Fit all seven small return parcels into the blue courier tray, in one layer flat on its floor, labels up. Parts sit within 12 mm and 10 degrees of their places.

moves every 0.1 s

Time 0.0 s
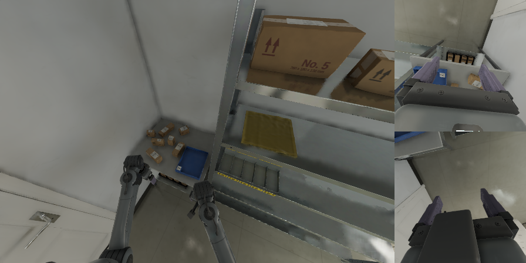C550 R501697292500600500592500461094e532653208 L419702326500600500408500539094e426658236 E523550

hold
B499501498
B498505492
B496511483
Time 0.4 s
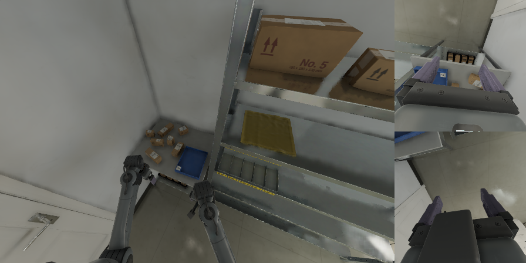C550 R501697292500600500592500461094e532653208 L419702325500600500408500539094e426658236 E523550

B493517474
B491522466
B489526459
B488531452
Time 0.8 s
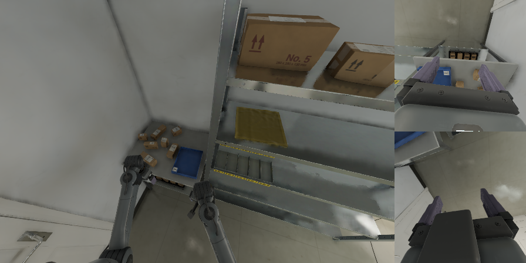C550 R501697292500600500592500461094e533653209 L419702326500600500408500539094e427658235 E523550

B487535445
B485539439
B484543434
B483546430
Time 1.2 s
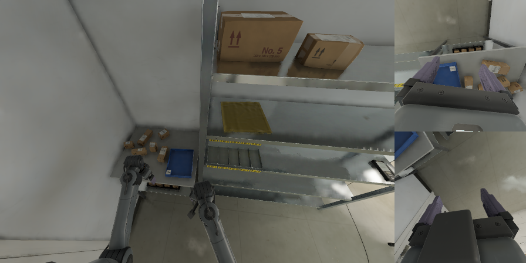C550 R501697292500600500592500461094e534653209 L419702325500600500408500539094e428658235 E523550

B483548426
B482550422
B482552420
B482552419
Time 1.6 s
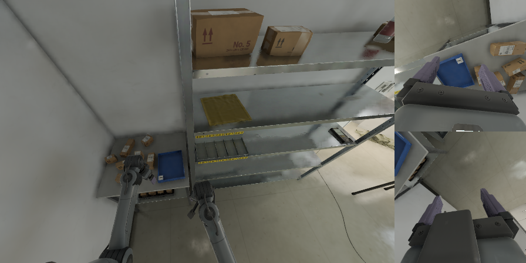C550 R501697292500600500592500461094e535653209 L418702325500600500408500539094e428658234 E523550

B481553418
B481553419
B482552420
B482550422
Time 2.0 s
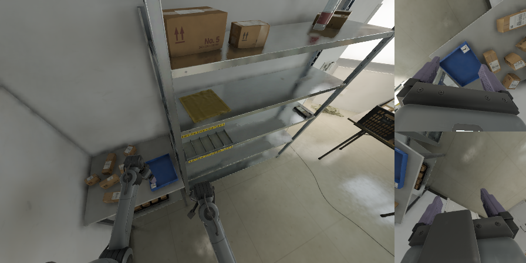C550 R501697292500600500592500461094e534653209 L418702326500600500408500539094e428658234 E523550

B483548425
B484545430
B484542435
B485539440
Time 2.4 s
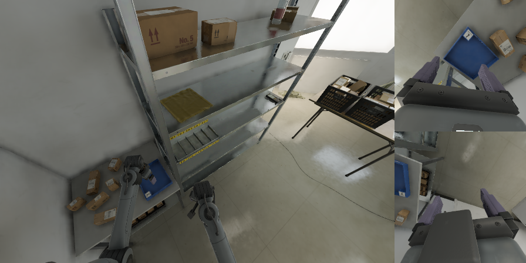C550 R501697292500600500592500461094e534653209 L419702326500600500408500539094e427658235 E523550

B487535445
B488531452
B490526459
B492521467
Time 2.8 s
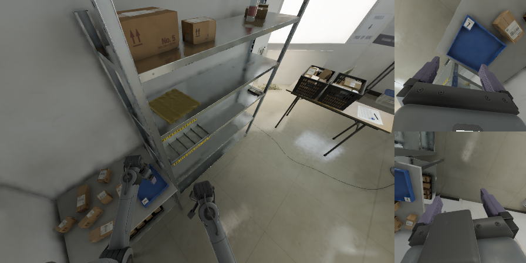C550 R501697292500600500592500461094e533653208 L418702326500600500408500539094e427658235 E523550

B493516475
B495510483
B498505492
hold
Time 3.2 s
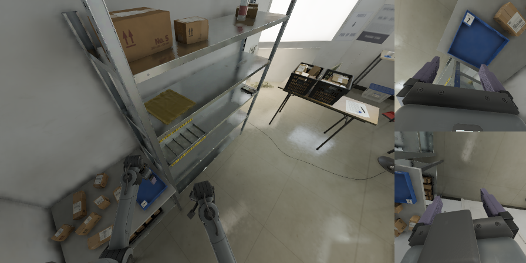C550 R501697292500600500592500461094e532653208 L419702326500600500408500539094e426658236 E523550

hold
hold
hold
hold
E503501
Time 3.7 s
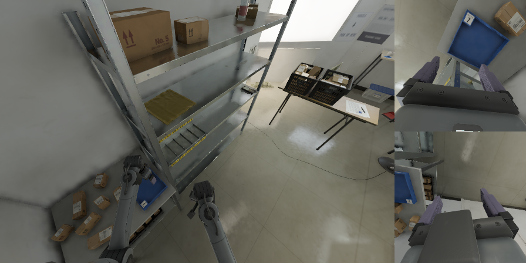C550 R501697292500600500592500461094e532653208 L419702326500600500408500539094e426658236 E523550

E519504
E548511
E582519
E611526
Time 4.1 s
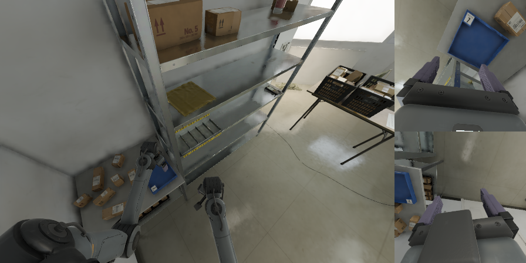C553 R514696290500600500581500441094e525652201 L441701341500600500419500559094e429657252 E536553

E630530
E634531
E624529
E600524
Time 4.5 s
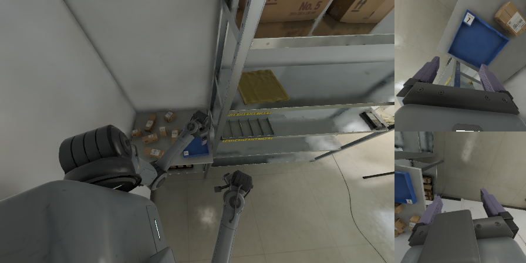C561 R541694273500600500537500407094e503650192 L507699355500600500463500593094e449655286 E568561

E566516
hold
hold
hold
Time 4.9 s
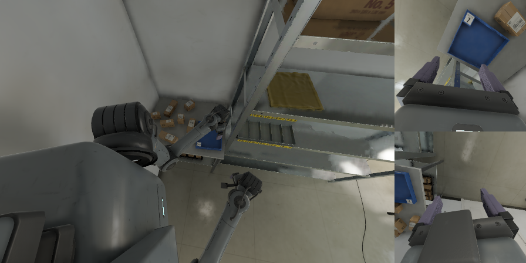C563 R546694266500600500521500402094e496650191 L526699352500600500479500598094e458654294 E578563

hold
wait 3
L500500501500499500500
L502499504500496498500
L505496509501491496500
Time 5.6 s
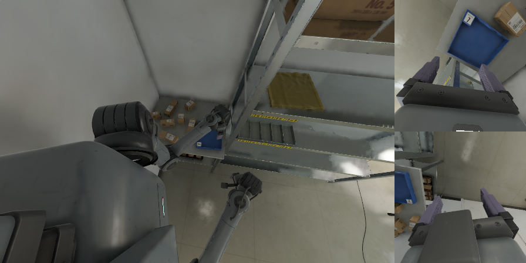C563 R546694265500600500521500402094e496650191 L527698353501600500476500597094e458654294 E578563

L508494514501485493500
L509492521501478491500
L509491527501472489500
L507489533502467487500
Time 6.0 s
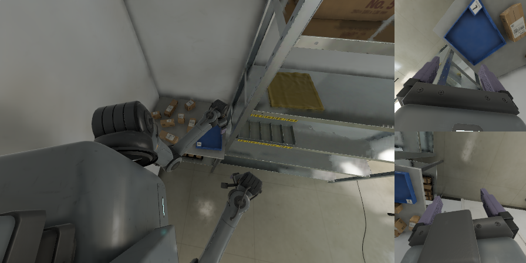C563 R547694265500600500521500402094e496650191 L531695362514599504447504585094e463654293 E578563

L504488538502461485500
L498487543501455484500
L490488546499450483500
L479490547498446483500
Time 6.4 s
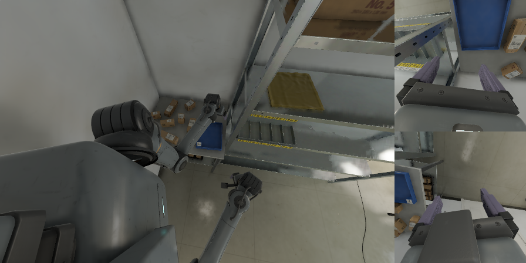C563 R547694265500600500521500402094e496650191 L530690380529594520409522534094e471652292 E578563

L468494544498441483500e525494495
L458498539497437483500e530491493
L453499532498436483500e535488494
L456495526500443486500e539484496
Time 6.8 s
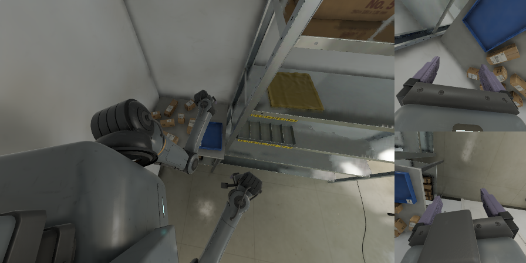C563 R547693265500600500521500402094e496650191 L513688397524587543426545449094e485648289 E578563

L468488518503455491500e542480499
L480482513504466495500e544475501
L486479510504472497500e543472504
L488476510503475497500e542469508
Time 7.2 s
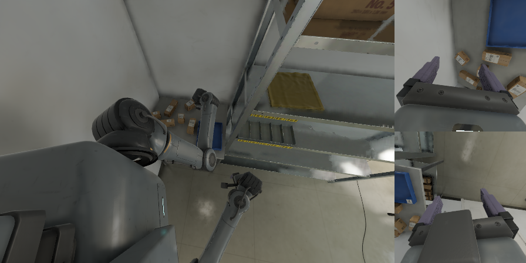C563 R547693265500600500521500402094e496650191 L502681403506583555470554422094e503638290 E578563

L490474510502477495500e540466511
L491472510502479494500e537463514
L490473508501479493500e534460516
L488477506499478493500e531459519
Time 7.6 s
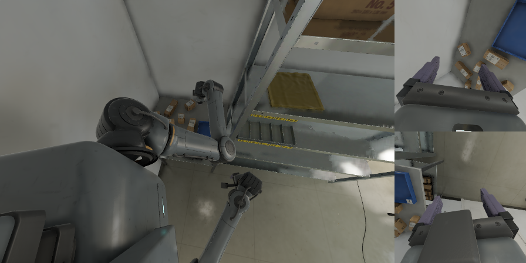C563 R547694265500600500521500402094e496650191 L498670407495582557503557418094e519622295 E578563

L483480506498476492500e526458524
L477484505496473490500e521457530
L472488503495469489500e515456537
L472493500493468489500e510457539
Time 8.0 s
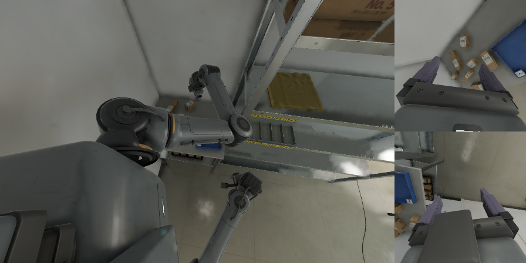C563 R547694265500600500521500402094e496650191 L488663409485586548544549425094e529604308 E578563

L476497495491469488500e504458541
L481500491490471488500e500459538
L487503488490473489500e497461533
L493504485489476489500e494464530
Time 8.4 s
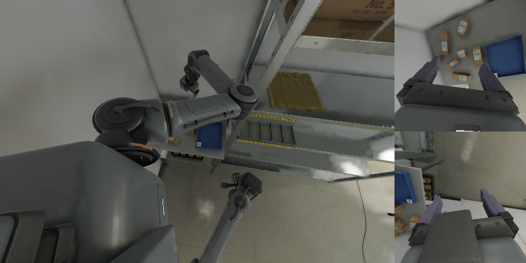C563 R547693265500600500521500402094e496650191 L479663405484595528580529448094e529586325 E578563

L498504484489480490500e491468528
L501503484490483491500e491470523
L504503485491485492500e491476519
L505502486491488493500e491482515
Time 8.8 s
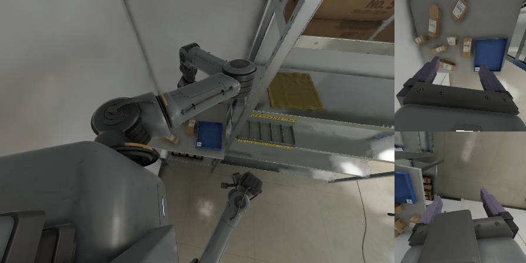C563 R546694265500600500521500402094e496650191 L480665399493599510595510470094e525573335 E578563

L505501488493491494500e492483513
L505501491494493496500e494486510
L504501494496495497500e495492507
L502500497498497498500e497496504
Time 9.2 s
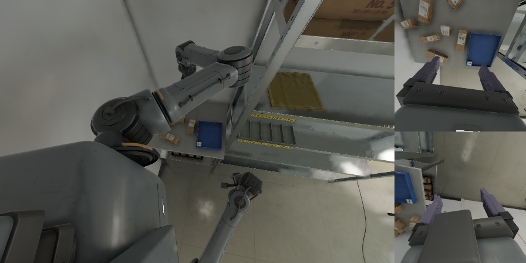C563 R547693265500600500521500402094e496650191 L482665394499600501598501480094e522567340 E578563

L501500499
hold
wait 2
R500501500 L500501500
R500504500e500503500 L500504500e499503501
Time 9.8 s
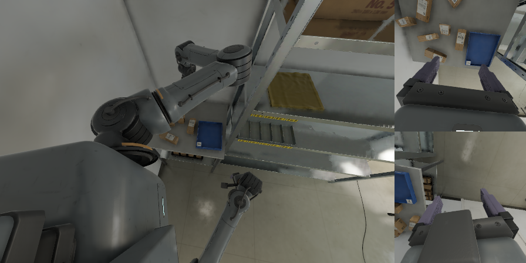C563 R547694265500600500521500402094e496650191 L482665394500600500598500481094e522567340 E578563

R500508500e500508500 L500507500e499507501
R500511500e500512500 L500511500e500511500
R500514500e500515500 L500515500e500515500
R500518500e500518500 L500518500e500518500
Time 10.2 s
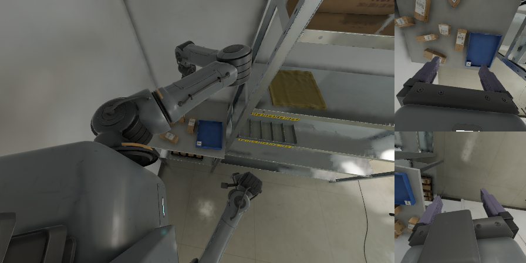C563 R547694265500600500521500402094e496650191 L482665394500600500598500481094e522567340 E578563

R500522500e500520500 L499522500e500521501
R500525500e499521500 L500525500e499523501
R500525500e499521500 L500525500e499523501
R500522500e500521499 L500521500e500521500
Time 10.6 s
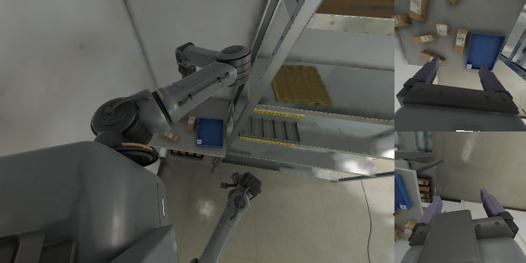C563 R547695265500600500521500402094e495650192 L482667394500600500598500481094e522568340 E578563

R500521500e500521499 L500521500e500521500
R500521500e500521500 L500521500e500521500
R500521500e500521500 L500521500e500521500
R500520500e500521500 L500520500e500521500
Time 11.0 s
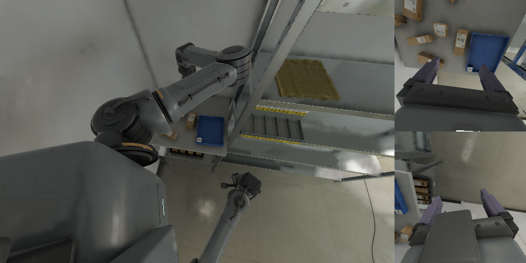C563 R546695265500600500521500402094e495650191 L482667394500600500598500481094e522568340 E578563

R500519500e500521500 L500519500e500521500
R500520500e500521500 L500520500e500521500
R500522500e500521500 L500522500e500521501
R500521500e500521500 L500521500e500521501
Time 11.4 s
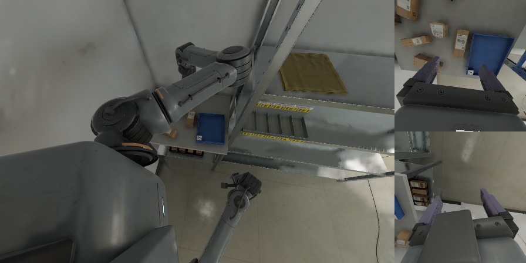C563 R547695265500600500521500402094e495650191 L482667394500600500598500481094e522568340 E578563

R500519500e500521500 L500519500e500520500
R500520500e500521500 L500521500e500521500
R500521500e500521500 L500521500e500521500
R500522500e500521500 L500521500e500521500
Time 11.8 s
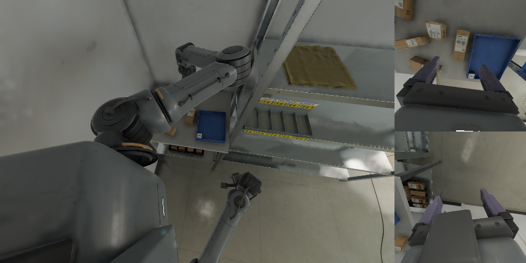C563 R546695265500600500521500402094e495650191 L482667394500600500598500481094e522568340 E578563

R500522500e500521500 L500521500e500521500
R500520500e500521500 L500521500e500521500
R500520500e500521500 L500521500e500521500
R500521500e500521500 L500521500e500521500
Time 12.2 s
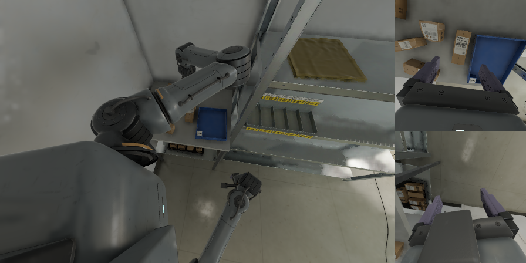C563 R546695265500600500521500402094e495650191 L482667394500600500598500481094e522568340 E578563

R500521500e500521500 L500521500e500521500
R500521500e500521500 L500520500e500521500
R500521500e500521500 L500521500e500521500
R500520500e500521500 L500520500e500520500
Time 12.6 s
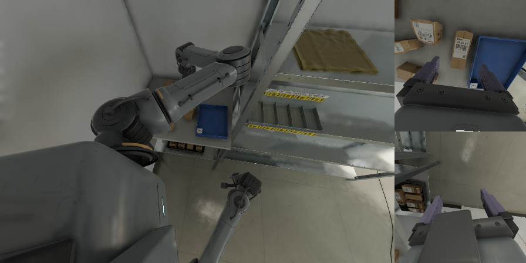C563 R546695265500600500521500402094e495650191 L482667394500600500598500481094e522568340 E578563

R500520500e500521500 L500520500e500520500
R500521500e500521500 L500521500e500521500
R500522500e500521500 L500522500e500522500
R500521500e500521500 L500521500e500521500
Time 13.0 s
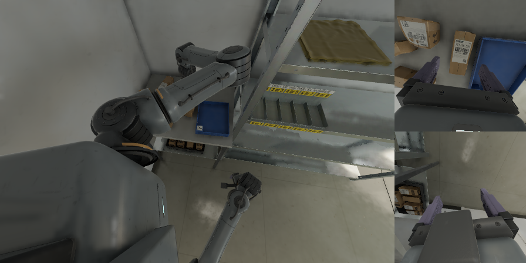C563 R547695265500600500521500402094e495650191 L482667394500600500598500481094e522568340 E578563

R500519500e500521500 L500519500e500520500
R500516500e501521500 L500516500e500518500
R500513500e501518500 L500513500e500515500
R500509500e501512500 L500509500e500511500
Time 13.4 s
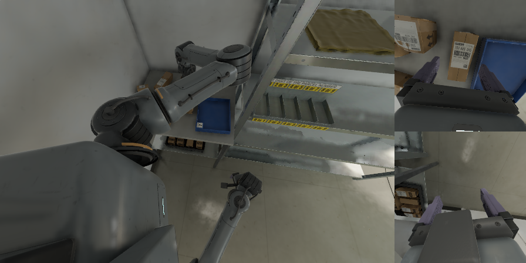C563 R546694265500600500521500402094e496650191 L482665394500600500598500481094e522567340 E578563

R500505500e500506500 L500505500
hold
hold
R500501500 L500501500
hold
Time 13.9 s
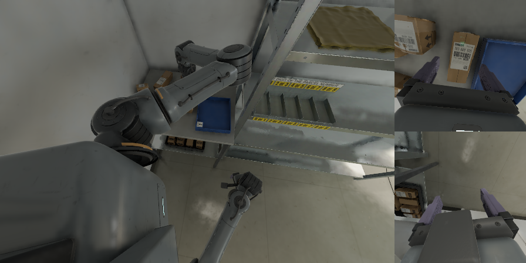C563 R546693265500600500521500402094e496650191 L482665394500600500598500481094e522567340 E578563

hold
L500501500500500500483
hold
L500500500
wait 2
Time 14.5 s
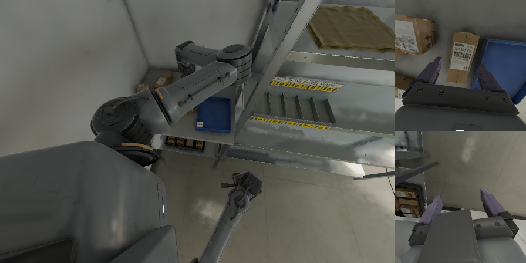C563 R546693265500600500521500402094e496650191 L482665394500600500598500481078e522567340 E578563

hold
L500503500
L500511501
L500517501500501500500
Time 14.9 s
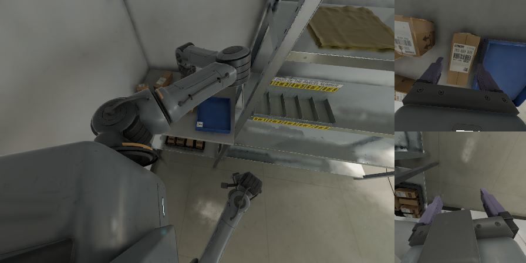C563 R546693265500600500521500402094e496650191 L482668394500600500598500481077e522568340 E578563

L500517500
L500512500
L501506500
hold
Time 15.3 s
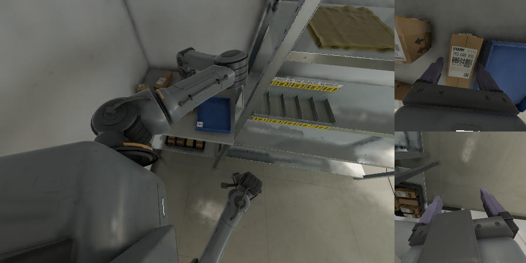C563 R546693265500600500521500402094e496650191 L482672394500600500598500480077e521571341 E578563

hold
L500500500500500500475
hold
hold
hold
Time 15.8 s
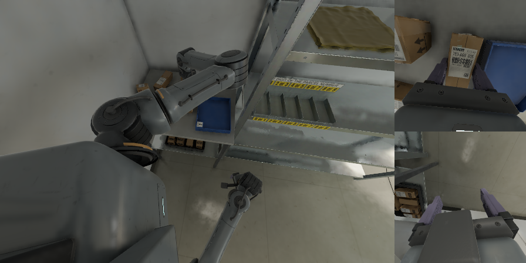C563 R546693265500600500521500402094e496650191 L482672394500600500598500480057e521571341 E578563

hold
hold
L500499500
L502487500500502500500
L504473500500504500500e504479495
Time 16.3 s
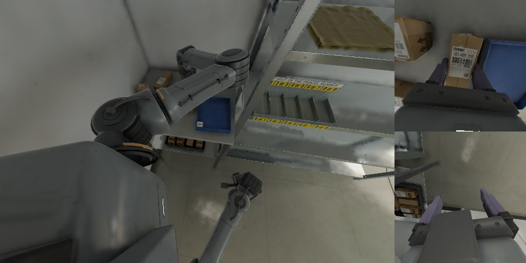C563 R546693265500600500521500402094e496650192 L483668394500600500598500478056e521570341 E578563

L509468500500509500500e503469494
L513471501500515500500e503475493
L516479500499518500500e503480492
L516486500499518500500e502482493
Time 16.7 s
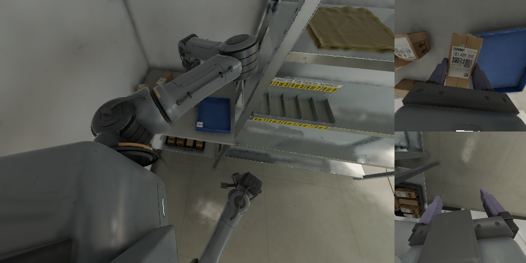C563 R546694265500600500521500402094e495649191 L488658394500600500590500457056e523559338 E578563

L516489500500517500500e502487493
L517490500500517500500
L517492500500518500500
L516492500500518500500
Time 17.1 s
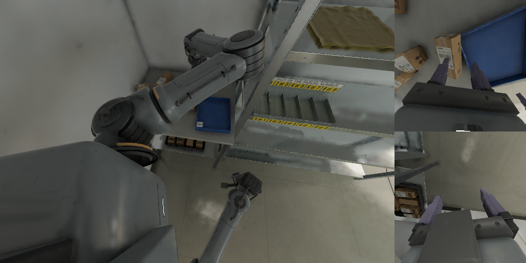C563 R547693265500600500521500402094e496650191 L496653394500600500575500434052e524555334 E578563

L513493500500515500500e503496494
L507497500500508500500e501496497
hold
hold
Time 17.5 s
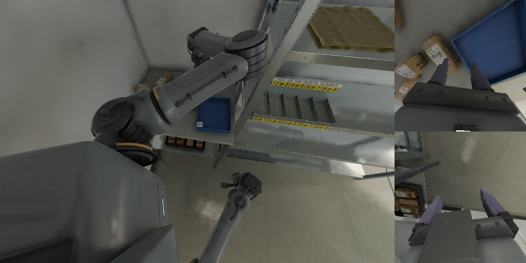C563 R546693265500600500521500402094e496650191 L498652394500600500568500427052e525554332 E578563

L499500500500499500525
L496503502500494500500
L491505504500488500500
L488506505500485500500
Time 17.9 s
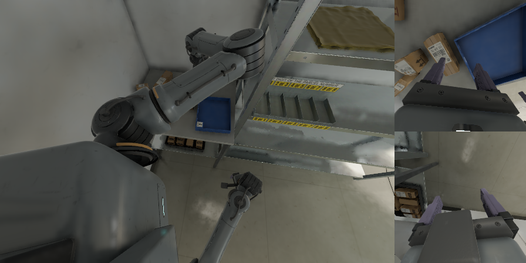C563 R547693265500600500521500402094e496650191 L496654395500600500576500436076e524554334 E578563

L487507505500483500500
L487507505500482500500
L487507505500482500500
L487507505500482500500
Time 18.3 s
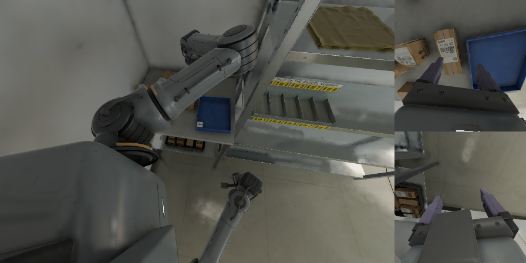C563 R546693265500600500521500402094e496650191 L490657398500600500591500458077e521555339 E578563

L487508505500482500500
L487509505500482500500
L488511505501483500500
L490515504501487500500
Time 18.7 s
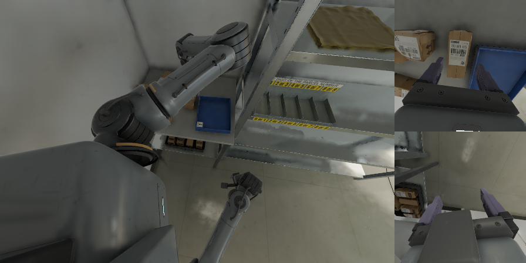C563 R546693265500600500521500402094e496650191 L485661400500600500599500484077e518556343 E578563

L494518502500492500500
L496512501500496500500
L499504501
hold
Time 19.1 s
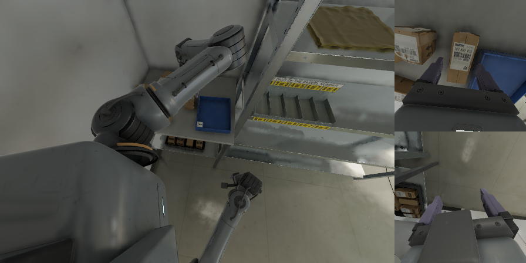C563 R546693265500600500521500402094e496650191 L483665400500600500599500489077e516558346 E578563

hold
L500507500500501500500
L500515500
L500516500500501500500
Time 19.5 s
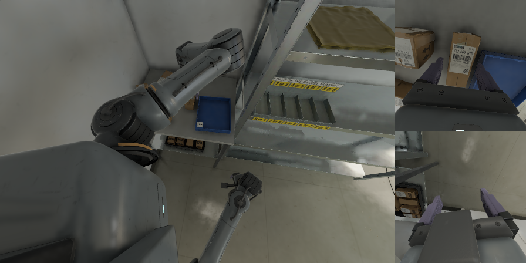C563 R546693265500600500521500402094e496650191 L483670400500600500599500488077e516560347 E578563

L500512500
L500507500
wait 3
L500500500500500500475
hold
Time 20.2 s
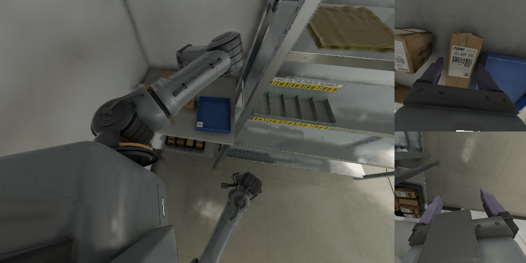C563 R546693265500600500521500402094e496650191 L483672400500600500599500487077e516563347 E578563

hold
hold
hold
hold
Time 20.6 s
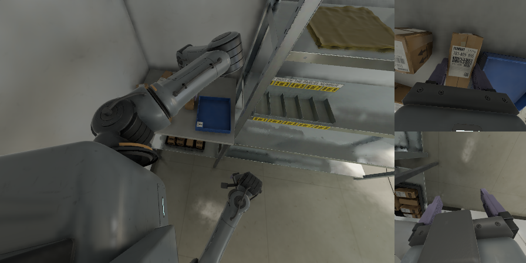C563 R546693265500600500521500402094e496650191 L483672400500600500599500488056e516563347 E578563

hold
hold
L501490500500501500500
L502473500500503500500
L506465500500507500500
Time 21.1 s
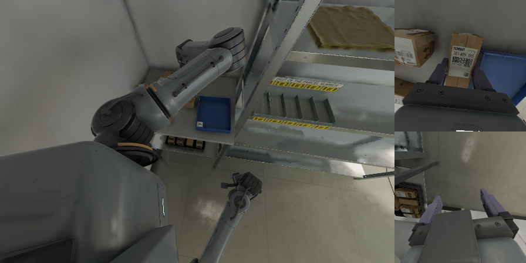C563 R546693265500600500521500402094e496650192 L484665400500600500599500484056e516559346 E578563

L510467499499513500500
L513477498499518500500
L514488498500519500500
L514495498500519500500
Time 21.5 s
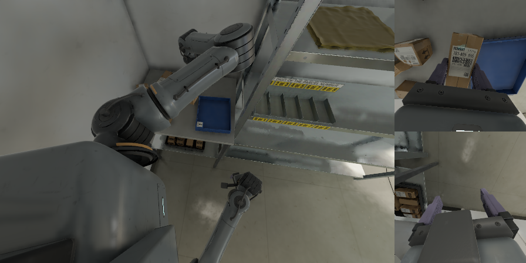C563 R546693265500600500521500402094e496650191 L490656400500600500591500459056e520555341 E578563

L514498498500519500500
L514499498500518500500
L514499498500518500500
L514499498500519500500
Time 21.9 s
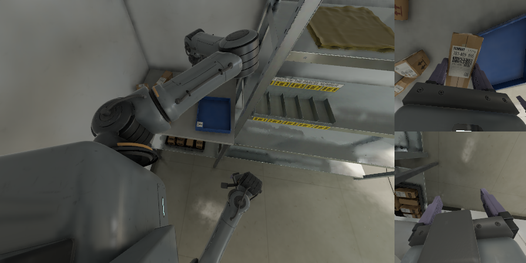C563 R546693265500600500521500402094e496650191 L496656399500600500576500435056e522557337 E578563

L514499498500519500500
L514499498500519500500
L514499498500519500500
L514499497500519500500e503496494
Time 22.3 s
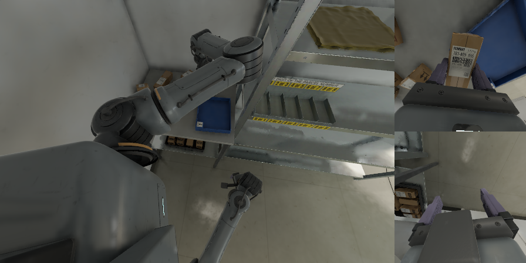C563 R546693265500600500521500402094e496650191 L502656398500600500554500416056e525559334 E578563

L514499497500519500500e500490497
L514499498500518500500e501493496
L514499499500518500500
L514499498500519500500
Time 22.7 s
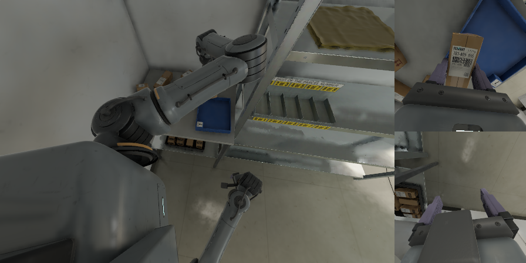C563 R546693265500600500521500402094e496650191 L508655397499600500528500404056e526556332 E578563

L514499497500519500500
L514499498500519499500
L513501499500518500500e502503497
L511506498500516500500e500497499
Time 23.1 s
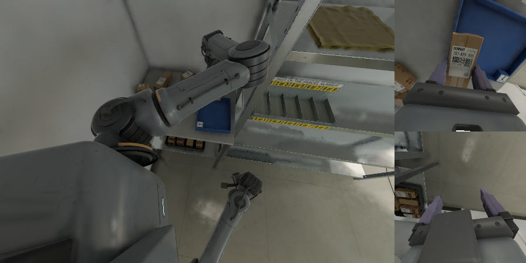C563 R546693265500600500521500402094e496650191 L514656396499600500499500400056e528558329 E578563

L509513498500512500500e500499500
L506513499500507500500
hold
hold
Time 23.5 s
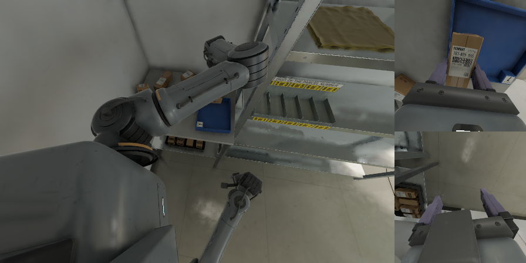C563 R546694265500600500521500402094e496650191 L516660395500600500490500400056e528559330 E578563

hold
hold
L500503501
L499507501
L499512501
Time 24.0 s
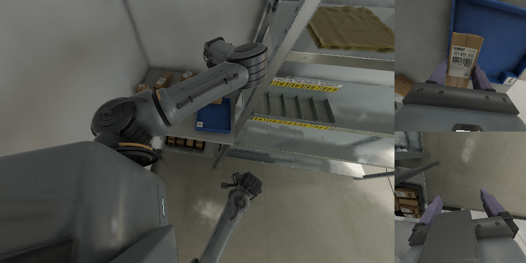C563 R546694265500600500521500402094e496650191 L516662396500600500490500400056e527560330 E578563

L500515501
L500516500
L499516501
L498513502
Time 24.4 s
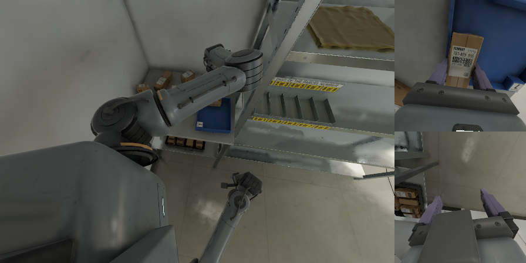C563 R546694265500600500521500402094e496650191 L516669396500600500490500400056e527565332 E578563

L496509504
hold
L499500502500501500500
hold
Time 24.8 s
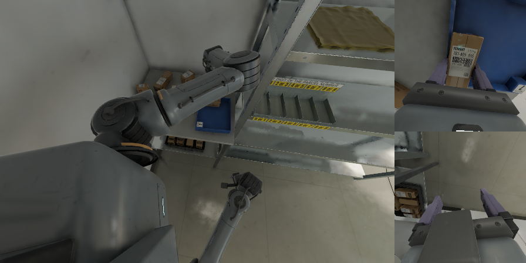C563 R547694265500600500521500402094e496650191 L515671397500600500490500401056e526567333 E578563

L500500500
L500500500500500500514
hold
hold
hold
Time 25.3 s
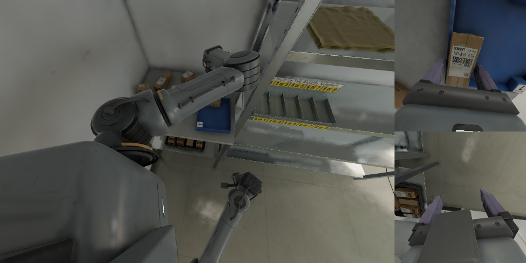C563 R546694265500600500521500402094e496650191 L515671397500600500490500401070e526567333 E578563

L500497500
L500482500
L498465501
L490457503500499500500
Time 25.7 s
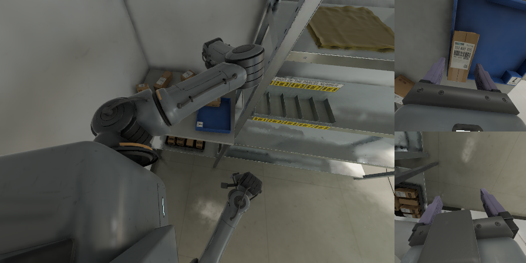C563 R547694265500600500521500402094e496650191 L514661397500600500490500401070e527562332 E578563

L478458505500498501500e496473500
L463469507500497502500
L452481509500496503500
L447492511500496503500
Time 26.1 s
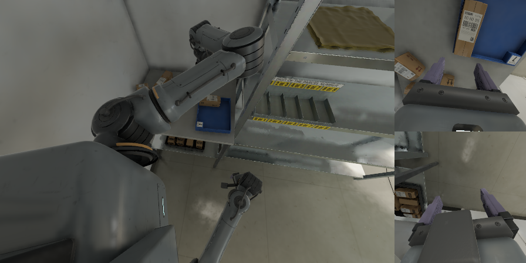C563 R546693265500600500521500402094e496650191 L497648401497600500495500400070e524554335 E578563

L447498511500496503500e481492525
L446501511500496503500e479492526
L447502511500496503500e479501526
L446502511500496503500
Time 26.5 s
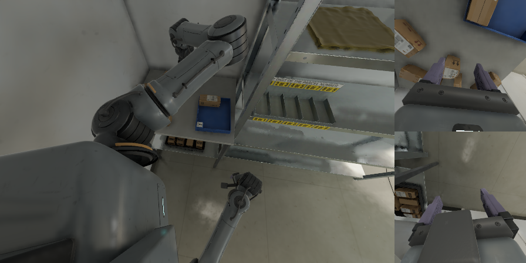C563 R546694265500600500521500402094e495650191 L473649405493600500501500400070e515553345 E578563

L446502511500496503500
L446502512500496503500
L446501512500496503500
L447501511500496503500
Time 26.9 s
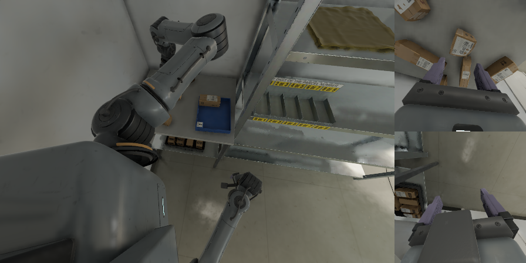C563 R546694265500600500521500402094e495650191 L449650410489599499507500400070e504557357 E578563

L447502511500496503500
L447502511500496503500
L447501511500496503500
L446501511500496503500
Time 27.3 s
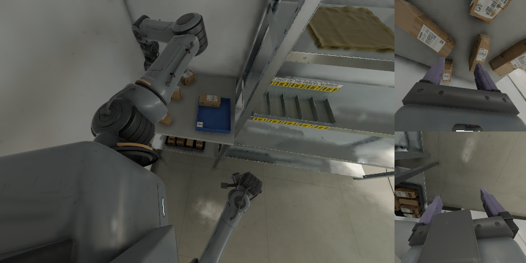C563 R546694265500600500521500402094e495650191 L426651415484599498513500401070e489560366 E578563

L446503511500496503500
L448507510500497503500
L452512510500497502500
L465519507500497502500
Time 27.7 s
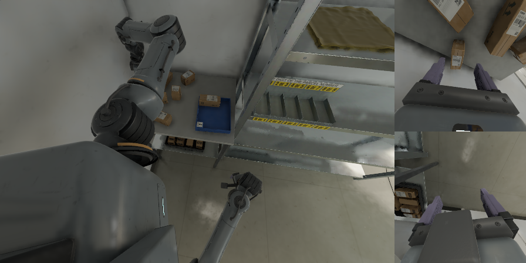C563 R546694265500600500521500402094e495650191 L404655420481598496519499402070e471564373 E578563

L480523504
L493516502
hold
hold
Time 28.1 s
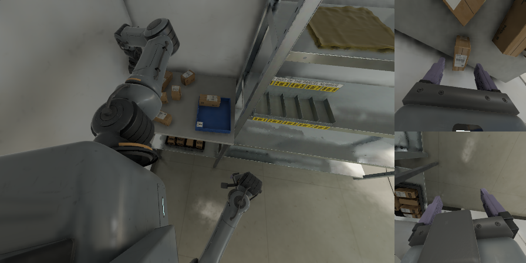C563 R546694265500600500521500402094e495650191 L401660420480598496519500402070e465567374 E578563

hold
L500509500500499500487
L500518500
L500519500500499500500
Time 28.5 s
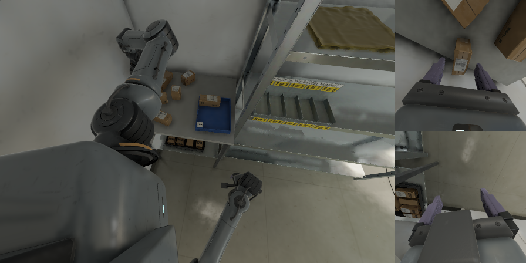C563 R546694265500600500521500402094e496650191 L401665420480598496520500402070e464568374 E578563

L500514500
L500508500
hold
hold
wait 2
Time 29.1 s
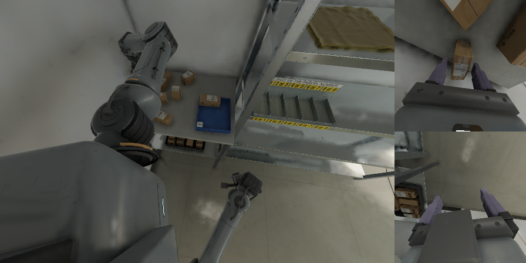C563 R546694265500600500521500402094e496650191 L401668420480598496521500402057e462569375 E578563

hold
L500500500500500500475
hold
hold
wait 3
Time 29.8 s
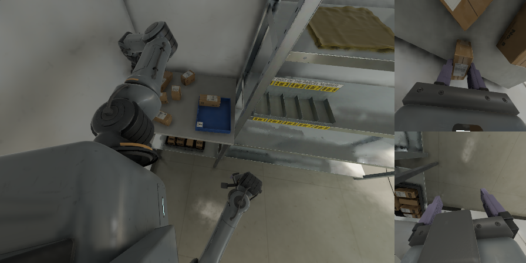C563 R546694265500600500521500402094e496650191 L401668420480598496521500402037e462569375 E578563

hold
hold
L500490500
L500472500
L505459498500498500500
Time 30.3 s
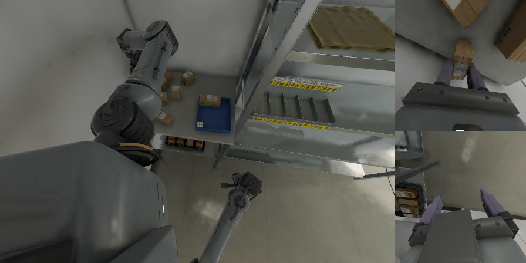C563 R546694265500600500521500402094e496650192 L401662420480598496521500402036e464567374 E578563

L512454493500496500500
L524459487500492500500
L536471480499487500500e535481489
L543483475499484500500e540482485
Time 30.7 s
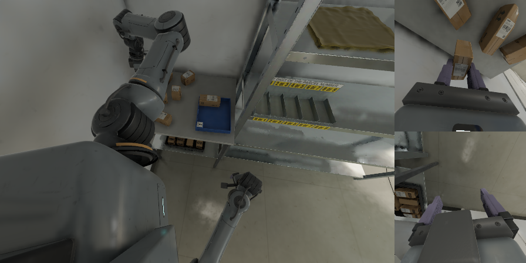C563 R546694265500600500521500402094e496650191 L411645415481598494532500405036e477560371 E578563

L547492473500482500500
L548498472500482500500
L549500472499483500500
L548500473499482500500
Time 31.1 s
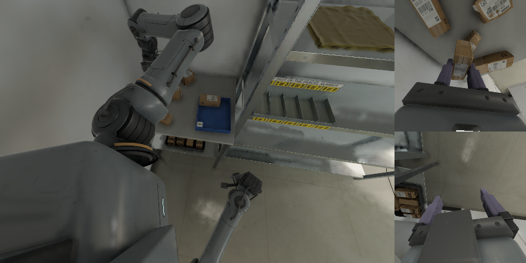C563 R546693265500600500521500402094e496650191 L431643403483598489556501417036e495554362 E578563

L548501473499482500500
L548500473500483500500
L548500473500483500500
L549500473499482499500
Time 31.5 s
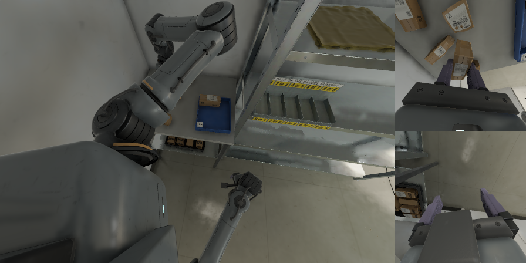C563 R546693265500600500521500402094e496650191 L453643391486598485576501435036e509548350 E578563

L549500473499482499500
L548500474500482500500
L548500473500483500500
L548500473500483500500
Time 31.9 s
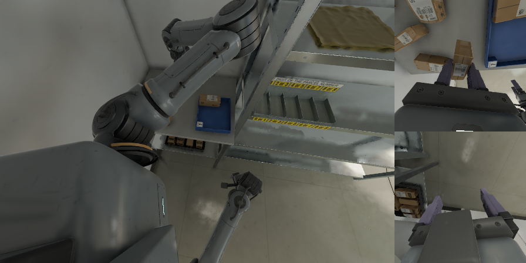C563 R546693265500600500521500402094e496650191 L474643379491598482591500458036e519542337 E578563

L549500474500482500500
L547505475499482500500
L545513476499484500500
L535521481500487500500
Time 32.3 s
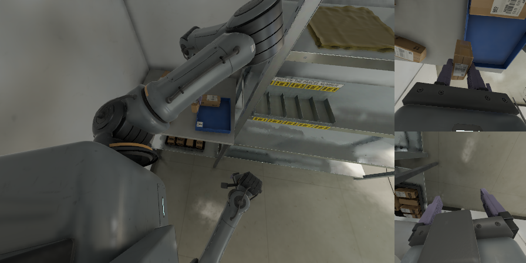C563 R546693265500600500521500402094e496650191 L495646368496598480599500483036e524538325 E578563

L520527488500492500500e505509497
L509523495500497499500
L502511500
hold
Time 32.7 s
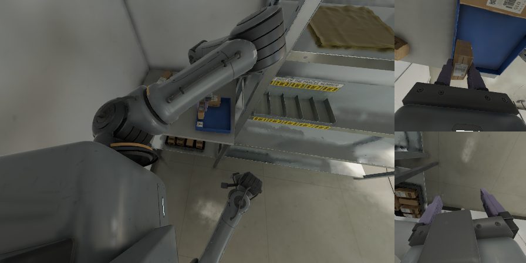C563 R546693265500600500521500402094e496650191 L501654365498598480599500490036e526542324 E578563

L500499500
hold
hold
L500510501
L500519501
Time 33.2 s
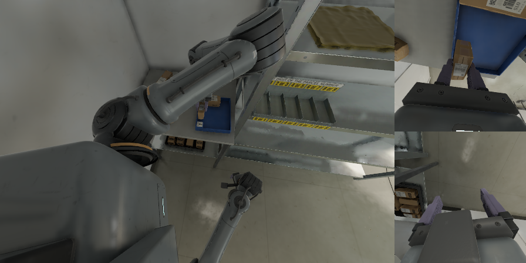C563 R546693265500600500521500402094e496650191 L501656365498598480599500490036e526543325 E578563

L500523500
L500522500
L499516498
L498509497
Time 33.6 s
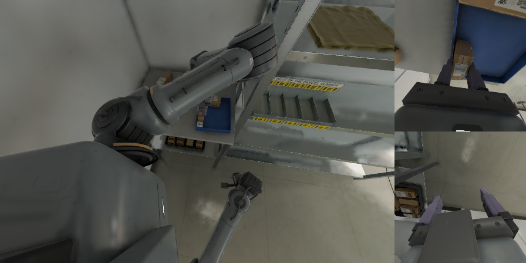C563 R546693265500600500521500402094e496650191 L501665365498598480599500490036e527549327 E578563

L498504497
L499502499
hold
L500500499
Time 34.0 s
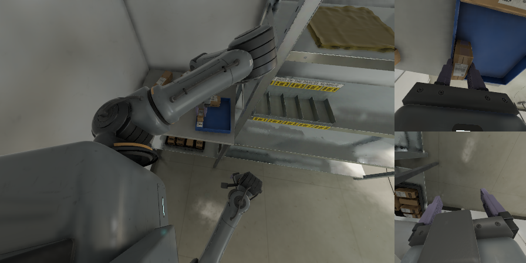C563 R546693265500600500521500402094e496650191 L500666364498598480599500490036e527550327 E578563

L500500499500500500540
L500500499500500500540
L500500499500500500540
L500500499500500500540
L500500499499500500540
L500500500499500500529
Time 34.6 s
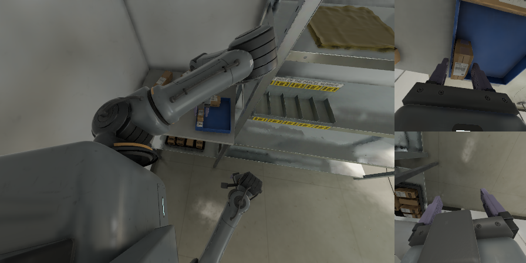C563 R546693265500600500521500402094e496650192 L500666364498598480600500490063e527550327 E578563

hold
hold
L500497500
L500482501
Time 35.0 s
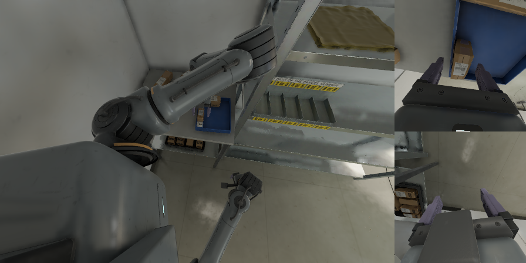C563 R546693265500600500521500402094e496650191 L500666364498598479600500490077e527550328 E578563

L498465502
L492458510501501500500
L483460520502503500500
L474473530502504500500
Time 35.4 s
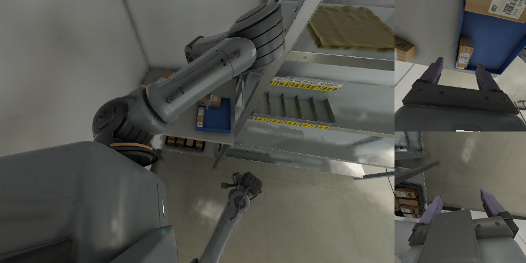C563 R547693265500600500521500402094e496650191 L496649369498598481599500488077e524540326 E578563

L467487538502504500500
L465498542503505500500
L464504542503505500500
L464506542503504499500e475509537
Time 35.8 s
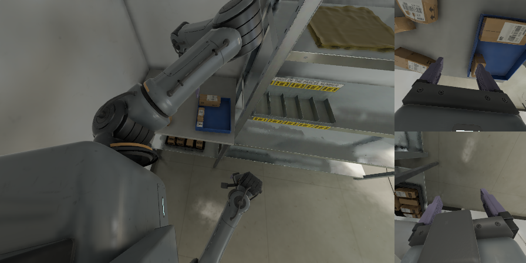C563 R546693265500600500521500402094e496650191 L482647386497599485598500481077e516542340 E578563

L464506542504504499500e472509536
L465506542504505499500
L465506541503505499500
L465506541503505499500
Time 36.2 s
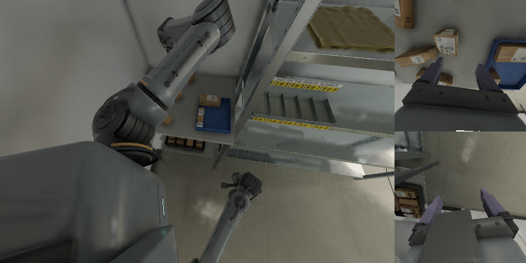C563 R547694265500600500521500402094e495650191 L466650404498599490597499474077e503547355 E578563

L465506542504505500500
L465506542504505499500
L465506542503505499500
L465506542503504499500
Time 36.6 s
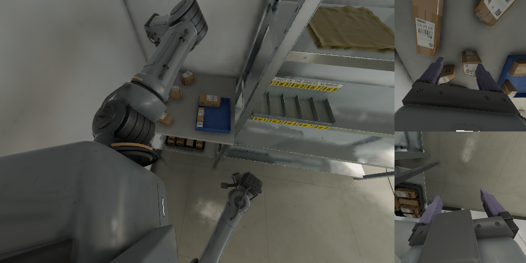C563 R547693265500600500521500402094e495650191 L450652423498600494594500467077e485553367 E578563

L466508541504504499500
L468515538504504499500
L471522535503504499500
L480527524502503499500
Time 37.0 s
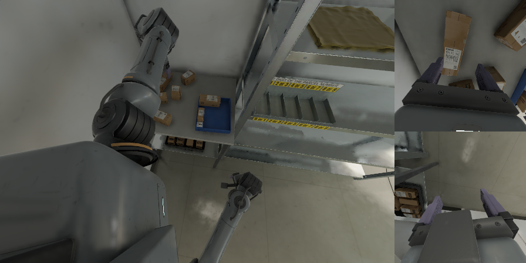C563 R547693265500600500521500402094e495650191 L436659439499600498592500461077e461562374 E578563

L490528512
L499518505
L501506502
L501500501501500500500
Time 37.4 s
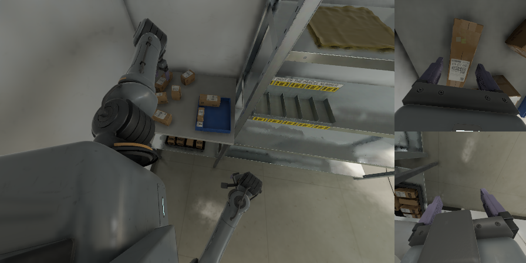C563 R547693265500600500521500402094e496650192 L433666443500600499592500460077e454568375 E578563

L500500500
hold
L500502500
L501510500
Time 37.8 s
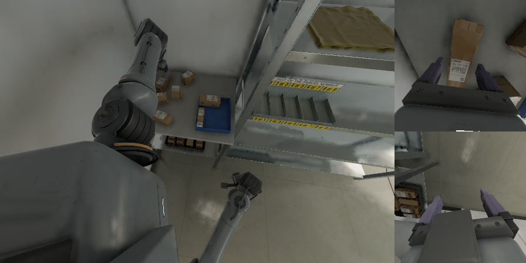C563 R546694265500600500521500402094e496650191 L433667443500600500592500460077e454568375 E578563

L501519499500501500500
L500515499
hold
hold
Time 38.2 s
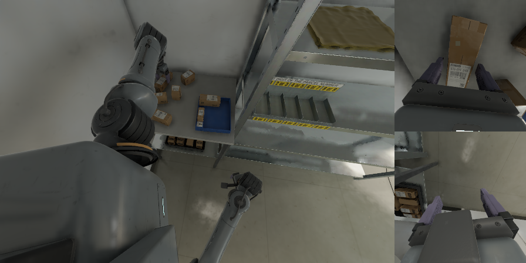C563 R546693265500600500521500402094e496650192 L433672442500600500591500459077e453570375 E578563

hold
L500500500500500500475
hold
hold
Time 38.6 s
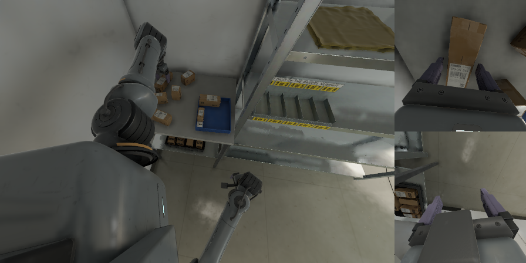C563 R546693265500600500521500402094e496650191 L433672443500600500591500459071e453570375 E578563

hold
hold
hold
L500497500500500500495
L500482500
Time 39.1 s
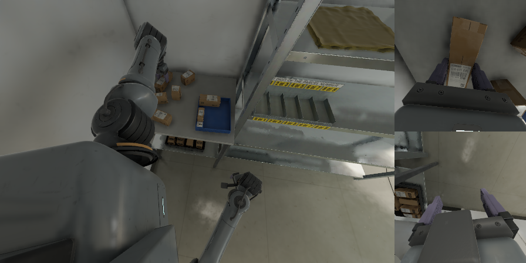C563 R546693265500600500521500402094e496650191 L433672443500600500591500459056e453570375 E578563

L501465500
L504453499
L509450495
L521458487499498500500
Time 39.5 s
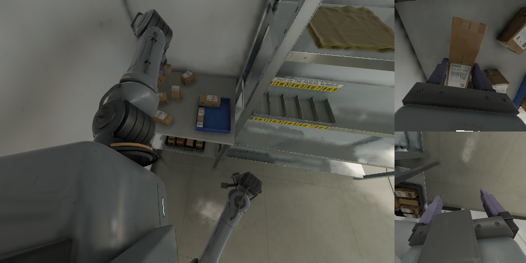C563 R546693265500600500521500402094e496650191 L435653442500600501591500459056e461560374 E578563

L534470479499497500500
L542484474500496500500
L545494472500496500500
L546500471499496500500
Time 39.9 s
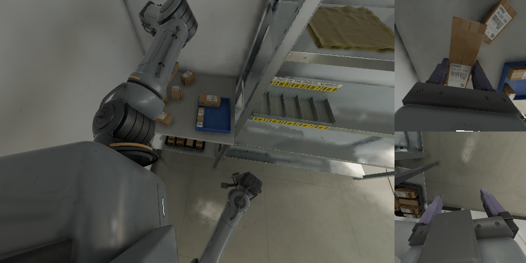C563 R547693265500600500521500402094e496650191 L452645431500600501593500464056e483551368 E578563

L546502471499496500500
L546502472499496500500
L546502472500496500500
L546502472500496500500
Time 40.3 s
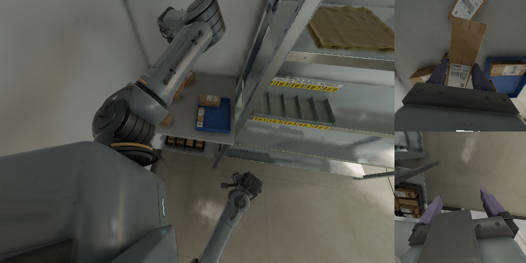C563 R546694265500600500521500402094e496650191 L472646419500600500596500470056e502548356 E578563

L546502472499496500500
L545502472499496500500
L545502472500496500500
L546502472500496500500
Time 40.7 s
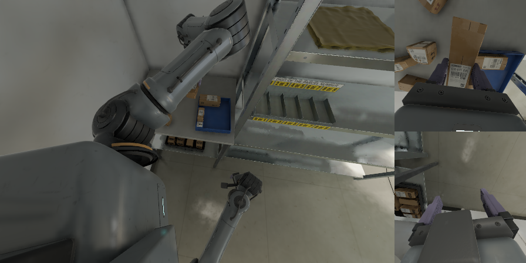C563 R546694265500600500521500402094e496650191 L492647406500600500597500477056e515545343 E578563

L546502472500497500500
L546501473500497500500
L546501473500496500500e515492470
L546502472499496500500
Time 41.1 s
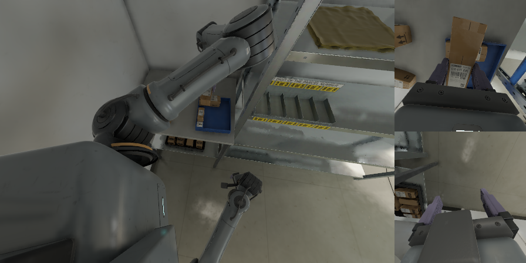C563 R546693265500600500521500402094e496650191 L513648394500600500598500482056e524543329 E578563

L546502472500496500500
L545503472500496500500
L543506474500496500500
L535512480
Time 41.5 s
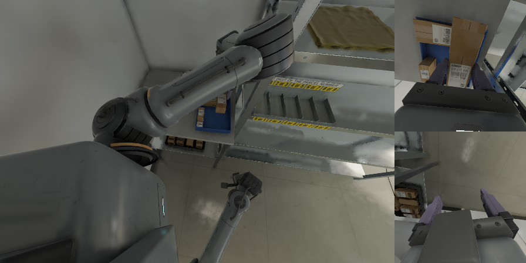C563 R547693265500600500521500402094e496650192 L532650382500600500599500488056e529542318 E578563

L523515486500498499500
L511510493
L503503498
hold
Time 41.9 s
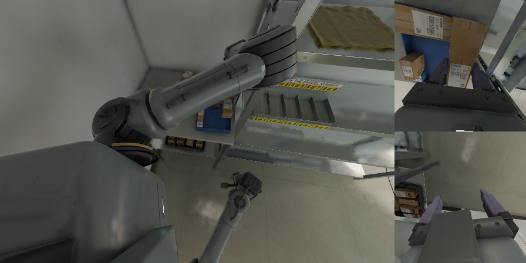C563 R546693265500600500521500402094e496650191 L539654378500600500599500490056e530544315 E578563

hold
L500509501
L500519501
L500523501
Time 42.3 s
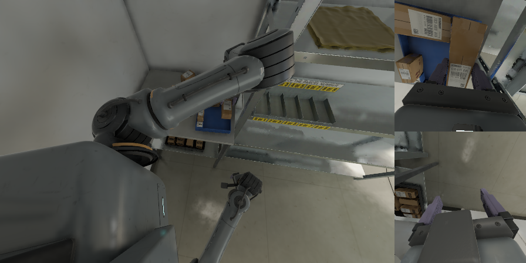C563 R546693265500600500521500402094e496650191 L539658378500600500599500490056e531547316 E578563

L500522500
L500521500
L501520501
L502516502
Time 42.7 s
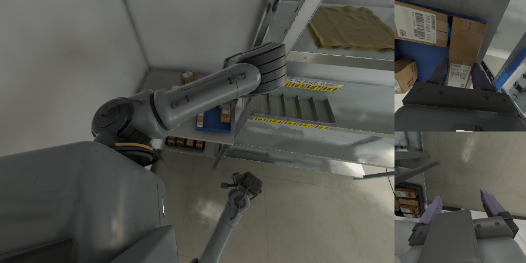C563 R546693265500600500521500402094e496650191 L539668379500600500600500490056e532554319 E578563

L503510503
L502504503
hold
hold
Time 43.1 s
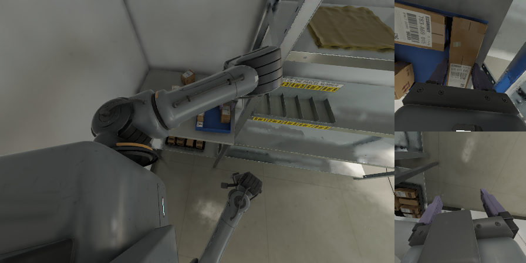C563 R546693265500600500521500402094e496650191 L540671379500600500599500490056e531556320 E578563

hold
L501500501500500500521
hold
hold
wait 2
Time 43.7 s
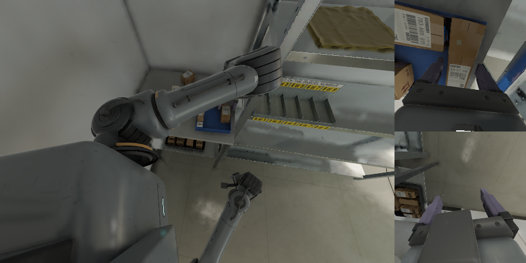C563 R547693265500600500521500402094e496650191 L540671380500600500599500490077e531556320 E578563

hold
L498491499
L498474499500499500500
L490463499500496500500
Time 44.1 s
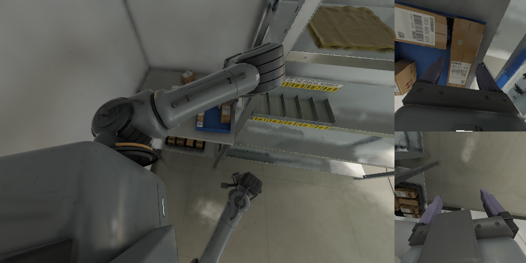C563 R546693265500600500521500402094e496650191 L539666379500600500600500491077e531553319 E578563

L477463497500492500500
L463471495500488500500e493472495
L454484494500485501500e493479499
L449494494500483501500
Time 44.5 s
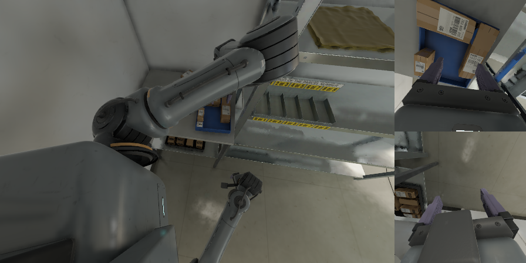C563 R546693265500600500521500402094e496650191 L525653378500600500600500508077e529541316 E578563

L448500494500482500500
L448503494500482500500
L447504493500483501500
L448504493500483501500
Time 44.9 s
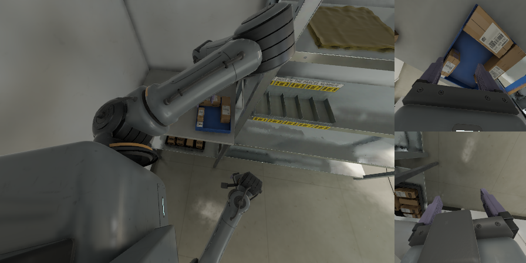C563 R546693265500600500521500402094e496650191 L502654375500600500594500534077e526539320 E578563

L448504494499483500500
L448504494499483500500
L448504494500482500500
L448504493500482500500
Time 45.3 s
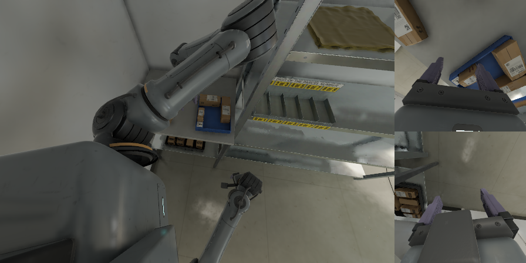C563 R546693265500600500521500402094e496650191 L479655372500600500582500558077e521540332 E578563

L448504493500483501500e478502533
L448504494500483501500e475503534
L448503494500482500500
L448504493500482500500
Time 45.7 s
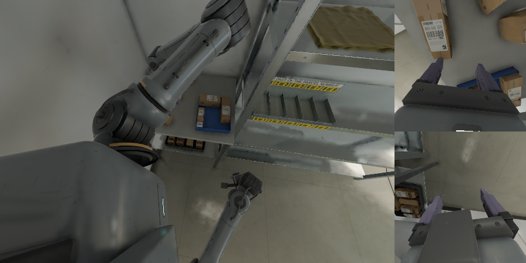C563 R546693265500600500521500402094e495650191 L456657369500600500563500578077e510542347 E578563

L449506494500483500500
L456511495500486500500
L468516496500490500500
L482514498500494501500
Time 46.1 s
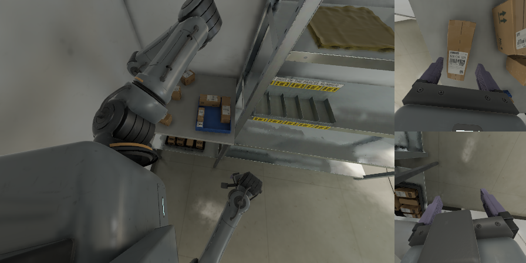C563 R546693265500600500521500402094e496650191 L437662366501600500545500589077e495547361 E578563

L493507499500497501500
hold
hold
hold
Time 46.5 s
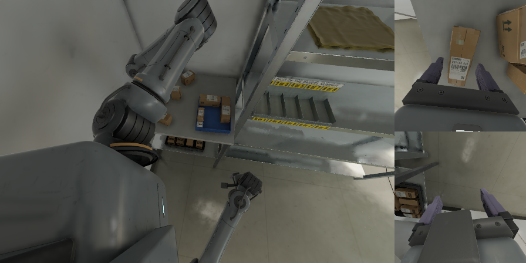C563 R546693265500600500521500402094e496650191 L435664366500600500543500590077e494549362 E578563

L500508500
L500516500
L500517500
L500513500
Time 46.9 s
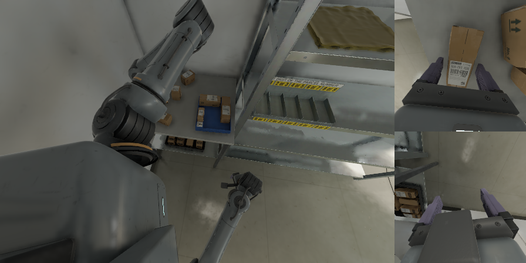C563 R546693265500600500521500402094e496650191 L435670366500600500543500590077e492551364 E578563

L500507500
hold
L500500500
hold
L500500500500500500475
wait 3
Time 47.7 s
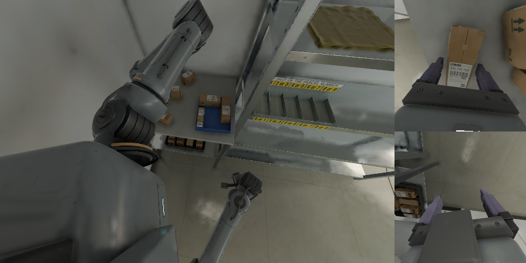C563 R546693265500600500521500402094e496650191 L435671366500600500543500590076e491552364 E578563

hold
hold
hold
hold
L500497500
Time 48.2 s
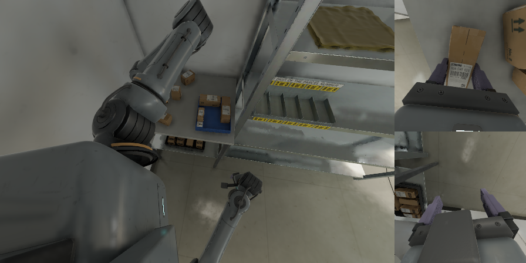C563 R546693265500600500521500402094e496650191 L435671366500600500543500590056e491552364 E578563

L502484500
L505469499500499500500
L517462498500498500500
L529463495500497499500
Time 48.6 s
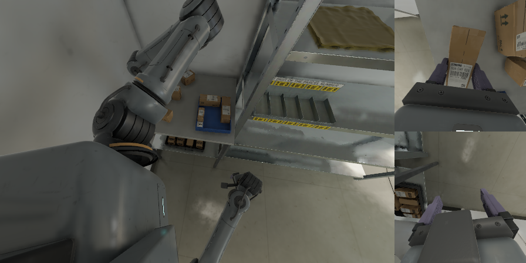C563 R546693265500600500521500402094e496650191 L440657365500600500541500591056e498546358 E578563

L539472493500496500500
L545482492500495500500
L548489491499495500500
L549492491499495500500
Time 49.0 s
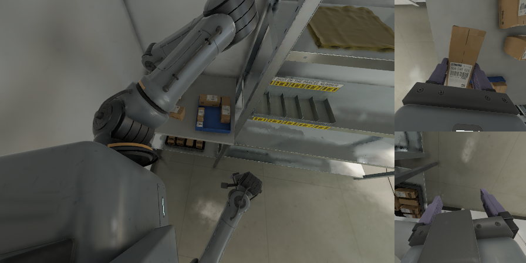C563 R546693265500600500521500402094e496650191 L460650362500600500534500594056e513536341 E578563

L550494491500494500500
L550495491500494500500
L550495491500495499500
L550494492500495499500
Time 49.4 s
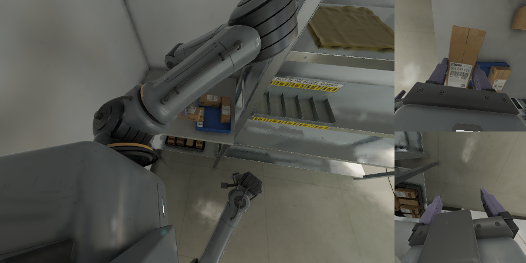C563 R547693265500600500521500402094e496650191 L482648358500600500526500597056e523532320 E578563

L549494492500495500500
L549495492500495500500e506492462
L550495491500494500500
L550494491500494499500
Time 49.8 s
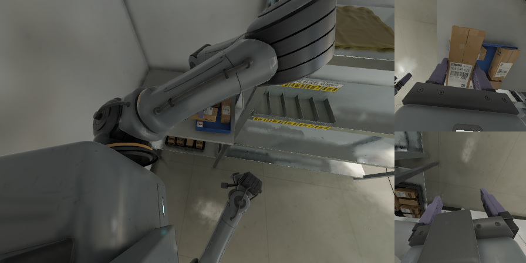C563 R546693265500600500521500402094e496650191 L504645354499600500518500598056e527529302 E578563

L549496492500495499500
L546499492500495500500
L537506494500496500500
L525511495500497499500
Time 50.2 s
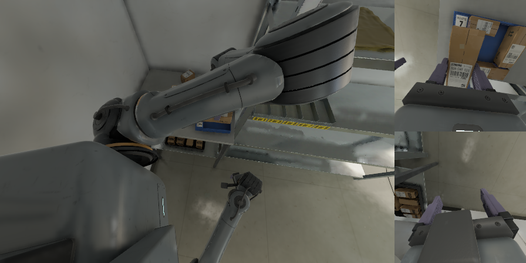C563 R547693265500600500521500402094e496650191 L522647351500600500511500599056e528530293 E578563

L512509498
hold
hold
L500499500
hold
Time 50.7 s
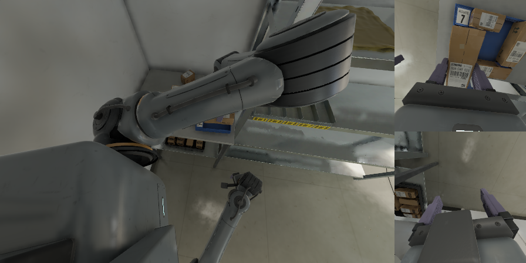C563 R546693265500600500521500402094e496650191 L524648351500600500510500599056e529531293 E578563

L501503500
L501507501
L500512501
L500517500
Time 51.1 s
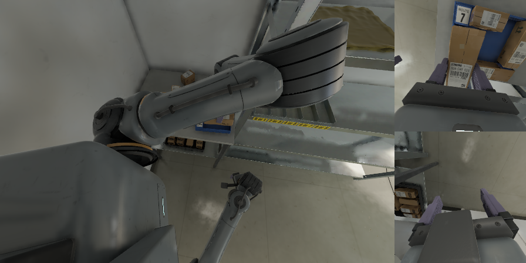C563 R546693265500600500521500402094e496650191 L524653351500600500510500599056e530534294 E578563

L499519500
L500519500
L500519500
L500519500
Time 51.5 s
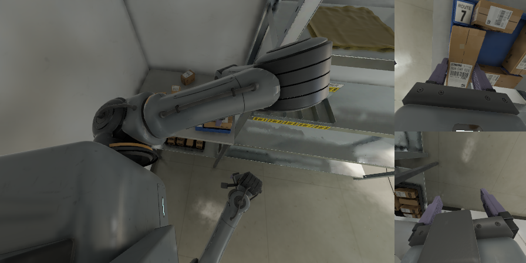C563 R546693265500600500521500402094e496650191 L524661351500600500510500599056e532540297 E578563

L500519500
L500518500
L500514499
L500509498
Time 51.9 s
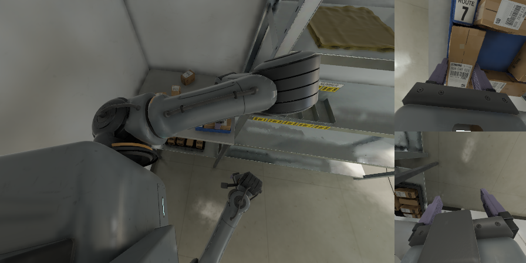C563 R546693265500600500521500402094e496650191 L524669350500600500510500599056e534546299 E578563

L500504498
hold
hold
L500500500500499500514
hold
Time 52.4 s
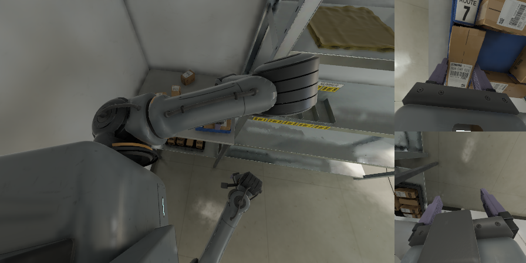C563 R546693265500600500521500402094e496650191 L524669350500600500510500600056e534547299 E578563

hold
hold
hold
hold
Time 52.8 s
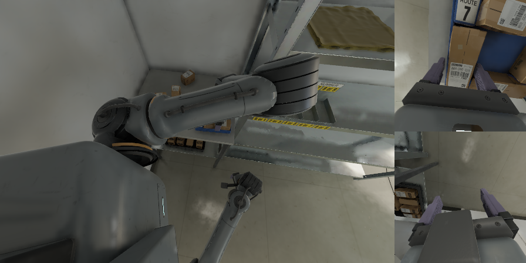C563 R546693265500600500521500402094e496650191 L524669350500600500509500600070e534547299 E578563

L500497500e498495503
L499482501
L497466502
L487459507
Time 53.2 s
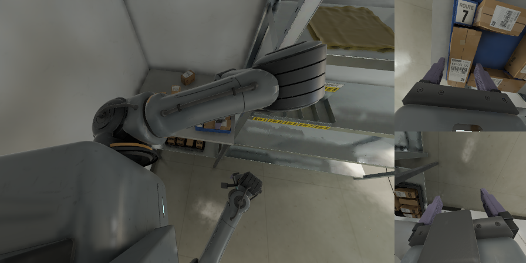C563 R546693265500600500521500402094e496650191 L523662350500600500509500600070e532540297 E578563

L475462513500498501500
L464474519499497501500
L457487523499497500500
L453496525500497500500
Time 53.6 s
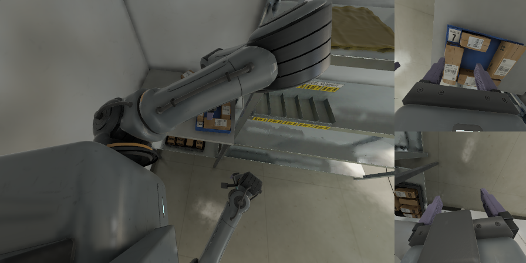C563 R547693265500600500521500402094e496650191 L509650358500600500506500600070e528532304 E578563

L452501525500497500500
L452503525500496500500
L453503526500496500500
L453503526500497501500
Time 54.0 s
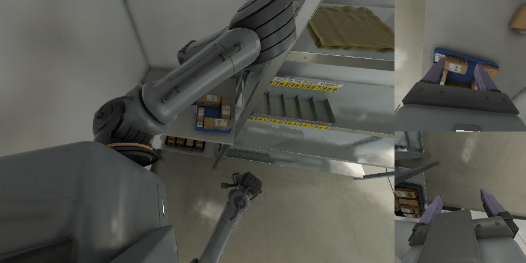C563 R546693265500600500521500402094e496650191 L488651369501600499500501600070e523535323 E578563

L453504526501497501500
L453504525501496500500
L453503525500496500500
L452503525500497500500
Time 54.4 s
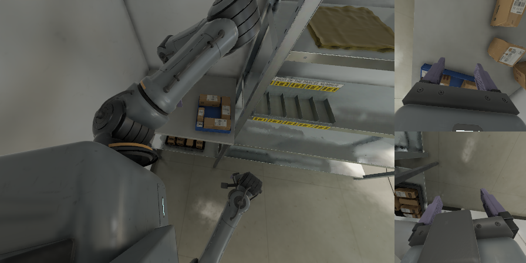C563 R546693265500600500521500402094e496650191 L467652380500600500495500600070e513539342 E578563

L453503525500497500500
L453503525500496500500
L453503525500496500500
L453505525501497500500
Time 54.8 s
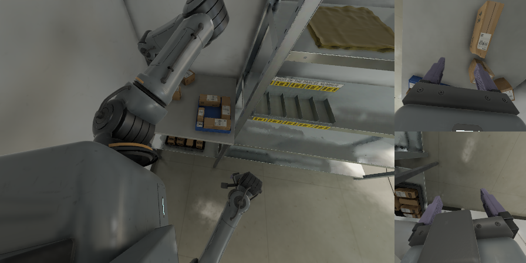C563 R546693265500600500521500402094e495650191 L446654391500600499490501599070e498543357 E578563

L456507524501497500500
L465513519500497501500
L477516512500498501500
L489511506
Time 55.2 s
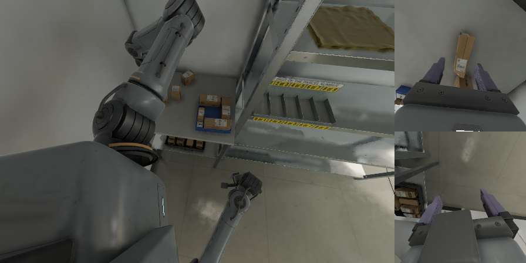C563 R546693265500600500521500402094e496650191 L431659399500600499486501599070e484549367 E578563

hold
hold
hold
L500508500500500500487
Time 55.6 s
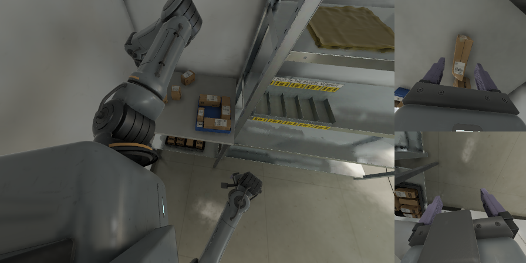C563 R546693265500600500521500402094e496650191 L430660400500600500486500599070e483550367 E578563

L500517500
L500518500
L500513499
L500507500
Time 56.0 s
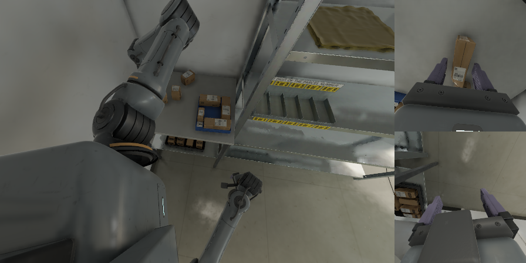C563 R546693265500600500521500402094e496650191 L430666400500600500486500599057e481552369 E578563

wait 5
L500500500500500500475
hold
hold
hold
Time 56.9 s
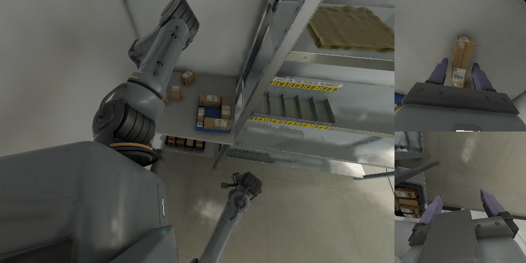C563 R546693265500600500521500402094e496650191 L430667400500600500486500599057e481553369 E578563

hold
hold
hold
hold
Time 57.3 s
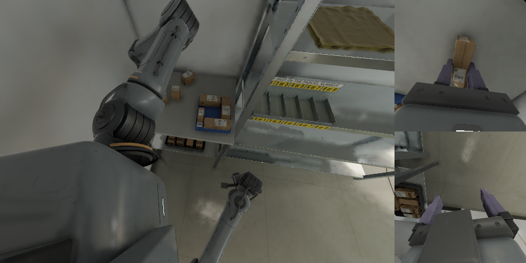C563 R546693265500600500521500402094e496650191 L430667400500600500486500599036e481553369 E578563

L500490500500500500495
L500472500
L501457500
L502448500
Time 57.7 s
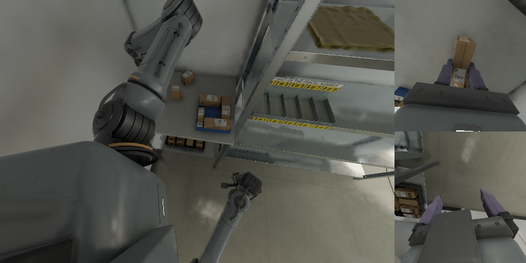C563 R546693265500600500521500402094e496650191 L430656400500600500486500599036e484548366 E578563

L508449498500504499500
L519456495500511499500
L528469492500515500500
L533484490500518500500
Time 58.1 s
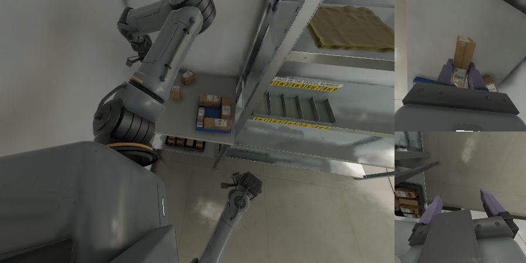C563 R546693265500600500521500402094e496650191 L438637398500600501500499600036e494539358 E578563

L535496489499519500500
L535501490499519500500
L535503490500519500500
L536503490500519500500
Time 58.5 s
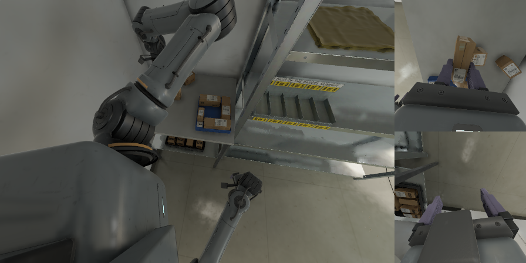C563 R546693265500600500521500402094e496650191 L453637393500600500529500596036e506539350 E578563

L536503490500519500500
L536502490500519500500
L535502490500519500500
L535503490500519500500
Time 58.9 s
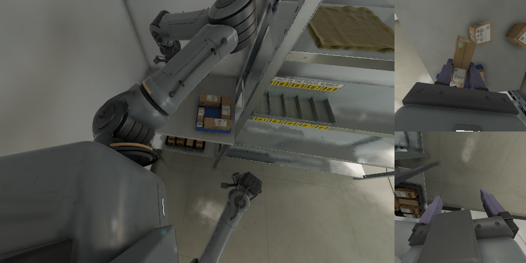C563 R546693265500600500521500402094e496650191 L469638389500600500555500583036e516540339 E578563

L535503490500519499500
L536502490500519499500
L535502490500519500500
L535502490500519500500
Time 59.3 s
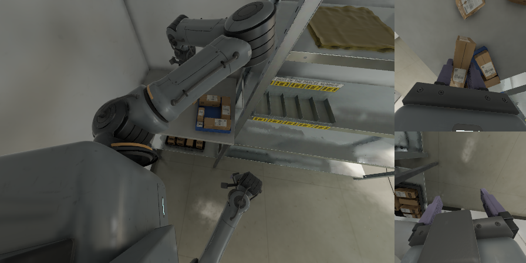C563 R546693265500600500521500402094e496650191 L484639384500600500577500564036e524542328 E578563

L536503490500519500500
L536503491500519500500
L535502490500519500500
L535502490500519500500
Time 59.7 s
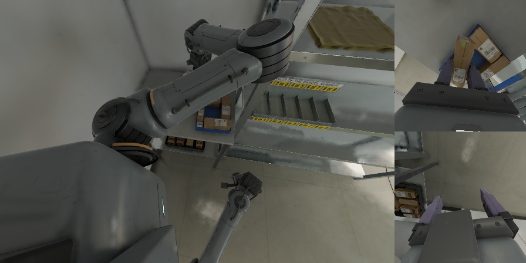C563 R546693265500600500521500402094e496650191 L500640380500600500592500539036e529544318 E578563

L535502490500519500500
L535503490500520500500
L535503490500519499500e504499483
L535505490500519499500e501492486
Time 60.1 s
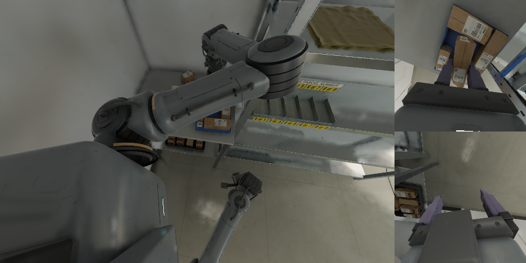C563 R546693265500600500521500402094e496650191 L516642375500600500600500510036e532545309 E578563

L531509492500516500500e501497491
L523515494500512500500
L513514496500507500500
L505507498500503500500
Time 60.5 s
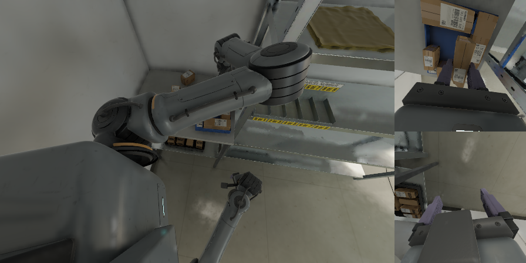C563 R547693265500600500521500402094e496650191 L526647373500600500600500491036e533547306 E578563

hold
hold
hold
hold
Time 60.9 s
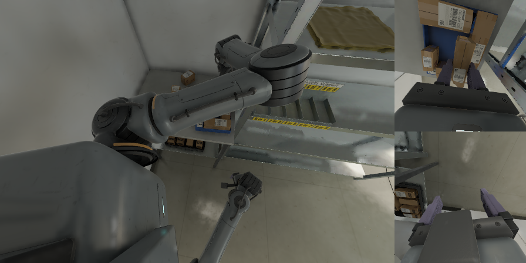C563 R546693265500600500521500402094e496650191 L526648373500600500600500490036e534547306 E578563

L499510500
L499520500
L499525500
L500524500
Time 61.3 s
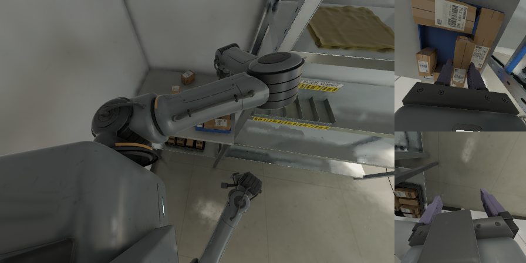C563 R546693265500600500521500402094e496650191 L526656373500600500600500490036e534552307 E578563

L500524500
L501523500
L502517500
L503510499
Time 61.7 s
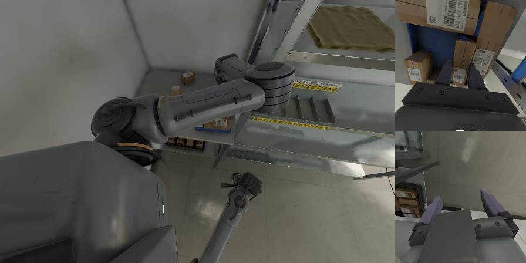C563 R546693265500600500521500402094e496650191 L527665372500600500600500490036e535558309 E578563

L503504500
hold
hold
L500500500500500500540
L500500500500500500540
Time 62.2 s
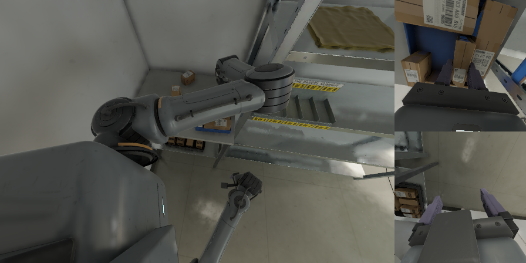C563 R546693265500600500521500402094e496650191 L527666372500600500600500490036e535559309 E578563

L500500500500500500540
L500500500500500500538
hold
hold
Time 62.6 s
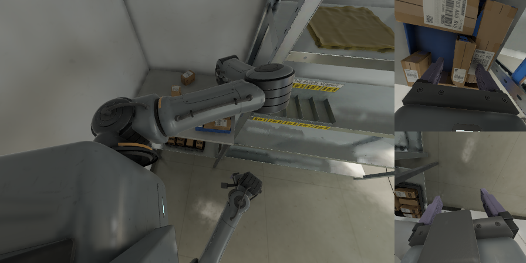C563 R546693265500600500521500402094e496650191 L527666372500600500600500490076e535559309 E578563

L500497500
L499481501
L498465503500498500500
L495459509500492500500
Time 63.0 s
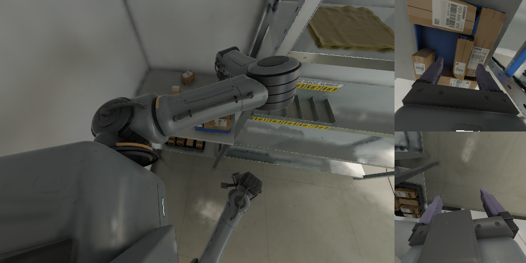C563 R546693265500600500521500402094e496650191 L526655373500600500600500493077e535554308 E578563

L491463516500486500500
L487476520499483500500
L486489522499481500500
L486497522500481500500
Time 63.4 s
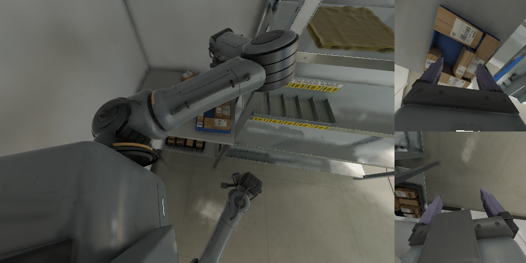C563 R546693265500600500521500402094e496650191 L521646382500600500598500520077e531546315 E578563

L487499521500481500500
L487500521500481500500
L487500522500481500500
L487500522500481500500
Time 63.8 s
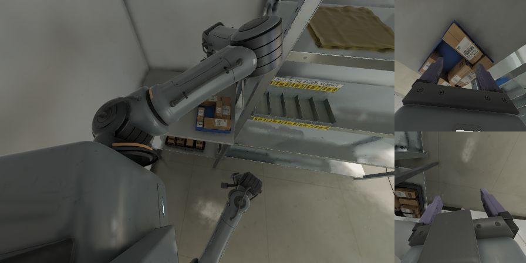C563 R546693265500600500521500402094e496650191 L515646392500600500588500547077e527545325 E578563

L487500522500481500500
L487500522501481501500
L487500522501481500500
L487500521500481500500
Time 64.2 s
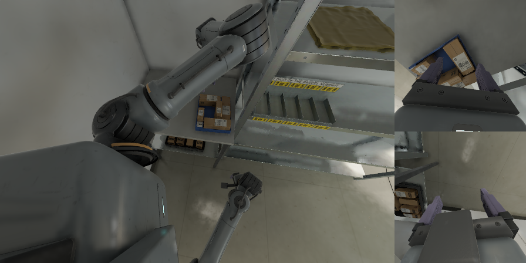C563 R547693265500600500521500402094e495650191 L509646401500600500571500571077e521544334 E578563

L486500522500481500500
L487500522500481500500
L487500521500481500500
L487500521500481500500
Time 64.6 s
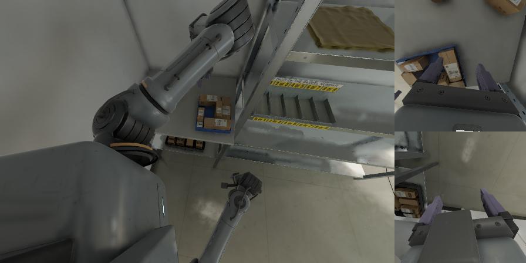C563 R546693265500600500521500402094e496650191 L503646411500600500547500588077e514543343 E578563

L487500521500481500500
L487500522500481500500
L486500522501481500500
L486500522501481500500
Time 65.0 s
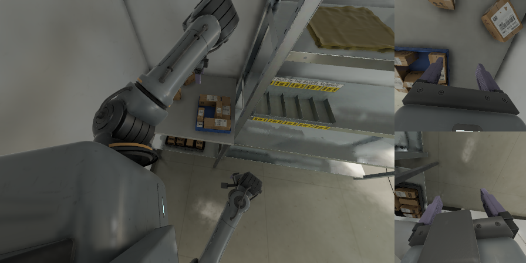C563 R546693265500600500521500402094e496650191 L497646420500600500519500598077e505543352 E578563

L487500522500481500500
L487500521500481500500
L486500522500481500500
L487500521500481500500
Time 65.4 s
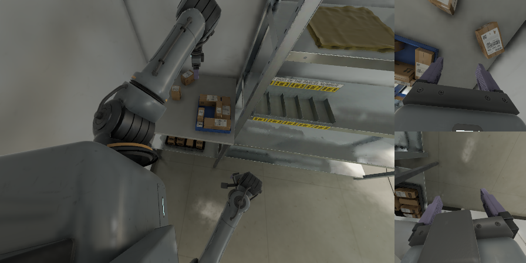C563 R546693265500600500521500402094e495650191 L491646430500600499490501600077e495544359 E578563

L487500522501481500500
L487500522501481500500
L487500521500481500500
L487500522500481500500e471504513
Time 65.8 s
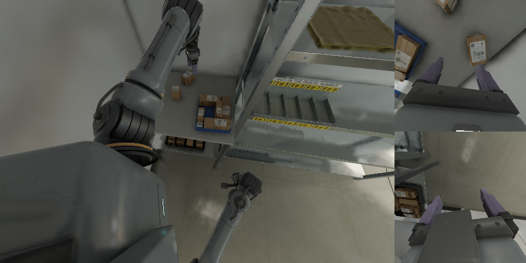C563 R546693265500600500521500402094e496650191 L486646439500600500462500592077e484546366 E578563

L487500522500482500500e469503512
L487502521500481500500e471506511
L487504520501482500500e478511509
L491510516501486500500e484516508
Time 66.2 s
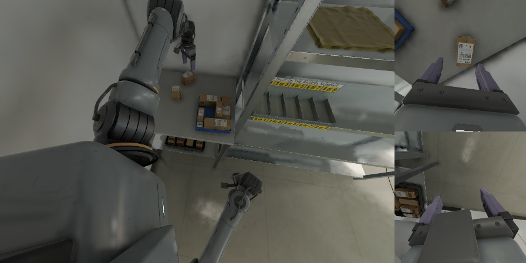C563 R546694265500600500521500402094e496650191 L480648448500600500438500578077e472549371 E578563

L493515512500490500500
L496511506500495500500
hold
hold
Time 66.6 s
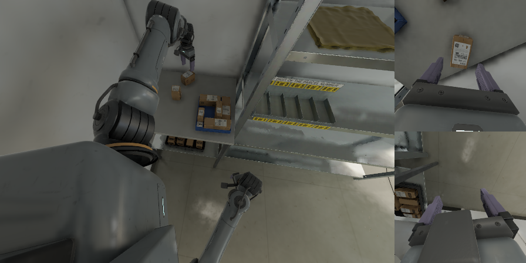C563 R546693265500600500521500402094e496650191 L479651451500600500433500574077e469555372 E578563

hold
R500503500 L500503500
R500509500e500509500 L500509500e501509500
R500517500e500518500 L500517500e501516500
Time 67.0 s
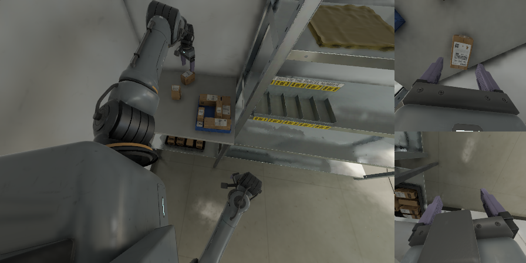C563 R547694265500600500521500402094e495649191 L479652451500600500433500574077e469554372 E578563

R499521499e500522500 L500521499e500520500
R500519499e500521500 L500519500e501519500
R500514500e500516500 L500514500e501515500
hold
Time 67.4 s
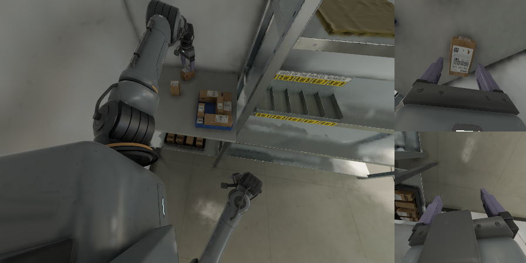C563 R546693265500600500521500402094e495649191 L479651450500600500433500574077e469554372 E578563

hold
hold
hold
L500502500
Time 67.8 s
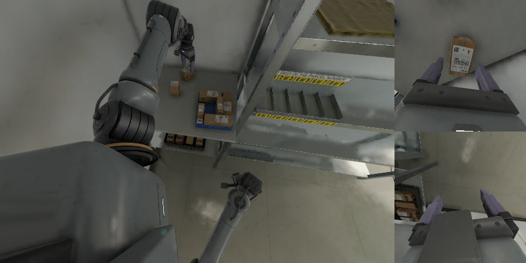C563 R546694265500600500521500402094e495650191 L479651451500600500433500574077e469555372 E578563

L499510501500499500500
L499517501500498500500
L498513500500498500500
hold
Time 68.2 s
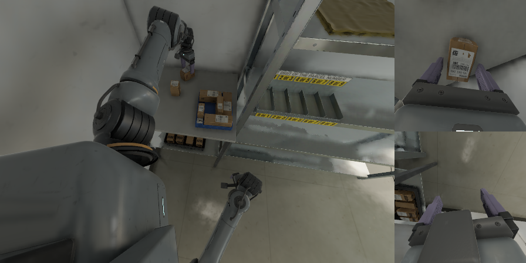C563 R546694265500600500521500402094e495650191 L478656451500600500431500573077e468559373 E578563

L501500500
hold
L500500500500500500475
hold
L500500500
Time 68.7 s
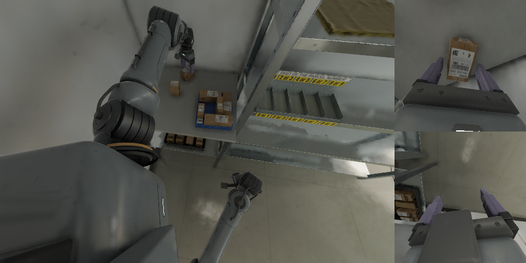C563 R546694265500600500521500402094e495650191 L478656451500600500431500573077e468559373 E578563

hold
hold
hold
hold
hold
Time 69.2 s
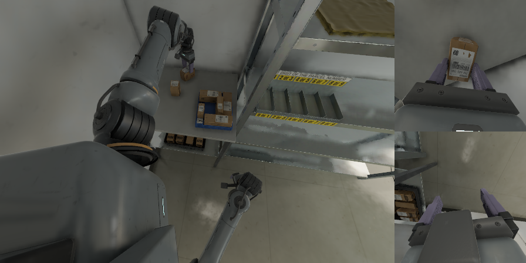C563 R546694265500600500521500402094e495650191 L478656451500600500431500573056e468559373 E578563

L501498499500500500496
L504485494500502500500
L508470486500505500500
L513466474500510500500
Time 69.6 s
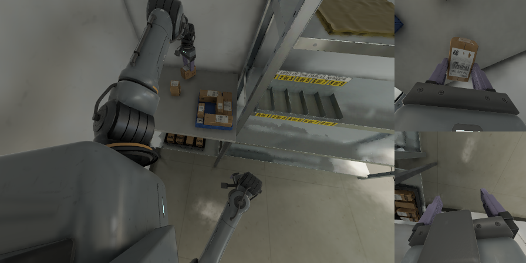C563 R546694265500600500521500402094e495650191 L481648446500600500435500576056e471550371 E578563

L517471464500514500500e523449477
L520478456500515500500
L521484453499516501500
L522487453499517501500
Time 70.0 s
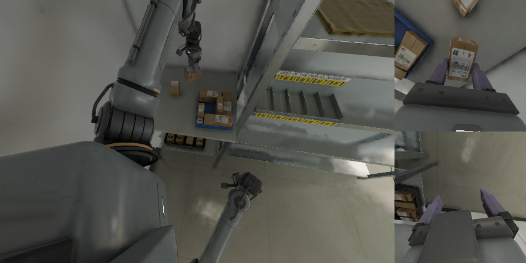C563 R546694265500600500521500402094e495650191 L490639427500600500455500589056e483530360 E578563

L523488453499517500500
L523489452499517500500
L522489452499517501500e530481463
L522489453500517501500e530484461
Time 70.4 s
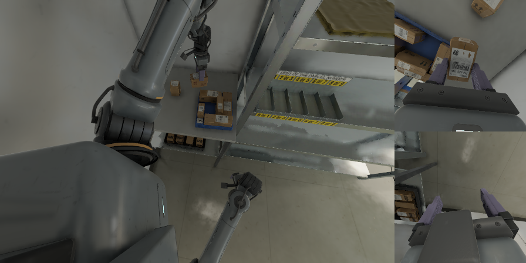C563 R546694265500600500521500402094e496650191 L500634407500600500479500598056e496519344 E578563

L523489453500517500500e525485460
L523490453499517500500
L522493455499516500500
L518501464499513500500
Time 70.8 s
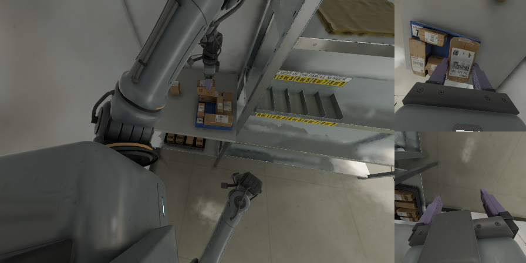C563 R546693265500600500521500402094e496650191 L510630387500600500504500600056e505513327 E578563

L512508474499509500500
L506507487500505500500
L502502496
L500500500
hold
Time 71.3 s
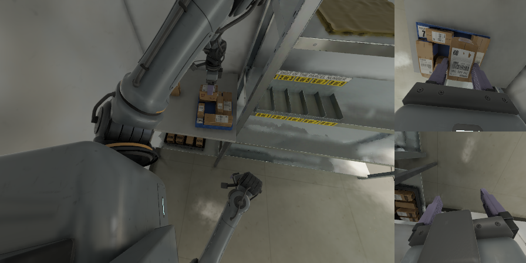C563 R546693265500600500521500402094e496650191 L512633382500600500511500599056e509514322 E578563

L500502501
L500513501
L501525501
L501530500
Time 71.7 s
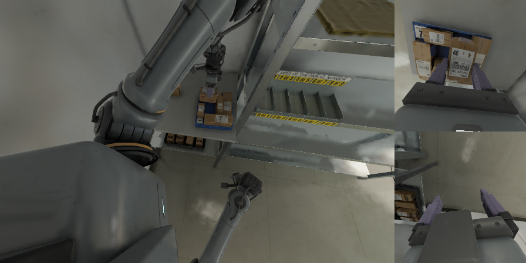C563 R546693265500600500521500402094e495650191 L512639382500600500511500599056e510517325 E578563

L500530500
L500530500
L499529500
L500520501
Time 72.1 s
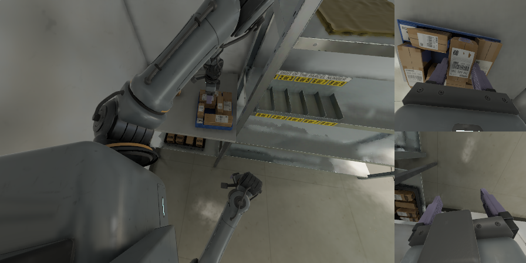C563 R546693265500600500521500402094e495650191 L512652382500600500511500599056e514526330 E578563

L500511502
hold
hold
hold
L500500500500500500521
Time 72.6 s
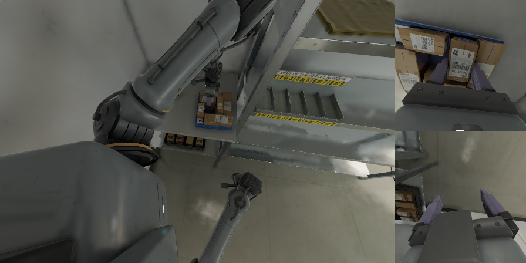C563 R546693265500600500521500402094e496650191 L512655382500600500511500599056e515528332 E578563

hold
hold
hold
hold
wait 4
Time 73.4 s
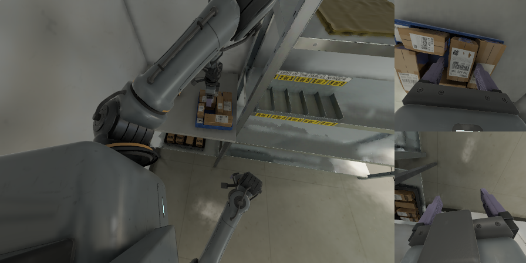C563 R546693265500600500521500402094e495650191 L512655382500600500511500599077e515528332 E578563

hold
L500497500
L499482500
L496467502
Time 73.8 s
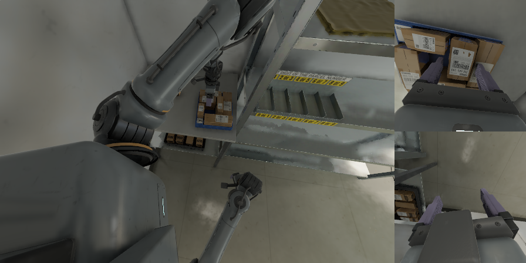C563 R546693265500600500521500402094e495650191 L512652382500600500510500599077e514526330 E578563

L486461508
L473465515
L462478521
L456491524
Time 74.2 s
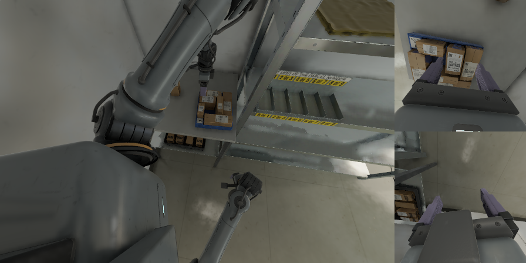C563 R546693265500600500521500402094e495650191 L501638388500600500511500599077e507518330 E578563

L453500525
L453504525e480506530
L453506525500501501500e478508530
L453507525e478511529
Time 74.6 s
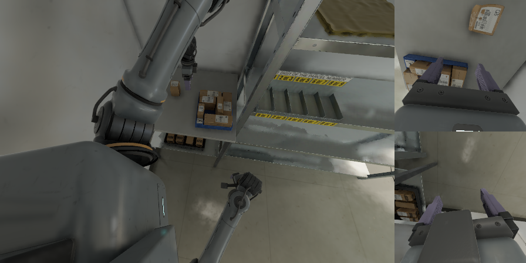C563 R546694265500600500521500402094e495650191 L481639399500600500511500599077e498520343 E578563

L454509525e477514529
L456510524e477516528
L466514519
L477518512
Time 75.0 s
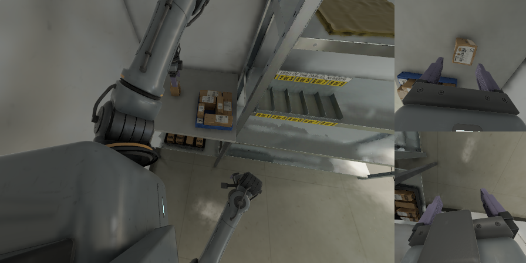C563 R546694265500600500521500402094e495650191 L462643409500600500511500599077e489527354 E578563

L489512505
L497504502
hold
hold
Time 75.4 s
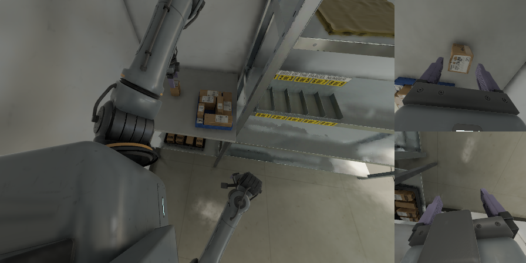C563 R546693265500600500521500402094e495650191 L459647411500600500512500599077e487529357 E578563

L500507499
L500514499
L500515500
L501511501
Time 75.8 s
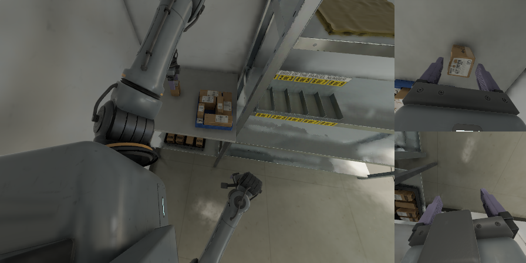C563 R546693265500600500521500402094e495650191 L459651411500600500511500599077e487532359 E578563

L500506501
L500502500
hold
hold
L500500500500500499475
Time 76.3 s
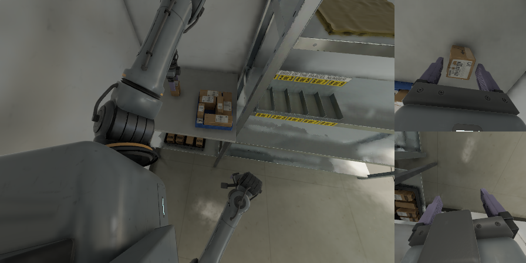C563 R546693265500600500521500402094e495650191 L459653411500600500511500599077e487533359 E578563

hold
hold
hold
hold
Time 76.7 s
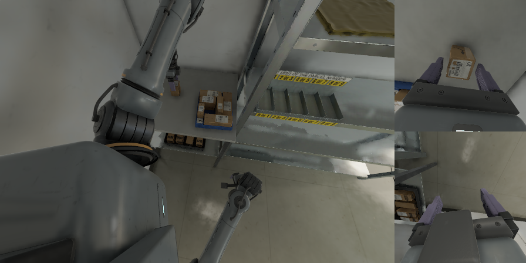C563 R546693265500600500521500402094e495650191 L459653411500600500511500599077e486533359 E578563

hold
hold
hold
hold
hold
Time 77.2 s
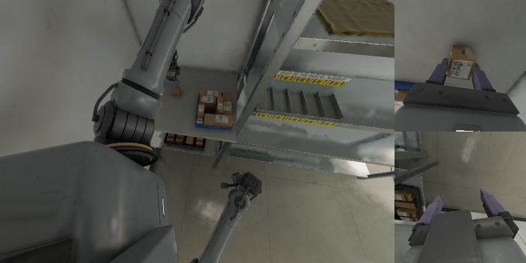C563 R546693265500600500521500402094e495650191 L459653411500600500511500599056e486533359 E578563

L503492497500500500496
L507477494
L515468488
L525469481
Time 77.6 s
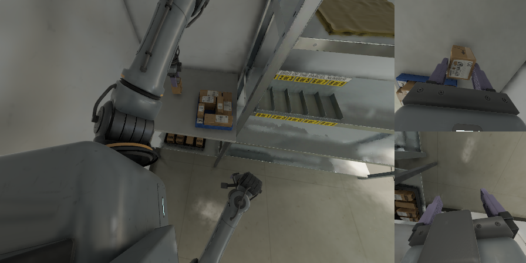C563 R546693265500600500521500402094e496650191 L464643407500600500511500599056e489527354 E578563

L532474474
L536480470
L537484469
L537485470
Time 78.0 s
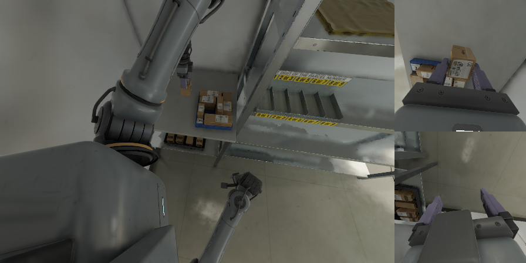C563 R546693265500600500521500402094e496650191 L480634394500600500511500599056e499517339 E578563

L537486470
L538487469
L538487469499499500500
L538487469
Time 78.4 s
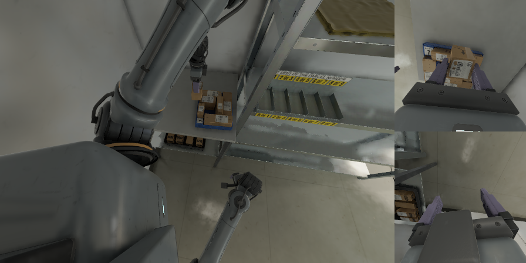C563 R546693265500600500521500402094e496650191 L496628380500600500510500599056e506511323 E578563

L538488470
L537491469500500500500e506491466
L532500474e505496476
L523511482
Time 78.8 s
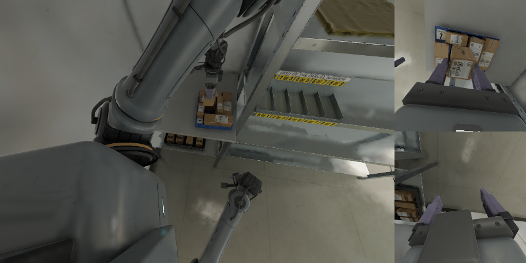C563 R546694265500600500521500402094e495650191 L511627368500600500511500599056e509508309 E578563

L512513490
L505506496
hold
hold
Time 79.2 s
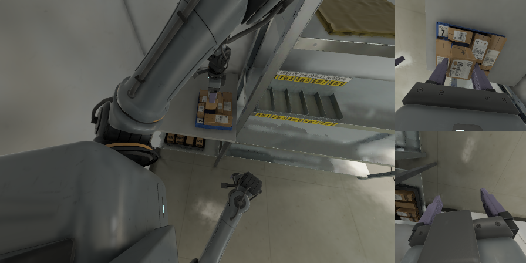C563 R546693265500600500521500402094e495650191 L514630366500600500510500599056e511510308 E578563

L500513501
L500525501
L500530500
L500529500
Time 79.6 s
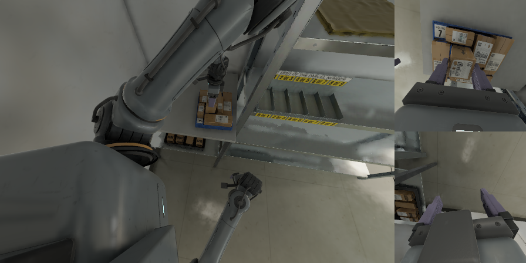C563 R546693265500600500521500402094e495650191 L514640367500600500511500599056e515515312 E578563

L499530500
L500528500
L500521500
L500512500
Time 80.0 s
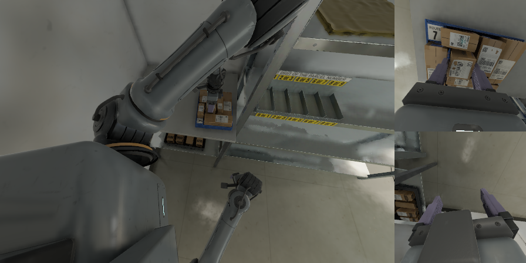C563 R546693265500600500521500402094e495650191 L513651367500600500510500599056e519523317 E578563

L500505500
hold
hold
L500500500500500500518
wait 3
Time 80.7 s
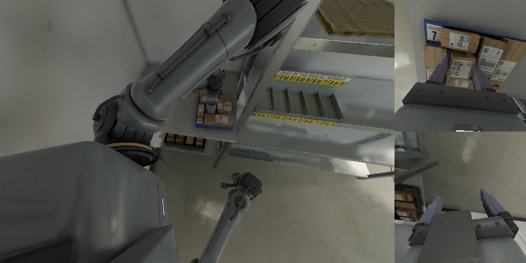C563 R546694265500600500521500402094e495650191 L513652367500600500510500599061e519524318 E578563

hold
hold
L500493500
L500479500
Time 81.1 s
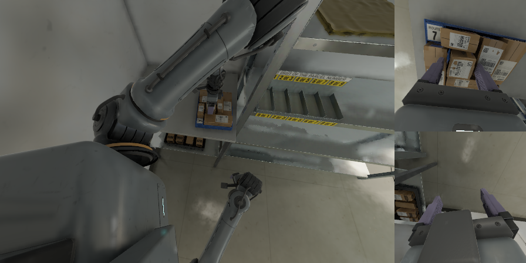C563 R546694265500600500521500402094e495650191 L513650367500600500511500599074e519523317 E578563

L500470500
L500467500
L499468497
L497470492e486478482
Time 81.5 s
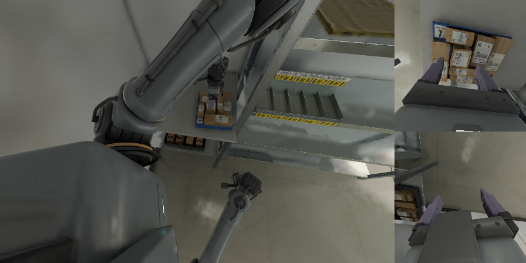C563 R546694265500600500521500402094e495650191 L513637366500600500511500599074e514514310 E578563

L494473487
R500500500 L492476481
L490480477
L489484474
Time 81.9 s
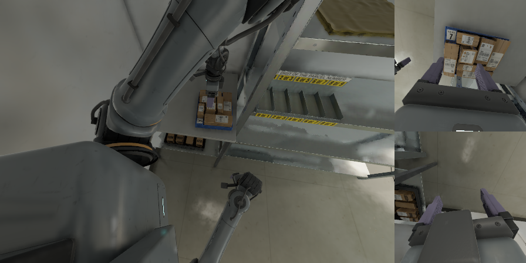C563 R546694265500600500521500402094e495650191 L510626358500600500510500599074e509506300 E578563

L491490479
L496496490
hold
hold
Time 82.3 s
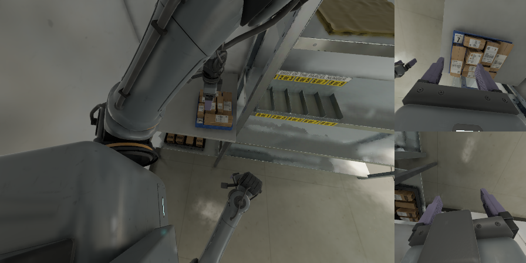C563 R546693265500600500521500402094e496650191 L508623353500600500511500599074e507504294 E578563

hold
hold
hold
hold
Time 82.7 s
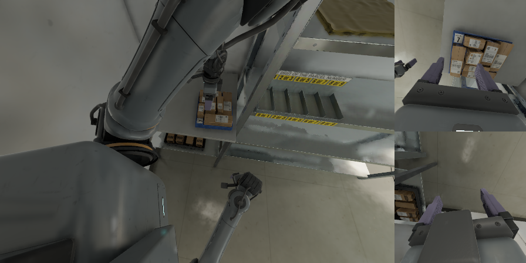C563 R546694265500600500521500402094e495650191 L508623353500600500511500599074e507504294 E578563

hold
hold
hold
hold
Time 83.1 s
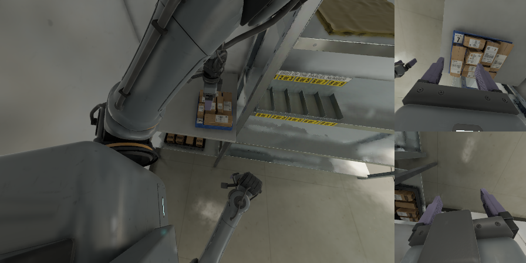C563 R546694265500600500521500402094e495650191 L508623353500600500511500599074e507504294 E578563

hold
hold
hold
hold
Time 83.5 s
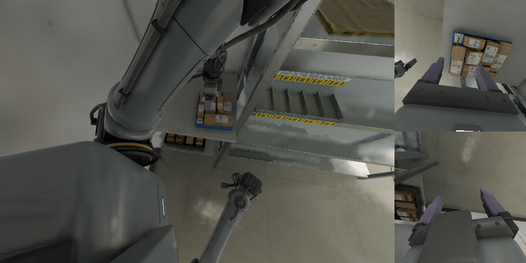C563 R546694265500600500521500402094e495650191 L508623353500600500511500599074e507504294 E578563

done
